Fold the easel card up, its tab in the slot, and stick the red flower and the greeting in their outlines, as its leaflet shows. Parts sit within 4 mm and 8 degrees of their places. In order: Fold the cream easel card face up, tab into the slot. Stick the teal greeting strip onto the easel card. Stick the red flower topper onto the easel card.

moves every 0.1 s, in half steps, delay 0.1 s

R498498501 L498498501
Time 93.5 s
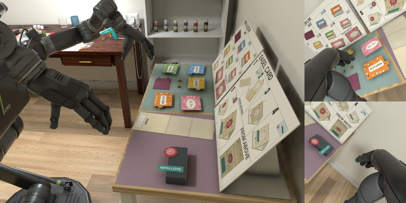C533 R461580362500600500600500498096t515488623i521606624m504606625r487607622l472604602e389578320 L483601498500600500400500502096t515512623i521394624m504394625r487393622l472396602e421589558

Lt507496501i500497499m500499500
Lt537473501i501491496m500491499r500496499
Lt558443487i503475486m500478495r498487495l497496497
Lt552417467i505469479m500461482r496472485l494491493
Lt513411453i505469475m500464479r496469480l490484486
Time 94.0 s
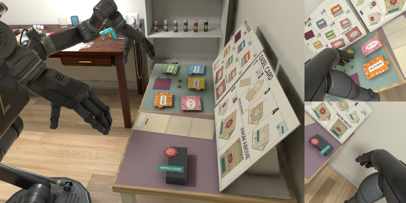C533 R461580362500600500600500498096t515488623i521606624m504606625r487607622l472604602e389578320 L483601498500600500400500502090t550490624i522386621m504384624r487389620l471395602e421589558

Lt487436462m500480487l491484485
Li501497496m500492493r499491492l494492492
Lt488489495i500501501m501501501l497497497
Lt494502506i501511511m500525515r500513510l499501500
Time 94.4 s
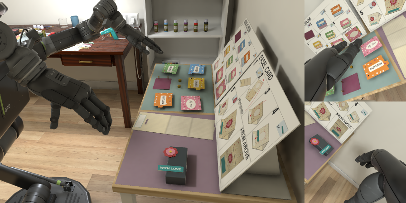C533 R461580362500600500600500498096t515488623i521606624m504606625r487607622l472604602e389578320 L483601498500600500400500502033t564402577i527357598m504351606r483358601l462382591e421589558

Lt490511513i502517513m501582514r503561520l502525513
Lt482517516i503519514m501605474r506598491l511567505
Lt475518512i502521512m501581446r506588450l516578472
Lt478510506i501510506r504547442l512553450
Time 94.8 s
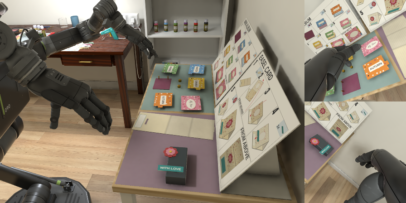C533 R461580362500600500600500498096t515488623i521606624m504606625r487607622l472604602e389578320 L483601498500600500400500502000t555411589i528375614m505427620r486417620l466410606e421589558

Lt486505501l507517460
Lt492507497i499505502m500500493l503500485
Li500504501m500499494r500499495l501499495
Rt507504501i500503499m500501500 Lt501504500i500504501r500499496
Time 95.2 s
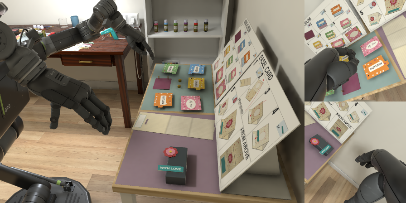C533 R461580362500600500600500498096t515488623i521606624m504606625r487607622l472604602e389578320 L483601498500600500400500502000t533417595i529386620m505461568r490464563l478463558e421589558

Rt537527501i501509496m500509499r500504499 Lt501502500i500501500r500500498l500500498
Rt558557487i503525486m500522495r499513495l497504497 Lt500501500r500499499l500500499
Rt552583467i505531479m500539482r497528485l494509493
Rt513589453i505531475m500536479r495531480l490516486 Lr500499499
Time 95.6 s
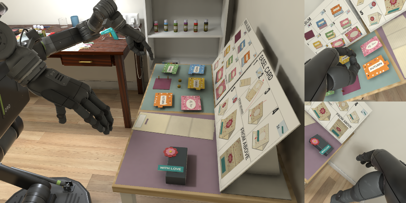C533 R461580362500600500600500498095t537500625i522610622m504611625r487609621l472604602e389578320 L483601498500600500400500502000t534421595i529390621m505460564r490463560l478463555e421589558

Rt487564462l491516485
Ri501504495m501507493r498510491l494508492
Rt490510494i500496504m501500500l497503496
Rt496503499i498478515m501488509r500496503l499500499
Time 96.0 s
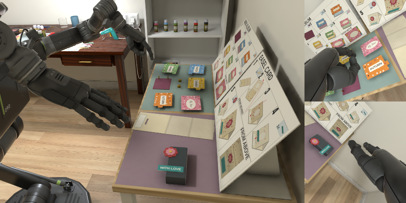C533 R461580362500600500600500498034t563598577i527644597m504651604r483642601l462618591e389578320 L483601498500600500400500502000t533422595i529390621m505460564r490462559l478462555e421589558

Rt501498502i497457513m500464515r502477513l501492504
Rt503496503i497447503m500448509r503454512l504473507
Rt504495503i498460493m500452500r503451504l506458502
Rm500468492r502461495l505464495
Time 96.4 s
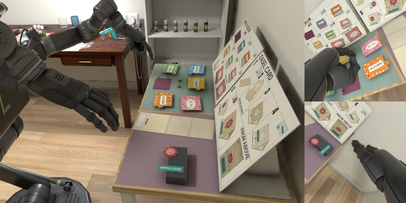C533 R461580362500600500600500498004t561600577i524611614m505627617r484629610l462613595e389578320 L483601498500600500400500502000t533422595i529390621m505460564r490462559l478462555e421589558

Ri500494496
Ri500498499r501492497
Rr500496497l500496497
Rm500499500r500498498 B504503501
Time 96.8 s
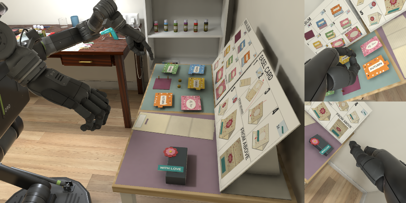C533 R461580362500600500600500498000t564596580i523581605m505585611r486581608l468571593e389578320 L483601498500600500400500502000t533422595i529390621m505460564r490462559l478462555e421589558

B512512502
B523523504
B533533505
B537537507
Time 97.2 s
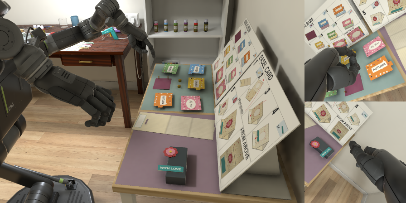C533 R465580366500600501600500499000t564596580i523581605m505584611r487579606l468568591e395578325 L486600502500600501400500501000t533422595i529390621m505460563r490462559l478462555e425589563

B536535506
B529528505
B519519503
hold
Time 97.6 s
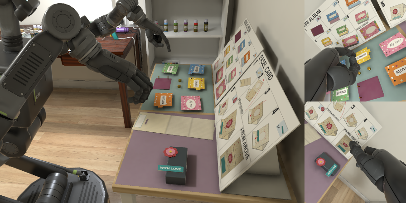C533 R484581386499600500600501501000t564596580i523581605m505584611r487579606l468568591e412578340 L503602522499600499400499499000t533422595i529390621m505460563r490462559l478462555e438589579

hold
hold
hold
hold
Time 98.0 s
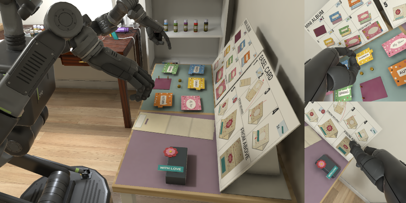C533 R483580386500600500600500501000t564596580i523581605m505584611r487579606l468568591e413578342 L502600522500600500400500499000t533422595i529390621m505460563r490462559l478462555e439589581

hold
hold
hold
hold
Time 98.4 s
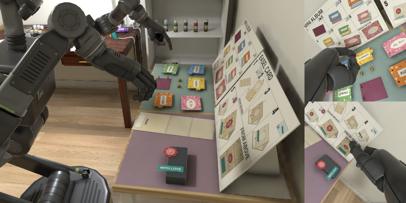C533 R485581387499600500600501501000t564596580i523581605m505584611r487579606l468568591e414578342 L504601523500600500400500499000t533422595i529390621m505460563r490462559l478462555e440589581

hold
hold
R499498504
R498498508502500500500
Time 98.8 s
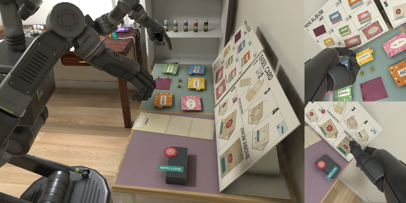C533 R485580387500600500600500501000t564596580i523581605m505584611r487579606l468568591e414578342 L503601523500600500400500499000t533422595i529390621m505460563r490462559l478462555e440589581

R500500516508500502500
R502504527514502503500
R504506538518502504500
R503508548521502505500e505498503
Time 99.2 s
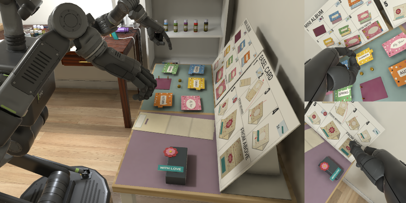C533 R485581390498600505600502500000t564596580i523581605m505584611r487579606l468568591e415578343 L503601523500600500400500499000t533422595i529390621m505460563r490462559l478462555e440589581

R503508558529504509500e507492506
R503510568534506512500e511496507
R501510576540508515500e516496510
R499510584543510520500e518498510
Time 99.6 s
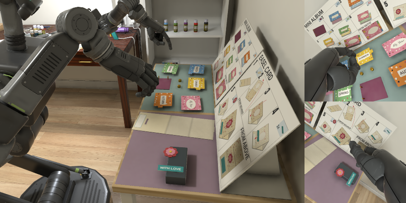C533 R486583402493597524600508499000t564596580i523581605m505584611r487579606l468568591e417577344 L503601523500600500400500499000t533422595i529390621m505460563r490462559l478462555e440589581

R497504592548512525500e520494513
R494504597552516531500e520496513
R493500599555518537500e522500513
R492496599558522544500e527498518
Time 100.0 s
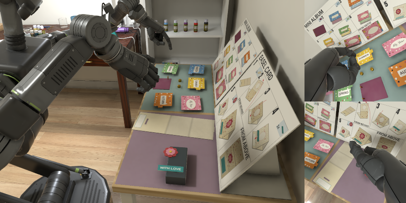C533 R486584419482584551597523496000t564596580i523581605m505584611r487579606l468568591e421576346 L503601523500600500400500499000t533422595i529390621m505460563r490462559l478462555e440589581

R493490601560526553500e525496518
R494486597560530561500e525498518
R499480594559534571500e528494523
R506480588558538579500e528496523
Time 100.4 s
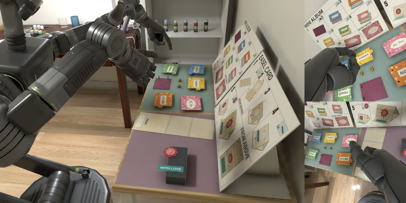C533 R484582441471548583583556497000t564596580i523581605m505584611r487579606l468568591e426575350 L503601523500600500400500499000t533422595i529390621m505460563r490462559l478462555e440589581

R514480581556540587500e531500524
R522486575554542595500e530502523 Le500498500
R532492567552544602500e529498525
R542502557551546608500e529500525
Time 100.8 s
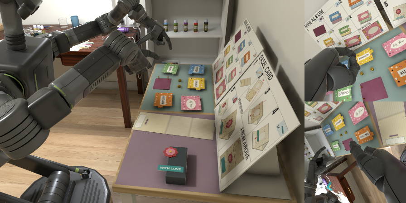C533 R487577459484496599539591510000t564596580i523581605m505584611r487579606l468568591e432575354 L503601523500600500400500499000t533422595i529390621m505460563r490462559l478462555e439589581

R551512547548548612500e529500527
R558530540544548619500e530502530
R560540532542548621500e530500532
R560552524541550623500e528500531
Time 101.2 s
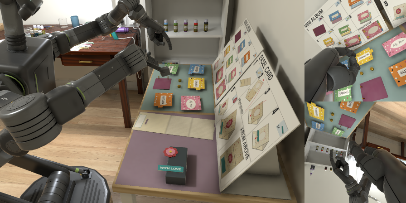C533 R500578471540468586466582546000t564596580i523581605m505584611r487579606l468568591e437574360 L503601523500600500400500499000t533422595i529390621m505460563r490462559l478462555e439589581

R558558515542556621500
R553556510541558616500
R547558503541562614500
R545548492543568606500
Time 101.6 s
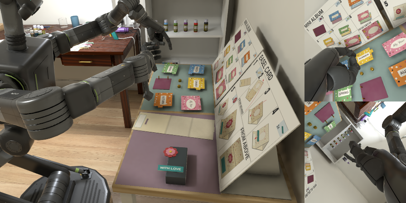C533 R515591474583503555445519582000t564596580i523581605m505584611r487579606l468568591e442573366 L503601523500600500400500499000t533422595i529390621m505460563r490462559l478462555e439589581

R543526481540572591500
R537504472535572572500
R527492463532572559500
R516494458529572554500e498464524
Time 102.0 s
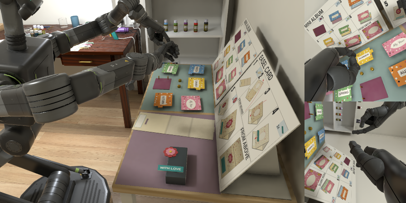C533 R524600470584550520495470595000t564596580i523581605m505584611r487579606l468568591e444567372 L503601523500600500400500499000t533422595i529390621m505460563r490462559l478462555e439589581

R506496458526570549500e494456525
R498502454524568547500e495462523
R494508447526570547500e497474520
R491516442528570548500e500484516
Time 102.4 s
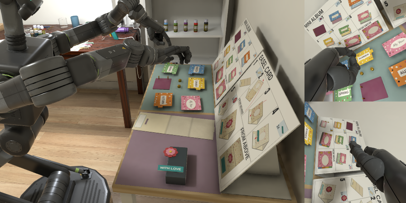C533 R526601461566575497547461579000t564596580i523581605m505584611r487579606l468568591e443560376 L503601523500600500400500499000t533422595i529390621m505460563r490462559l478462555e439589581

R486518443528568548500e501486515
R479518450527564545500e501490513
R473516459521558542500e500490510
R469516466518552539500
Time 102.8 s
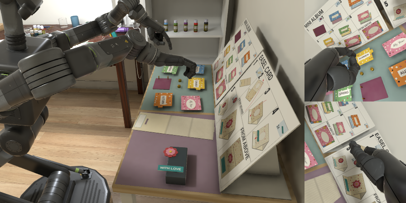C533 R522607449528595490592476532000t564596580i523581605m505584611r487579606l468568591e443557379 L503601523500600500400500499000t533422595i529390621m505460563r490462559l478462555e439589581

R467510474515546534500
R464508479513542532500
R465506484510536529500
R466504486508530527500
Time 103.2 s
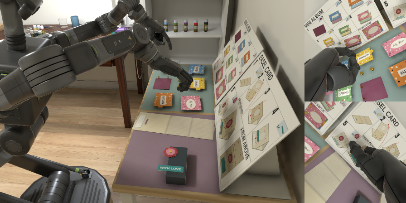C533 R515610444503600496600497501000t564596580i523581605m505584611r487579606l468568591e443556380 L503601523500600500400500499000t533422595i529390621m505460563r490462559l478462555e439589581

R472502489507524522500
R475500492504520517500
R481498494503516513500
R484498496502510509500
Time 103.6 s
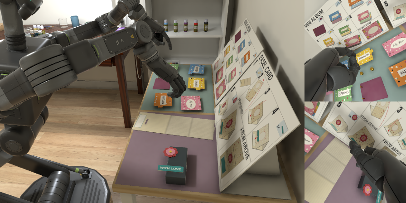C533 R508611441484599504596516479000t564596580i523581605m505584611r487579606l468568591e444556380 L503601523500600500400500499000t533422595i529390621m505460563r490462559l478462555e439589581

R490498498501504506500
hold
R498498500500500500500
hold
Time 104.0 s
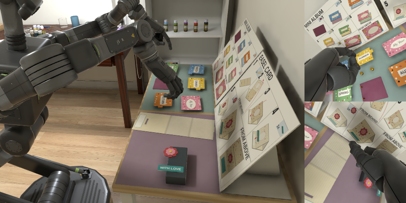C533 R506611441479598505594521475000t564596580i523581605m505584611r487579606l468568591e444556381 L503601523500600500400500499000t533422595i529390621m505460563r490462559l478462555e439589581

hold
hold
hold
R499496498
R497496497
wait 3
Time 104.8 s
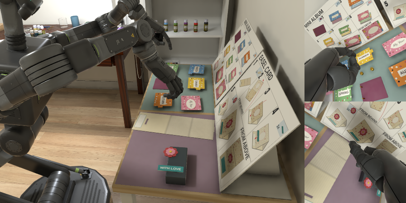C533 R506611441480598505594521475000t564596580i523581605m505584611r487579606l468568591e444556381 L503601523500600500400500499000t533422595i529390621m505460563r490462559l478462555e439589581

R527520498501500504500e513510515 L497508487499516498500
R556542497503500507500 L496518474497532497500
R571554494502500509500 L497526469497540497500
R571554494502500509500 L497524469495540497500
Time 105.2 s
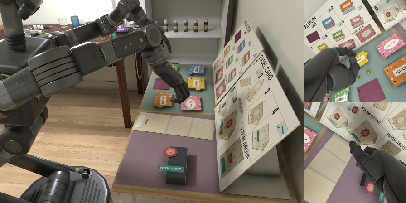C533 R513617441477597506594524475000t564596580i523581605m505584611r487579606l468568591e446558383 L503604520501600499401501514000t533422595i529390621m505460563r490462559l478462555e439591582

R569552495502500509500 L495524468495540497500
R569552495503500507500 L495522470495540497500
R571552496503500507500 L495524470495540497500
R567548495503500507500 L495524470495540497500
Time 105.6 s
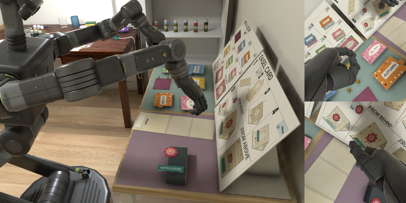C533 R528628440470595508592531475000t564596580i523581605m505584611r487579606l468568591e454569392 L503609513502600495409504541000t533422595i529390621m505460563r490462559l478462555e438596583

R540530497 L497524469497540497500
R513510497 L495524468495540495500
R499496498500500498500 L493524468495538495500
L495524468495540497500
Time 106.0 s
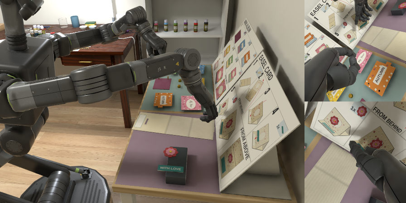C533 R535634439467594508591534476000t564596580i523581605m505584611r487579606l468568591e459577401 L502615507503600491425508565000t533422595i529390621m505460563r490462559l478462555e438601582

R498498500 L497524467497540497500
L499524469497540497500
L497524469497540497500
L495524468495540497500
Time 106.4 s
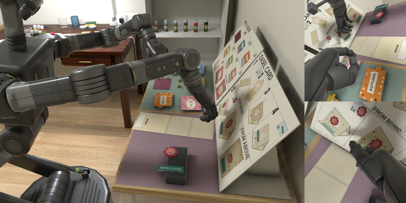C533 R535634439467594509591534476000t564596580i523581605m505584611r487579606l468568591e459577401 L502620500502599488446511584000t533422595i529390621m505460563r490462559l478462555e441606579

L495526468495540497500
L495526468495540497500
L496528466497540497500
L496528466497540495500
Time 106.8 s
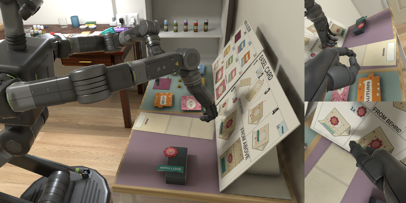C533 R535634439467594509591534476000t564596580i523581605m505584611r487579606l468568591e459577401 L501626494500599484473515595000t533422595i529390621m505460563r490462559l478462555e444611574

L496528466497540495500e521512462
L496530464495538497500
L494532462495540497500
L493538459497540497500
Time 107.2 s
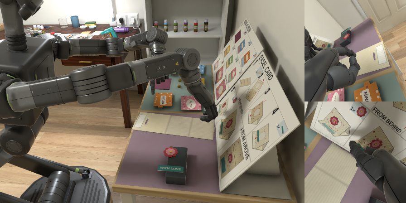C533 R535634439467594509591534476000t564596580i523581605m505584611r487579606l468568591e459577401 L501633486498598481500519598000t533422595i529390621m505460563r490462559l478462555e448614566

L490546455497536495500
L485554451497530497500
L478562452499518498500
L479558458
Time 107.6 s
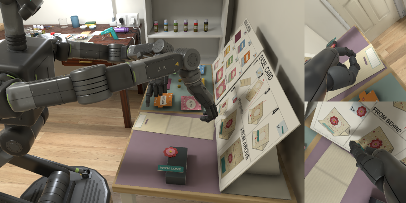C533 R535634439467594509591534476000t564596580i523581605m505584611r487579606l468568591e459577401 L499641478495598480523521595000t533422595i529390621m505460563r490462559l478462555e452619556

L485538474
L492512490500500500500
hold
hold
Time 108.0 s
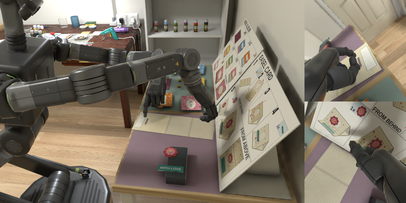C533 R535634439467594509591534476000t564596580i523581605m505584611r487579606l468568591e459577401 L496650472495598480526521594000t533422595i529390621m505460563r490462559l478462555e451624553

hold
hold
hold
L498496500
R496498501
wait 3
L500512502
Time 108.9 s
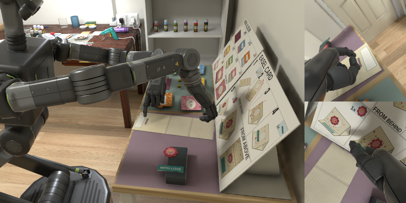C533 R535634439467594509591534476000t564596580i523581605m505584611r487579606l468568591e459577401 L496650472495598480526521594000t533422595i529390621m505460563r490462559l478462555e451624553

R500498500500502500500 L501526502
L502532500
R500500500 L500526500e499506496
L498518500e499502498
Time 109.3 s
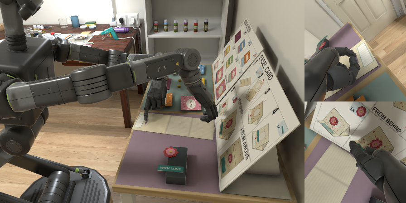C533 R535634439467594509591534475000t564596580i523581605m505584611r487579606l468568591e459577402 L497655473495598480526521594000t533422595i529390621m505460563r490462559l478462555e450626552

R498500500 L498510501500500500500e498502500
R498500500 L491508502
L485506503
R500500500 L474504506i501502501
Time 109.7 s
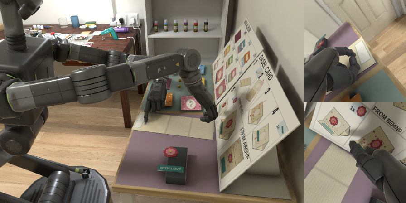C533 R535634439467594509591534475000t564596580i523581605m505584611r487579606l468568591e459578402 L496657473495598479526521594000t533422595i528388620m505460563r490462559l478462555e450626553

R500500500 L465504508
R500506498 L463504510i501504502
R500512498 L463502510i501505502
R502522499 L469502509i501506503
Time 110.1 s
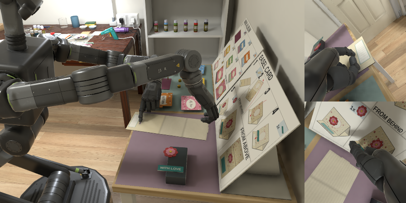C533 R536635439467594509591534475000t564596580i523581605m505584611r487579606l468568591e459578403 L491657474495598479525522594000t533422595i528387620m505460563r490462559l478462555e447628557

R502524499e504512509 L478502505i501507503
R502528499e504514509 L487494503i502507503
R503530497e506518510 L487486503i502505502
R500530498 L478482505i502505502
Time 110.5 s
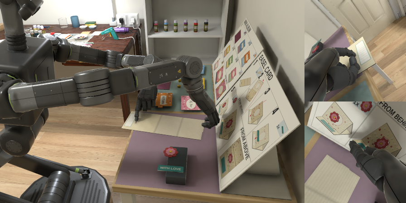C533 R537641439467594509591534475000t564596580i523581605m505584611r487579606l468568591e460581404 L487656475494598479525522594000t533422595i529390622m505460563r490462559l478462555e445629560

R500528498 L467484509i501503501
R498524500 L461494509i499499499
R498520500 L463504510i499497499
R498512500 L476512507i499497498
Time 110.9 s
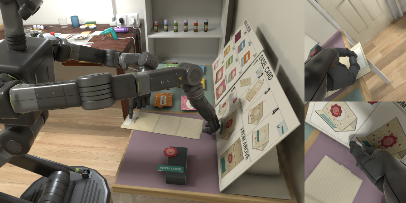C533 R538647439467594509591534475000t564596580i523581605m505584611r487579606l468568591e460584404 L481654477495598480526521594000t533422595i530394623m505460563r490462559l478462555e443629564

R498508500 L487512503
R496506499 L494512501
L498510500
hold
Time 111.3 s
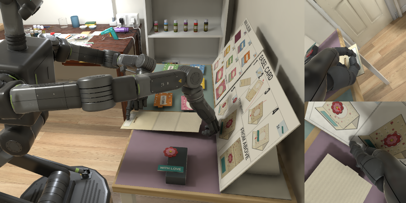C533 R538650439467594509591534475000t564596580i523581605m505584611r487579606l468568591e461585404 L478657478495598480526521594000t533422595i529390621m505460563r490462559l478462555e441631566

R498498500 Li499501501
hold
hold
L498498500i500500501
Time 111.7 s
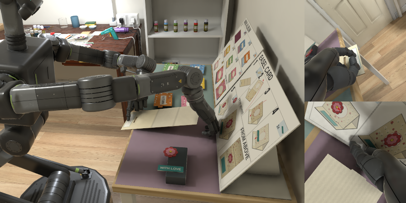C533 R538650439467594509591534475000t564596580i523581605m505584611r487579606l468568591e461586404 L478658478495598480526521594000t533422595i529391622m505460563r490462559l478462555e441631566

hold
R484486500500502500500 Li500499500
R458468503500506500500
R446462502 Li500499499
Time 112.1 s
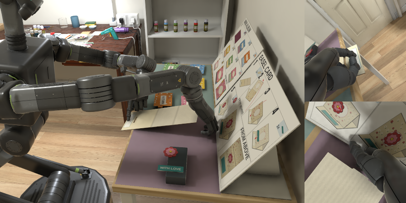C533 R536648439467594509590534474000t564596580i523581605m505584611r487579606l468568591e460585403 L478658478495598480526521594000t533422595i529390622m505460563r490462559l478462555e441631566

R454476504e485468466
R470490503 Li500499499
R485492505 Li500500499
R491492502500502498500 L498494501500502500500i500501500
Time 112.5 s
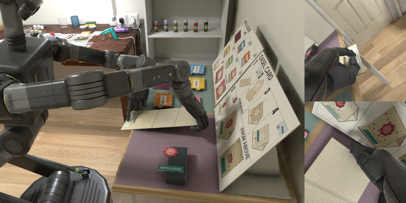C533 R528644440468594510590534473000t564596580i523581605m505584611r487579606l468568591e458578395 L478658478495598480526521594000t533422595i529389621m505460563r490462559l478462555e441631566

R493494503499500494500 L497486503500506500500e506488501
R496498501497500493500 L509476506500506500500
L531472507500504500500
L555472511
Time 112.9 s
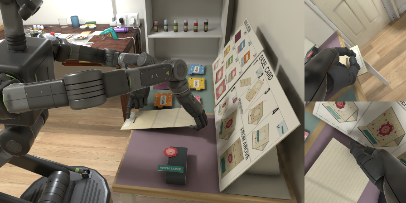C533 R527644440471595509591530472000t564596580i523581605m505584611r487579606l468568591e457576394 L479655479494598480529521593000t533422595i529390621m505460563r490462559l478462555e442629566

L571476521
L577482522
L574492517
L557496509
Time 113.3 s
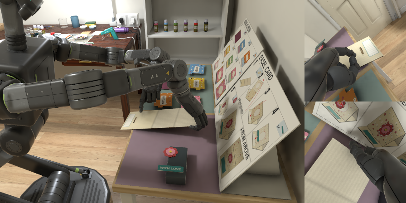C533 R527644440471595509591530472000t564596580i523581605m505584611r487579606l468568591e457576394 L494651483493598480529522593000t533422595i529390621m505460563r490462559l478462555e447625560

L526498504
L506498501
hold
hold
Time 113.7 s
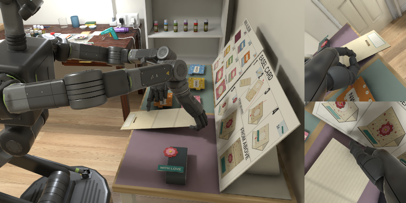C533 R527644440471595509591531472000t564596580i523581605m505584611r487579606l468568591e457576394 L500651483493598480529521593000t533422595i529390621m505460563r490462559l478462555e450623556

L500512502500498498500
L501526504500496498500
L501530504
R496492501500500498500 L500526502
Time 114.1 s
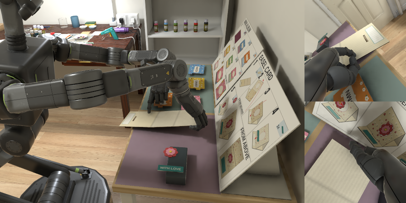C533 R527644440471595509591531472000t564596580i523581605m505584611r487579606l468568591e457576394 L500654484495598480528521594000t533422595i529389621m505460563r490462559l478462555e450624556

R482466506499498494500 L498518500
R466438513498498489500 Li500503501
R448420519496498489500e476440480 L496504499502500499500
R438420520494498488500 Li499504502
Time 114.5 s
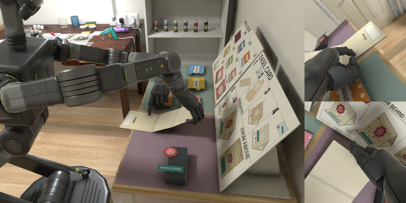C533 R524638441474596508592527472000t564596580i523581605m505584611r486579606l468568591e455572391 L501657484494598479528522594000t533422595i529387620m505460563r490462559l478462555e449626556

R428428520496500489500
R421438523498500491500r501499500 Li500505502
R415448523497500493500e469452485
R410458526497500495500e471456491 Li500506503
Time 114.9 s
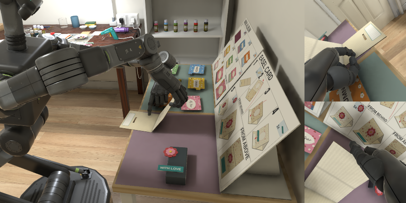C533 R508622446483598505594518472000t564596580i523581605m505584611r487579606l468568591e448560386 L501657484495598479528522594000t533422595i529388620m505460563r490462559l478462555e449626556

R405470527497500495500r500499499e473460494 Li500506503
R403482529499500496500e478468499 Li499507503
R403494529499500496500e483472504 L498506500i500505502
R401510528499500496500e487476511
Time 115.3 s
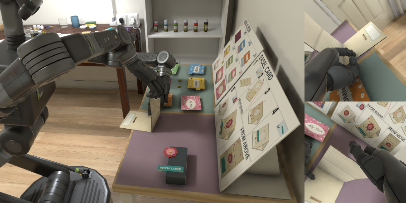C533 R489617452488599504595513472000t564596580i523581605m505584611r487578605l468568591e442551384 L501657484495597478528522594000t533422595i529388621m505460563r490462559l478462555e449626556

R405526527497500495500 Li500505502e502494500
R414538527497500495500
R431546533497500493500 Li499506502
R445554541496498489500r499500501
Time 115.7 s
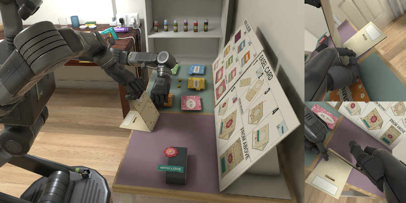C533 R471623458492600502596508471000t564596580i523581605m505584611r487578605l468568591e441547388 L501657484494597478528522594000t533422595i529388621m505460563r490462559l478462555e449625556

R467556546495498487500
R484554543495500485500 Li499507502
R497550538496500483500
R503550533494500480500r501500500 Li499509502
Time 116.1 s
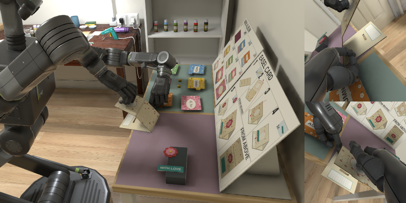C533 R466634467503600499596497472000t564596580i523581605m505584611r486578606l468568591e446548404 L501657484494597478528522593000t533422595i529388621m505460563r490462559l478462555e449625556

R507550530493500476500e524534582
R509546525494500474500e526550574 Li500510503
R500544516494500474500e530560556
R488540507495500478500e529566544
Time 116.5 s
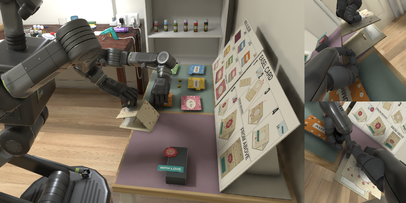C533 R468644473520598494594480472000t564596580i523581605m505584611r487578606l468568591e451555420 L501657484494597478528523593000t533422595i529388620m505460563r490462559l478462555e449625556

R481538504495500485500e527564535 Li499511504
R481532504498500489500e519558525
R487522501499500494500m501500501e514540511 Li499512504
R494508499e505518503
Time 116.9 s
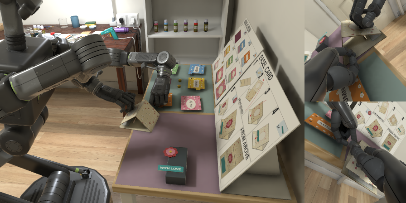C533 R465652474530595492591469473000t564596580i523581605m505584611r487578606l468568591e456567428 L501657484494597478527523593000t533422595i529389621m505460563r490462559l478462555e449625556

hold
hold
Li499512503
Rm499500500
hold
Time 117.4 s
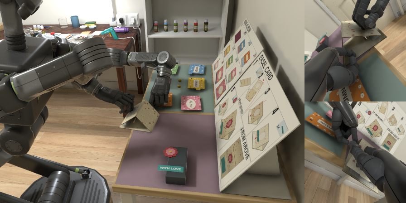C533 R465652474530595491591468473000t564596580i523581605m506584612r487578606l468568591e457570429 L501657484494597478527523593000t533422595i529389621m505460563r490462559l478462555e449625556

R501500496
hold
Rm500499499
Li499513504
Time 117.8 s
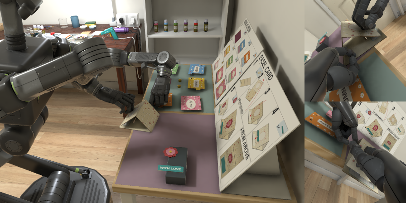C533 R465652474530595491591469473000t564596580i523581605m505584612r487578606l468568591e457570428 L501657484494597478527523593000t533422595i529389621m505460563r490462559l478462555e449625556

hold
hold
R502500499499502498500e504510499
R507502497497502493500m500501500e505520503
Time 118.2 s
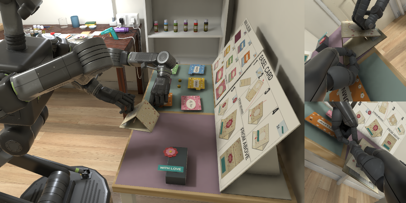C533 R465652474530595491591469473000t564596580i523581605m505583611r487578606l468568591e457570428 L501657484494597478527523593000t533422595i529390621m505460563r490462559l478462555e449625556

R511508496498502491500e508526502
R514510493498502489500m500501501e509526498
R514510493498500491500m500501501e507528497
R513510495498500491500e507526497
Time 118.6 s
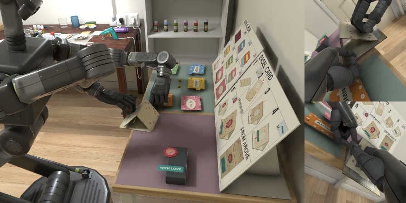C533 R468654473536593489588462472000t564596580i523581605m505584611r487578606l468568591e458574429 L501657484494597478528523593000t533422595i529391621m505460563r490462559l478462555e449625556

R512508494e505524495
R507508496e507524487
R507508496e505524487
R507510496e506524485
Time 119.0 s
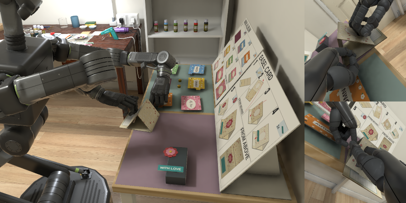C533 R470655472540591488587458473000t564596580i523581605m505585611r487578606l468568591e459579428 L500657484495597478527523593000t533422595i528391621m505460563r490462559l478462555e449625556

R507512496e506524483
Rm500498501e506524483
R502504499
R500502498 Li499511503
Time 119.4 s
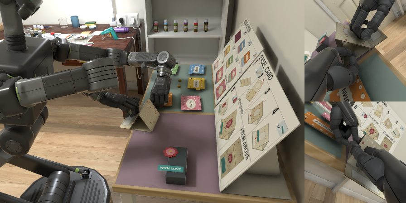C533 R471657472540591488587458473000t564596580i523581605m505584611r487578606l468568591e460583425 L501657484494597478527523593000t533422595i529391621m505460563r490462559l478462555e449625556

hold
R500502498500500502500
hold
hold
R492492500501500504500e502504490 Li500510503
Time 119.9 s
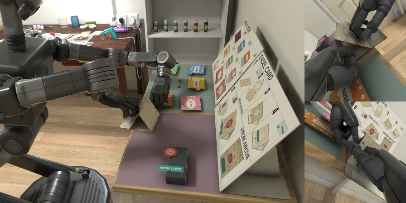C533 R471657472540591487587458473000t564596580i523581605m505584611r487578606l468568591e460584425 L500657484494597478527523593000t533422595i529391621m505460563r490462559l478462555e449625556

R485480501503498507500e503502480
R486452497505498513500e501478461
R493426488508500520500e492440445
R498406475509500525500m500500499e480404426
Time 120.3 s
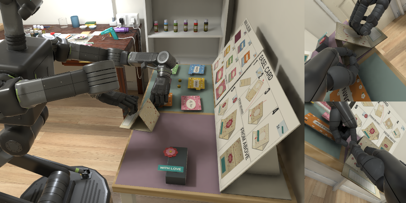C533 R469652472536593489589463473000t564596580i523581605m505584612r487578606l468568591e461583422 L501657484494597478528523593000t533422595i529391621m505460563r490462559l478462555e449625556

R502400466508500527500e471400411 Li499510503
R500410457508500528500e468428400
R498428456508500527500e471462405 Li499509503
R497456470506500518500e480480436
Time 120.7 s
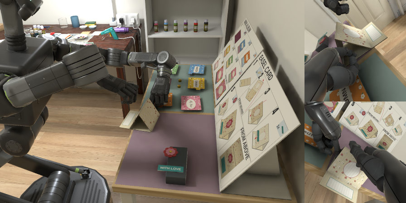C533 R469636467521598494593479471000t564596580i523581605m505584611r487578606l468568591e456565404 L501657484494597478527523593000t533422595i529391621m505460563r490462559l478462555e449625556

hold
R500496500
Li499507503
hold
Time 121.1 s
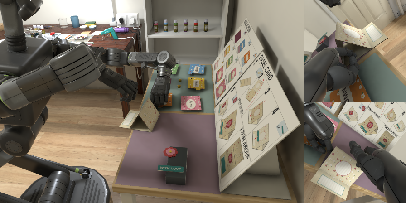C533 R468629462510599497595490471000t564596580i523581605m505584611r487578606l468568591e453563396 L501657484494597478527523593000t533422595i529391622m505460563r490462559l478462555e449625556

Rt502498502i500501503
Rt511480513i498506511m500491497r500496498l501499500 Li499507502
Rt507449532i495515518m500474487r500482494l502494497
Rt481421542i494518516m501464473r502468477l506479487
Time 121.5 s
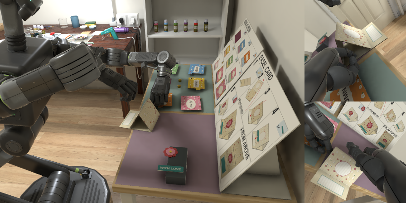C533 R468629462510599497595490471000t570586587i522585612m505579609r487576605l468568591e453563396 L501656484494597478528523593000t533422595i529391622m505460563r490462559l478462555e449625556

Rt444413531i494514508m501471471r503469469l508473479
Rt445438515r503481471l512480476
Rt466465500i498505499r501492481l508492482
Rt489486497m500498494l503497491 Li499506502
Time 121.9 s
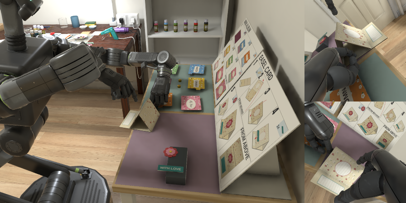C533 R468629462510599497595489471062t523496625i515602624m506545579r490542573l478541568e453563396 L501656484494597478528523593000t533422595i529391622m505460563r490462559l478462555e449625556

Rt494495498r500498495l501499495
hold
Rt497500500r500500499 Li500506501
Rl500500499
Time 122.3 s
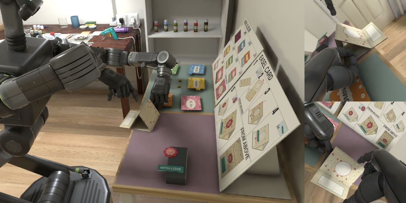C533 R468629462510599497595490471072t515488623i515606623m506544574r490540566l479539560e453563396 L501657484494597478528523593000t533422595i528391622m505460563r490462559l478462555e449625556

Rt500504501i500498501
R508498483500490500500t500509501i500488502 L500508500
R519498461498476500500t500511501i500482498 L504506499i499507502
R530500443498466501500t500512500 L513506495i499508503
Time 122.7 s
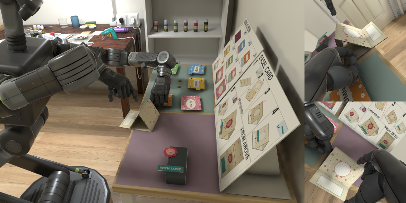C533 R469629462510599497596490473066t515492624i515603625m506544574r490540566l478539560e453563395 L501657484494597478528523593000t533422595i529390621m505460563r490462559l478462555e449625556

R533500438500462502500t500511495i500490490 L523506491i498508503
R532500440500462502500t500512488i501490485 L529506488
R532500440500462502500t500512483i501489487e443524399 L533506489
R532500442498462501500t500509486i501490492 L535506490i496507503
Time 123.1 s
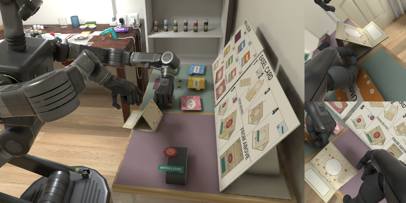C533 R475629450509600498600491498040t516508620i515582616m506544574r490540566l478539560e445568373 L505657482494597478528523593000t533422595i531391621m505460563r490462559l478462555e452624552

R532496442498462501500t501510492i500497498 L535506492
R530500441500464502500t500504497i500496499 L528508492
R532498442500464502500t501504500i501497500 L522506495i496506503
R532498444500462502500t500503500 L513506497
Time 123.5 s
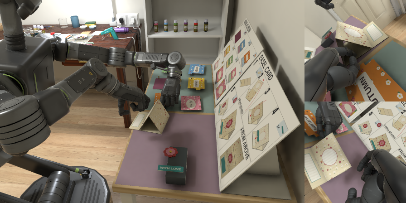C533 R482629438508600500597492525024t516520606i516574608m506544574r490540566l478539560e432573356 L511657480494597478528523593000t533422595i530390621m505460563r490462559l478462555e455619543

R534498442498460501500i500498500
R532500442498462501500t500500499i500498499 Li496505502
R532500444498462501500t501505498i501492497m501500498r500501498l500500498
R533500444498462501500t500501499i500498499m501500500r500501500l501500500
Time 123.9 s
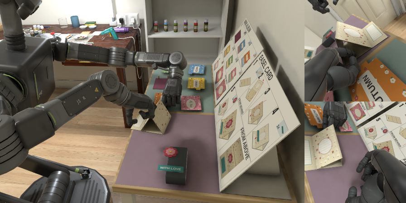C533 R490629424506600501585495553020t516522606i517570607m506544574r490540566l478539560e423579346 L513657480494597478528522593000t533422595i529389622m505460563r490462559l478462555e456618541

R533500444498462501500t501506499i501495499m500500498r500500498l501500498
R532502442498462501500t500499501i499505502m500500501r500500501l500500501
R532504444500462502500 Li498505501
R532506444500460502500l500500501
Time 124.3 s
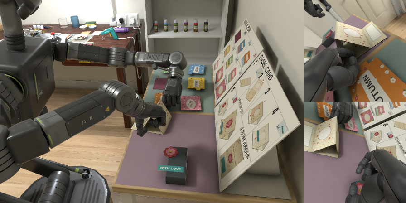C533 R496630413504600501570497571014t517526605i518566606m506544573r490540565l479539558e419583344 L513657480494598479528522593000t533422595i528389622m505460563r490462559l478462555e456618541

R532506444498460501500r500500501e517510508 Li498506501
R532510444498462501500e525508514 Li498508502
R533514444498462501500e534510520
R531522446498462501500 Li499509503
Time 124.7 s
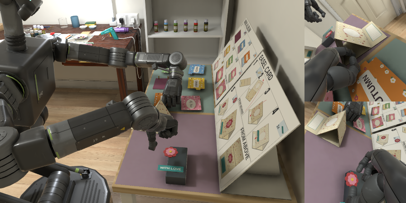C533 R503632400502600501546498589019t517524606i517571608m506544574r490540566l479539560e423585345 L513657480494598479528522593000t533422595i528389620m505460563r490462559l478462555e456619541

R531530448498464501500 L500506502i499509503
R527532453498466501500
R524530458496470501500 Li499509503
R517520473498480500500 Li498510503
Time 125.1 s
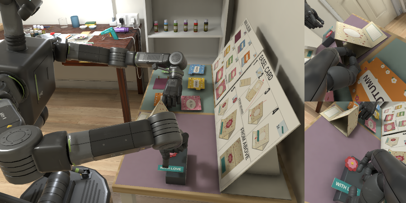C533 R510638389500600501522499598019t517524606i517571608m506544574r490540566l479539560e431589351 L513657479495598479528522593000t533422595i529390621m505460563r490462559l478462555e456619541

R507508489
hold
R498496501498500500500 Li498509503
hold
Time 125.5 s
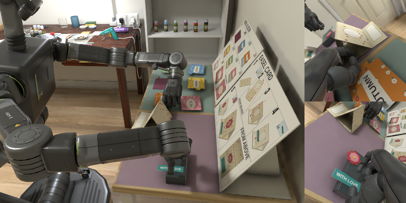C533 R511640386501600500516499599019t517524606i517571608m506544574r490540566l479539560e435591354 L513657479494598479528522593000t533422595i529391621m505460563r490462559l478462555e456619541

R499502504
R497516505 Li498510504
R496530507
R497532503 Li499509504
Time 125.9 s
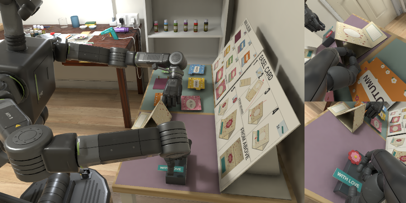C533 R511643387500600500516500599019t517524606i517571608m506544574r490540566l479539560e435591354 L513657479494598478528522593000t533422595i529390621m505460563r490462559l478462555e456619541

R497526503498500500500
R500516502 Li499508503
R500510502 Li498510503
hold
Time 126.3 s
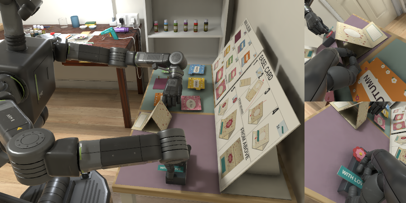C533 R511648387501600499516501599019t517524606i517571607m506544574r490540566l479539560e435594353 L513656480494597478528522593000t533422595i529390622m505460563r490462559l478462555e456619541

hold
Ri500500501 Li499509502
Rt500505500i500496501
Li499507502
R498502500i500496501 Li499507502
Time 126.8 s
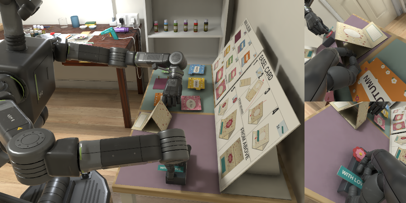C533 R511648387501600500516500599016t517525606i517570607m506544574r490540566l479539560e435594354 L513656479494597478528522593000t533422595i529391622m505460563r490462559l478462555e456619541

Rt501502500i501495500
Rt500498500
Rt500496500i501495500
Ri500496500
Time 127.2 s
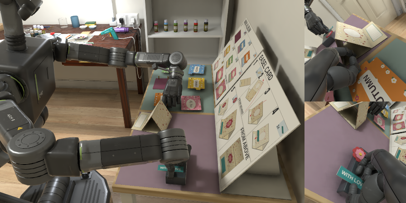C533 R511648387501600500516500599012t517528606i518566607m506544574r490540566l479539560e435594354 L513657480494597478528522593000t533422595i529390621m505460563r490462559l478462555e456619541

Ri500496501
Ri500496501
Ri500496501
Ri501495500
Ri501495500
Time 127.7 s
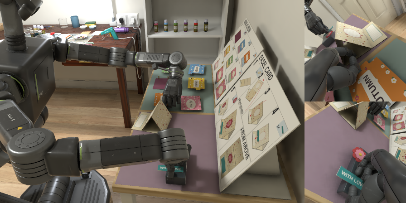C533 R511648388501600500516500599014t517524606i518563608m506544574r490540566l479539560e435594354 L513657480495597478528522593000t533422595i529390621m505460563r490462559l478462555e456619541

Ri501495500
Rt500501500i500499500
Rt500503499i500497498m500500498r500500497l500500498
Rm500500497l501500497
Rt500503499m500500497r500500497
Ri500497500m500500497r500500497l501501497
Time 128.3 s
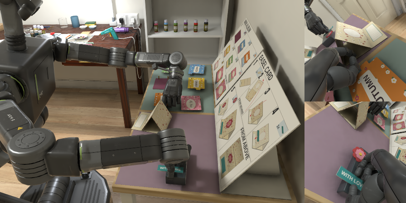C533 R511648387501600499516500599011t517526606i518560607m507544572r490540564l479539558e435594354 L513657479494597478528522593000t533422595i529390621m505460563r490462559l478462555e456619541

Rm500500497r500500497
Rm500500497l500500498 Li498507503
Rm500500497r500501498l500501498
hold
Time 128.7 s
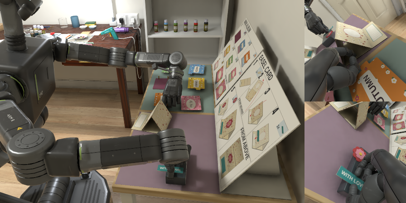C533 R511648387501600500516500599010t517527606i518560607m507544569r490540561l479540555e435594354 L513657479495598478528522593000t533422595i529390621m505460563r490462559l478462555e456619541

hold
R498498500 Li499507502
R498490500
R498482500e501486502
R497474503500502500500m500500499r500501499
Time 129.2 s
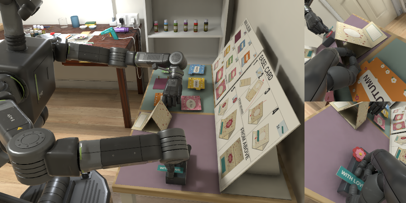C533 R511648387501600499516501599010t517527606i518560608m507544567r490541560l479541554e435594354 L513657480494597478528522593000t533422595i529390621m505460563r490462559l478462555e456619541

R488476524500516498500i501496498
R479482546503530497500 Li498507502
R474484558503538495500
R474482560504538493500
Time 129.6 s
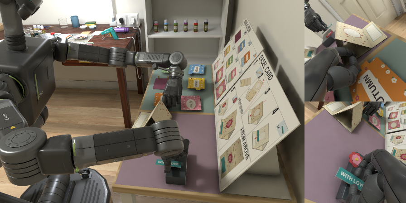C533 R509644391502600500526500597010t517527606i518560608m507544566r490542559l479541553e431591350 L513657480494597478528522593000t533422595i529390621m505460563r490462559l478462555e456619541

R472484557504538493500
R468488558503538495500e468482480
R466488558505538495500e473476485
R464488559506540493500e476480488
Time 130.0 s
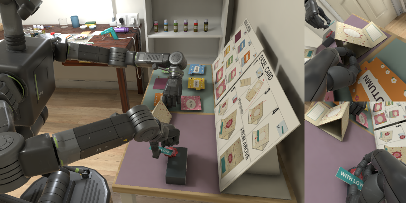C533 R504641403506600501551496586010t517527606i518560608m507544566r490542559l479541553e423588345 L513657479494598479528522593000t533422595i528390621m505460563r490462559l478462555e456619541

R462490559504540493500
R457494560503538495500
R457492560505538495500
R458492558505538495500
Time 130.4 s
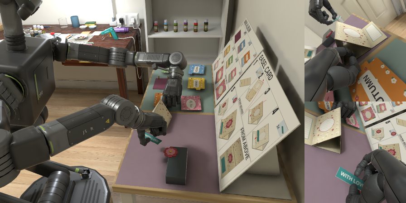C533 R496639415511599501572491569010t517527606i518560608m507544566r490542559l479541553e419584343 L513657480495598479528522593000t533422595i528390621m505460563r490462559l478462555e456619541

R457494560503540495500
R459494560503540495500 Li499507503
R459494560504540493500
R462494559504540493500e559486545
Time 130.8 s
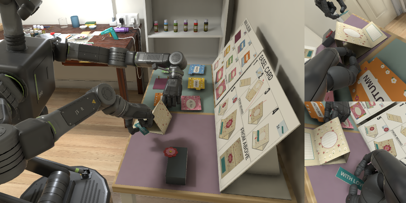C533 R488638427515599500588487546010t517527606i518560608m507544566r490542559l479541553e423583346 L513657480495598479528522593000t533422595i528390621m505460563r490462559l478462555e456619541

R462498559503540495500 Li499508503
R466500558503538495500
R470504561504538493500
R476508560504538493500
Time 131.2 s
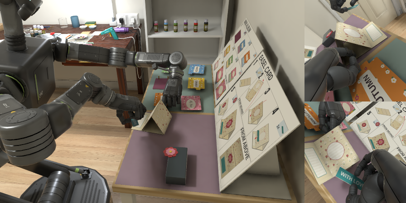C533 R481638438519598498596481520010t517527606i518560608m507544566r490542559l479541553e436581357 L513657480494597478528522593000t533422595i529390622m505460563r490462559l478462555e456619541

R485518558503538495500e577506610 Li499507502
R495526558503540495500e570514615
R508534555503538495500e557526608
R517538549503534495500e543536596 Li499508502
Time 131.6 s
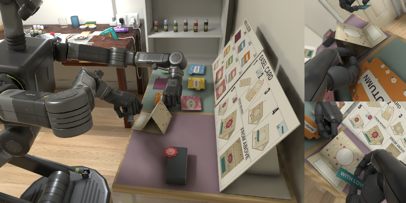C533 R478641450523597495597477493010t517527606i518560608m507544566r490542559l479541553e452582378 L513657480494597478528522593000t533422595i529390621m505460563r490462559l478462555e456619541

R521540542501530496500e532536581
R519534535501524496500e521522569
R511518523500514498500e510506543
Re503500515 Li499508503
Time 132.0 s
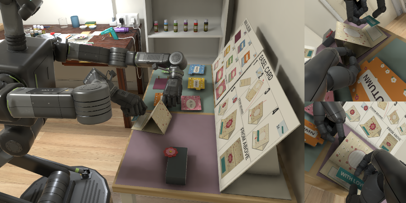C533 R481649459524597491593474473010t517527606i518560608m507544566r490542559l479541553e459589396 L513657480494597478528522593000t533422595i529390621m505460563r490462559l478462555e456619541

hold
hold
hold
R505506495500502498500
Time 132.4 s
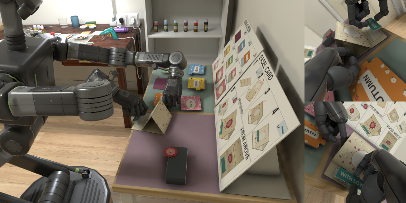C533 R482650460524597491592474470010t517527606i518560608m507544566r490542559l479541553e460588398 L513657480495598479528522593000t533422595i529390621m505460563r490462559l478462555e456618541

R512514491500504498500 Li499509503
R512518491500504500500
R507516496
R502510499
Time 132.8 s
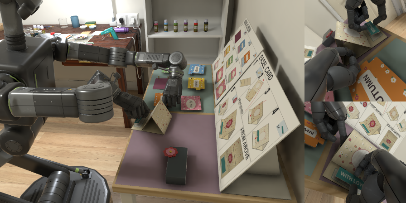C533 R484653459525596490591473468010t517527606i518560608m507544566r490542559l479541553e460590398 L513657480495598478528522593000t533422595i529390621m505460563r490462559l478462555e456618541

R500504500t500501500i500497498
R498500500t500501500i500499499
Rt500499500i500501500
Rt500498499i500502500
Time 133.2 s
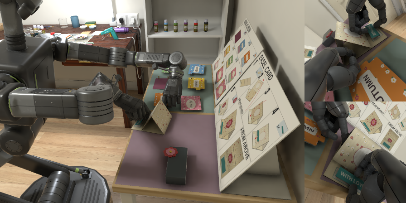C533 R485654459525596490591474468010t517527607i518560608m507544566r490542559l479541553e460591398 L513657480495597478528522593000t533422595i529390621m505460563r490462559l478462555e456618541

Rt500497499i500503500
Ri499507500m500500503r500500502l500500502
Rt500500501i499507500
Rt500502501i499507501 Li499509503
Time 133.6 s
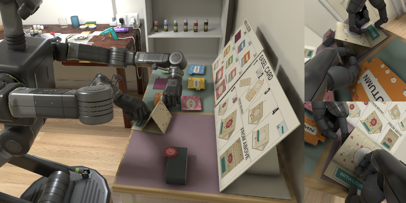C533 R484654459525596490591474468014t517525606i518563607m507544566r490542559l479541554e460591398 L513657480495597478528522593000t533422595i529390621m505460563r490462559l478462555e456618541

R500498500i499505501r500499501l500499501
R500492500r500499501
R498486501501500502500i500503500
R491488502506500512500i500502500
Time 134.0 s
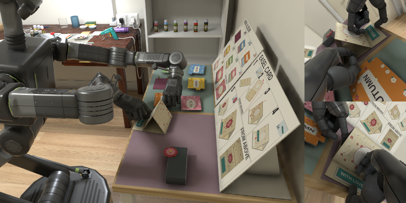C533 R484654459525596490591473468015t517526607i517568608m507544569r490541561l478540556e460591398 L513657480495597478528522593000t533422595i528390621m505460563r490462559l478462555e456618541

R487494505510498521500i500499500m500500502r500500502l501500501e496494483
R485498505510498527500i500498500m500500504l500500502
R485498505510498527500
R484498507510498527500i500498500m500500503r500500502l500500502
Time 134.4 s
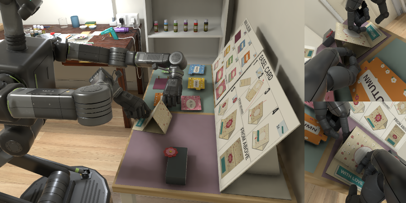C533 R482653460513599495594486467015t517526607i517569608m507544571r490541563l479540557e459590394 L513657480494597478528522593000t533422595i528390621m505460563r490462559l478462555e456619541

R484500507511498525500i500499500
R489500504507500516500
R496498501503500507500m500500501r500499501
Rl500499501 Li500508503
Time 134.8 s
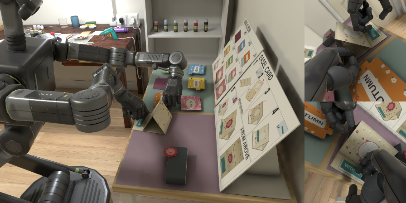C533 R479653462496600502595504468014t517527607i517568608m507544573r490541565l478540559e458591391 L513657480495597478528522593000t533422595i528391621m505460563r490462559l478462555e456619541

hold
hold
R501508494500496500500l501500500
R504516493500494500500
R501516494
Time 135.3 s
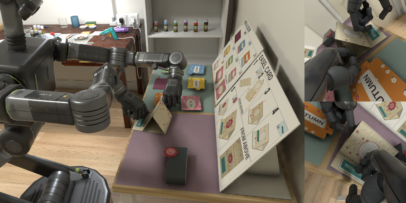C533 R479653462496600502595505468014t517527607i517568608m507544574r490540566l478539560e458591390 L513656480495597478528522593000t533422595i529391622m505460563r490462559l478462555e456619541

R500510498
Li500507502
hold
hold
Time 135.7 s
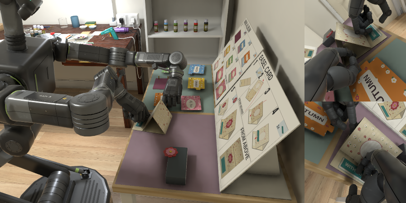C533 R479655460496600502595504471014t517527607i517567607m507544574r490540566l479539559e458593389 L513656480495597478528522593000t533422595i529391622m505460563r490462559l478462555e456619541

R498492500
R497478497500496502500t500498500i499503502
R494452482500484500500i500502501e486466470
R489434467500470498500t500498500i500502500e471454438
R490430457500462498500
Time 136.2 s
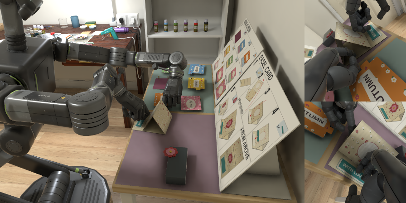C533 R479651459495600501597505475016t517525607i517569609m507544574r490540566l479539559e457590387 L514657480494597478528523593000t533422595i529390621m505460563r490462559l478462555e456619541

R496436454500460500500t500499500i500501499
R506450456500460500500t500499500
R516464458500460498500
R522474458500460498500
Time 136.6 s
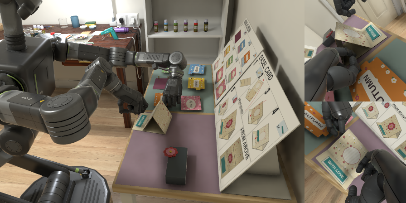C533 R479639450496600500600504502018t517524607i517570608m507544574r490540566l479539559e448583371 L513657480495597478527522594000t533422595i529391621m505460563r490462559l478462555e456618541

R524480456500460500500t500499500
R528484457502460500500
R530486460502460499500
R532490458500460498500
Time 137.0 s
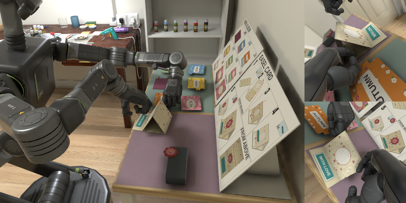C533 R483635442496600500596504527018t517524607i517570607m507544574r490540566l479539559e438584358 L513657480495597478528522594000t533422595i529391621m505460563r490462559l478462555e456618541

R534492459500460498500e468504470 Li500506502
R534494459500460498500
R534494459500460498500
R534494459500458498500
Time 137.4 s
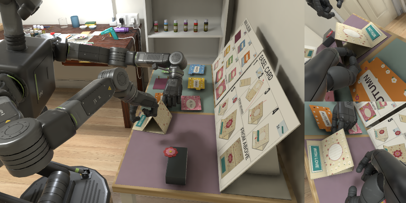C533 R490633434497600500585502553019t517523607i517570607m507544574r490540566l479539559e431586351 L513657480495597478528522594000t533422595i529390621m505460563r490462559l478462555e456619541

R535496457500458498500
R535498457500460498500
R535502457500460498500
R535504455500460498500 Li499506502
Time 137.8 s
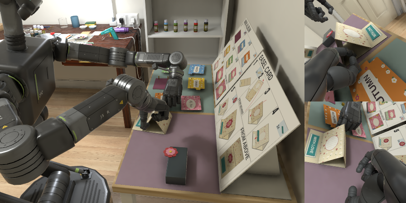C533 R498633423498600500563501577019t517523607i517570607m507544574r490540566l479539559e430589350 L513657480495597478528522594000t533422595i529390621m505460563r490462559l478462555e456619541

R533510454499460498500
R534518450499460498500
R535524447500458498500
R535530448500462498500
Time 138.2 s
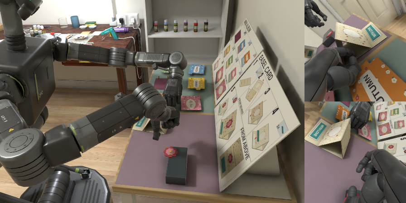C533 R506635413500600500539500592019t517523607i517570607m507544574r490540566l479539559e433593352 L513657480495597478528522594000t533422595i529391621m505460563r490462559l478462555e456619541

R529528455500466498500
R517516473498478500500
R506504491498492500500 Li500505502
hold
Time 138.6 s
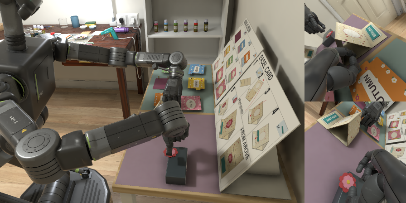C533 R512640404500600501517499599019t517523607i517570607m507544574r490540566l479539559e438597357 L514657480494597478528522593000t533422595i529390621m505460563r490462559l478462555e456619541

R498498501
hold
hold
hold
R499496506
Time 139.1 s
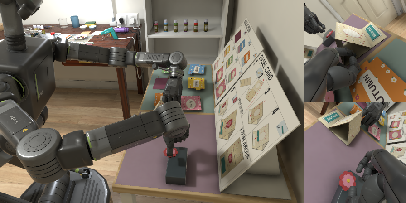C533 R512641404500600500517500599019t517523607i517570607m507544574r490540566l479539559e438597357 L513657480495598478528522594000t533422595i529390621m505460563r490462559l478462555e456619541

hold
hold
hold
R498512501e500498500
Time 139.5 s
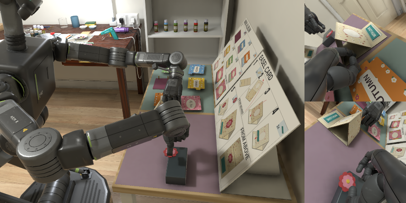C533 R512640405500600500517500599019t517523607i517570607m507544574r490540566l479539559e438597357 L514657480495597478528522594000t533422595i529390621m505460563r490462559l478462555e456619541

R498526501500498500500
R498530500
R498524501 Li500506501
R498516501
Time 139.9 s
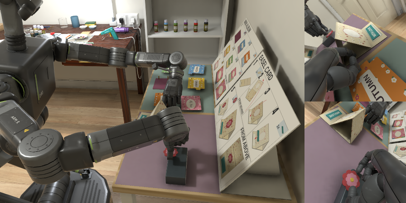C533 R512645404500600500516500599019t517523607i517570607m507544574r490540566l479539559e438598357 L514657480494597478528522594000t533422595i529390621m505460563r490462559l478462555e456619541

R498510501
Li499507502
Li499505502
Rt500503500i500498501
Rt500505500i500496501
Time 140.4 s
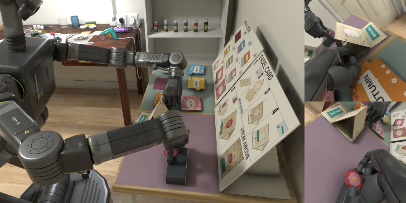C533 R512647404500600500516500599019t517523607i517570607m507544574r490540566l479539559e438599357 L513657480495598479528522594000t533422595i529390621m505460563r490462559l478462555e456619541

Li500506503
Ri500495500
Rt500498500i500499500 Li500508503
Rt500501499i500497499m500500498r500500499l500500499 Li500507503
Rm500500497r500500497l500500497
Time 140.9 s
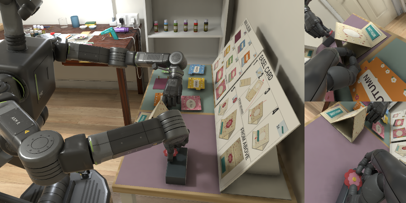C533 R512647405500600500516500599014t517526607i517567608m507544574r490540565l479539559e438599357 L513657480495597478528522594000t533422595i529390621m505460563r490462559l478462555e456619541

Rt500502499i500496499m500500497
Ri501496499m500500497r500500497 Li500506502
Rt501503499m500500497r500500497l500501498
Rm500500497l500501498 Li500505501
Rm500500497r499501498 Li499506501
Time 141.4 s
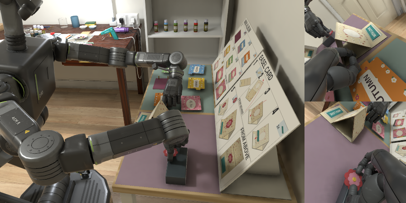C533 R512647405500600500516500599014t517526606i517567608m507544570r491540562l479539556e438599357 L513656480495597478528522594000t533422595i529390622m505460563r490462559l478462555e456619541

R498498500t500502499l500501498
R498492500
R498484500m500500499r500501499 Li499507502
R498476501 Li499508503
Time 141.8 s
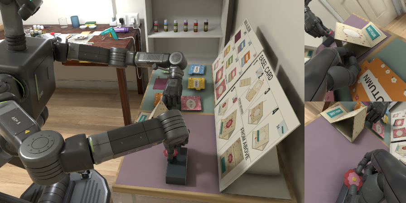C533 R512647405500600500516500599014t517526606i518567608m507544567r490541560l478541554e438599357 L513657480494598479528522594000t533422595i529390621m505460563r490462559l478462555e456619541

R480472514497502493500l501500500 Li500507503
R451474534496502483500m500500501r500500501l501499501
R427476551494504474500
R416476563493504468500e436484450
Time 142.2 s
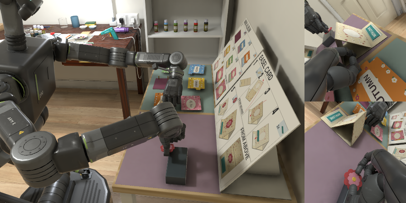C533 R510643406503600499517501599014t517526607i518567608m507544566r490541559l479541553e434597353 L514657480494597478528522593000t533422595i529390621m505460563r490462559l478462555e456619541

R422478570492504465500e452482466
R435486575492502465500e472486481 Li499506502
R449492579492502465500
R458496583492504463500
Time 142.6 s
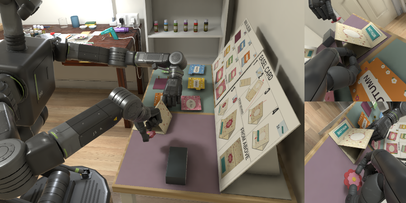C533 R494639420529595492520502598014t517526607i518567608m507544567r490541560l479540554e424594345 L513656480495598478528522594000t533422595i529391622m505460563r490462559l478462555e456619541

R467498583492504463500 Li500506502
R473500582492504463500
R478500579492504463500
R482502578492504463500
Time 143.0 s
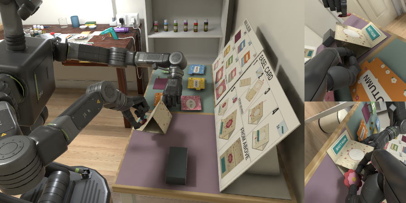C533 R488638436552584485524503597014t517526607i518567608m507544567r490541560l479540554e428594348 L513657480495597478528522594000t533422595i529391621m505460563r490462559l478462555e456619541

R489506573493504461500
R499510567493504461500
R511516558493504461500e553540566 Li500505502
R524520547492504463500
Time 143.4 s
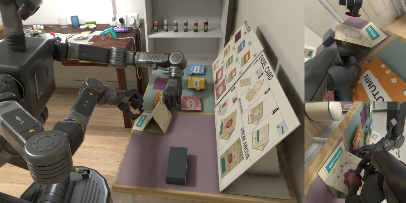C533 R486639451571567479527501596014t517526607i518567608m507544567r490541560l479540554e441601360 L513657480495597478528522594000t533422595i529390621m505460563r490462559l478462555e456619541

R526520531492502472500
R515510514495500485500 Li500506502
R505502503499500494500
hold
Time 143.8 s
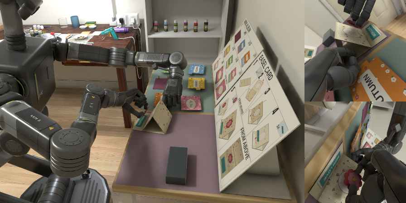C533 R491642458582551475529500596014t517526607i518567608m507544567r490541560l479540554e447608369 L514657480495597478528522594000t533422595i529389621m505460563r490462559l478462555e456619541

hold
R509502498498498500500 Li500506502
R517506496496498499500
R520508494
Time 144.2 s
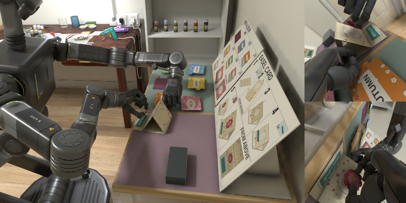C533 R492643458583550475528500596014t517526607i518567608m507544567r490541560l479540554e447608369 L513657480495598478528522594000t533422595i529390621m505460563r490462559l478462555e456619541

R517508496
R513506497
R509504498
R504502499
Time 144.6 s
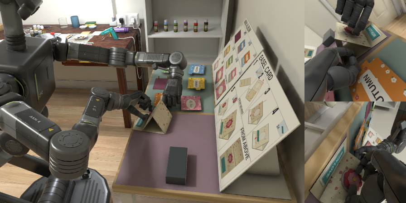C533 R496644457583550475528501596014t517526607i518567608m507544567r490541560l479540554e446608368 L513657480495597478528522594000t533422595i529390621m505460563r490462559l478462555e456619541

R504502499
R502500499
hold
hold
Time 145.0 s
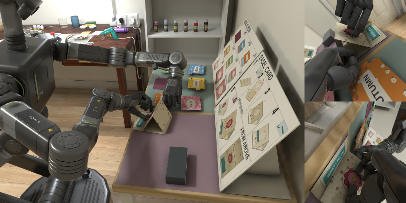C533 R496645457583550475528501596014t517526607i518567608m507544567r490541560l479540554e446609368 L513657480495598478528522594000t533422595i529390621m505460563r490462559l478462555e456619541

Rt500501500i500498500
Rt500501500i500499500 Li500507502
Rt500499500i500501500
Rt500498500i500502500
Rt500497500i500503500
Rt500496501i500504501
Rt499495501i499505501
Rt499496500i499505501
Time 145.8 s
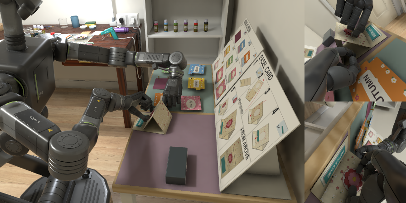C533 R497645457583550475528501596018t517523607i518569607m507544567r490541560l479540554e446609368 L513657480495598478528522594000t533422595i529390621m505460563r490462559l478462555e456619541

Rt499496500i499505501 Li500506503
hold
R498496501t500499500i499505501 L498500501
R491492504 L497488503i500506502
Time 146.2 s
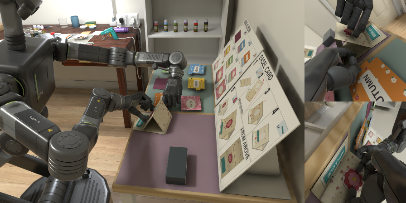C533 R497645456583550475528501596023t516519607i517572607m507544567r490541560l479540554e446609368 L513656480495597478527522594000t533422595i529390622m505460563r490462559l478462555e456618541

R480482508t500501500 L502478511i500506502
R467470511i500499500m500500502r500500501l500500501 L504474526i500506502
R465456517t500501500i500498500m500500504r500499503l500499502 L506468538i500498499
R477444519t500501500i500497500m500500505l500499504e518466519 L507462549i500495498
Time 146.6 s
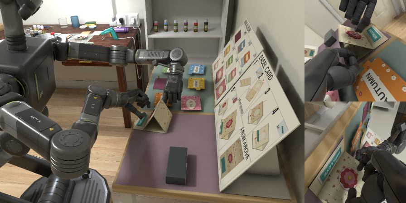C533 R493642457583550475528501596025t517520607i516576608m507544568r490541560l479540555e447608369 L514653482495598480528521594000t533422595i529396624m505460563r490462559l478462555e456617542

R491436522m500500504r500499503e520458521 L507448551i500494497
R503436523m500500503r500500502e519458525 L505432550
R506452518r500500502l500500502 L500436537i500498499
R502476509r500500502 L498466518
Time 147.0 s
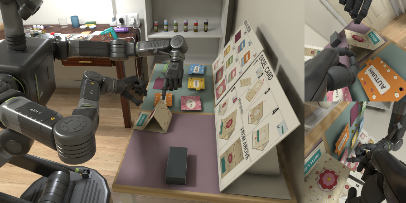C533 R491629462583550475528501596022t517521607i516573608m507544573r490540564l479539558e450600373 L516641493495598480528521594000t533422595i529391621m505460563r490462559l478462555e457611547

hold
L499498498
hold
hold
hold
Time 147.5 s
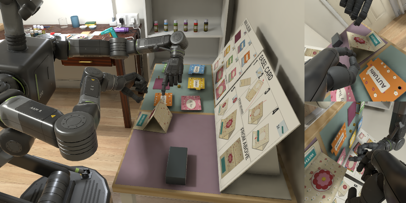C533 R492627463583550475528501596022t517521607i516573608m507544574r490540566l478539560e451598374 L516639494495598480528521594000t533422595i529390621m505460563r490462559l478462555e457609548

hold
R499498498
hold
hold
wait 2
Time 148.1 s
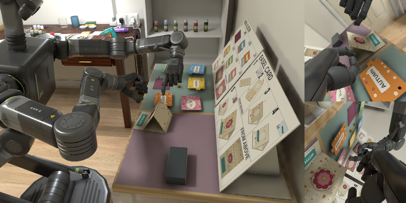C533 R492627463583550475528501596022t517521607i516573608m507544574r490540566l478539560e451598374 L516639494495598480528521594000t533422595i529390621m505460563r490462559l478462555e457609548

hold
hold
hold
hold
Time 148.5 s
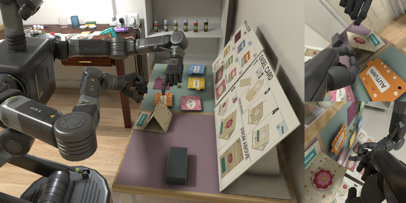C533 R492627463583550475528501596022t517521607i516573608m507544574r490540566l478539560e451598374 L516639494495598480528521594000t533422595i529390621m505460563r490462559l478462555e457609548

hold
hold
hold
hold
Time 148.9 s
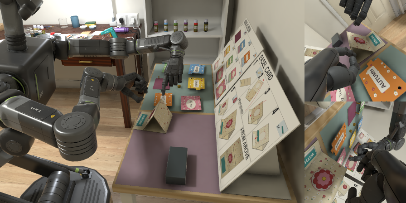C533 R492627463583550475528501596022t517521607i516573608m507544574r490540566l478539560e451598374 L516639494495598480528521594000t533422595i529390621m505460563r490462559l478462555e457609548

done
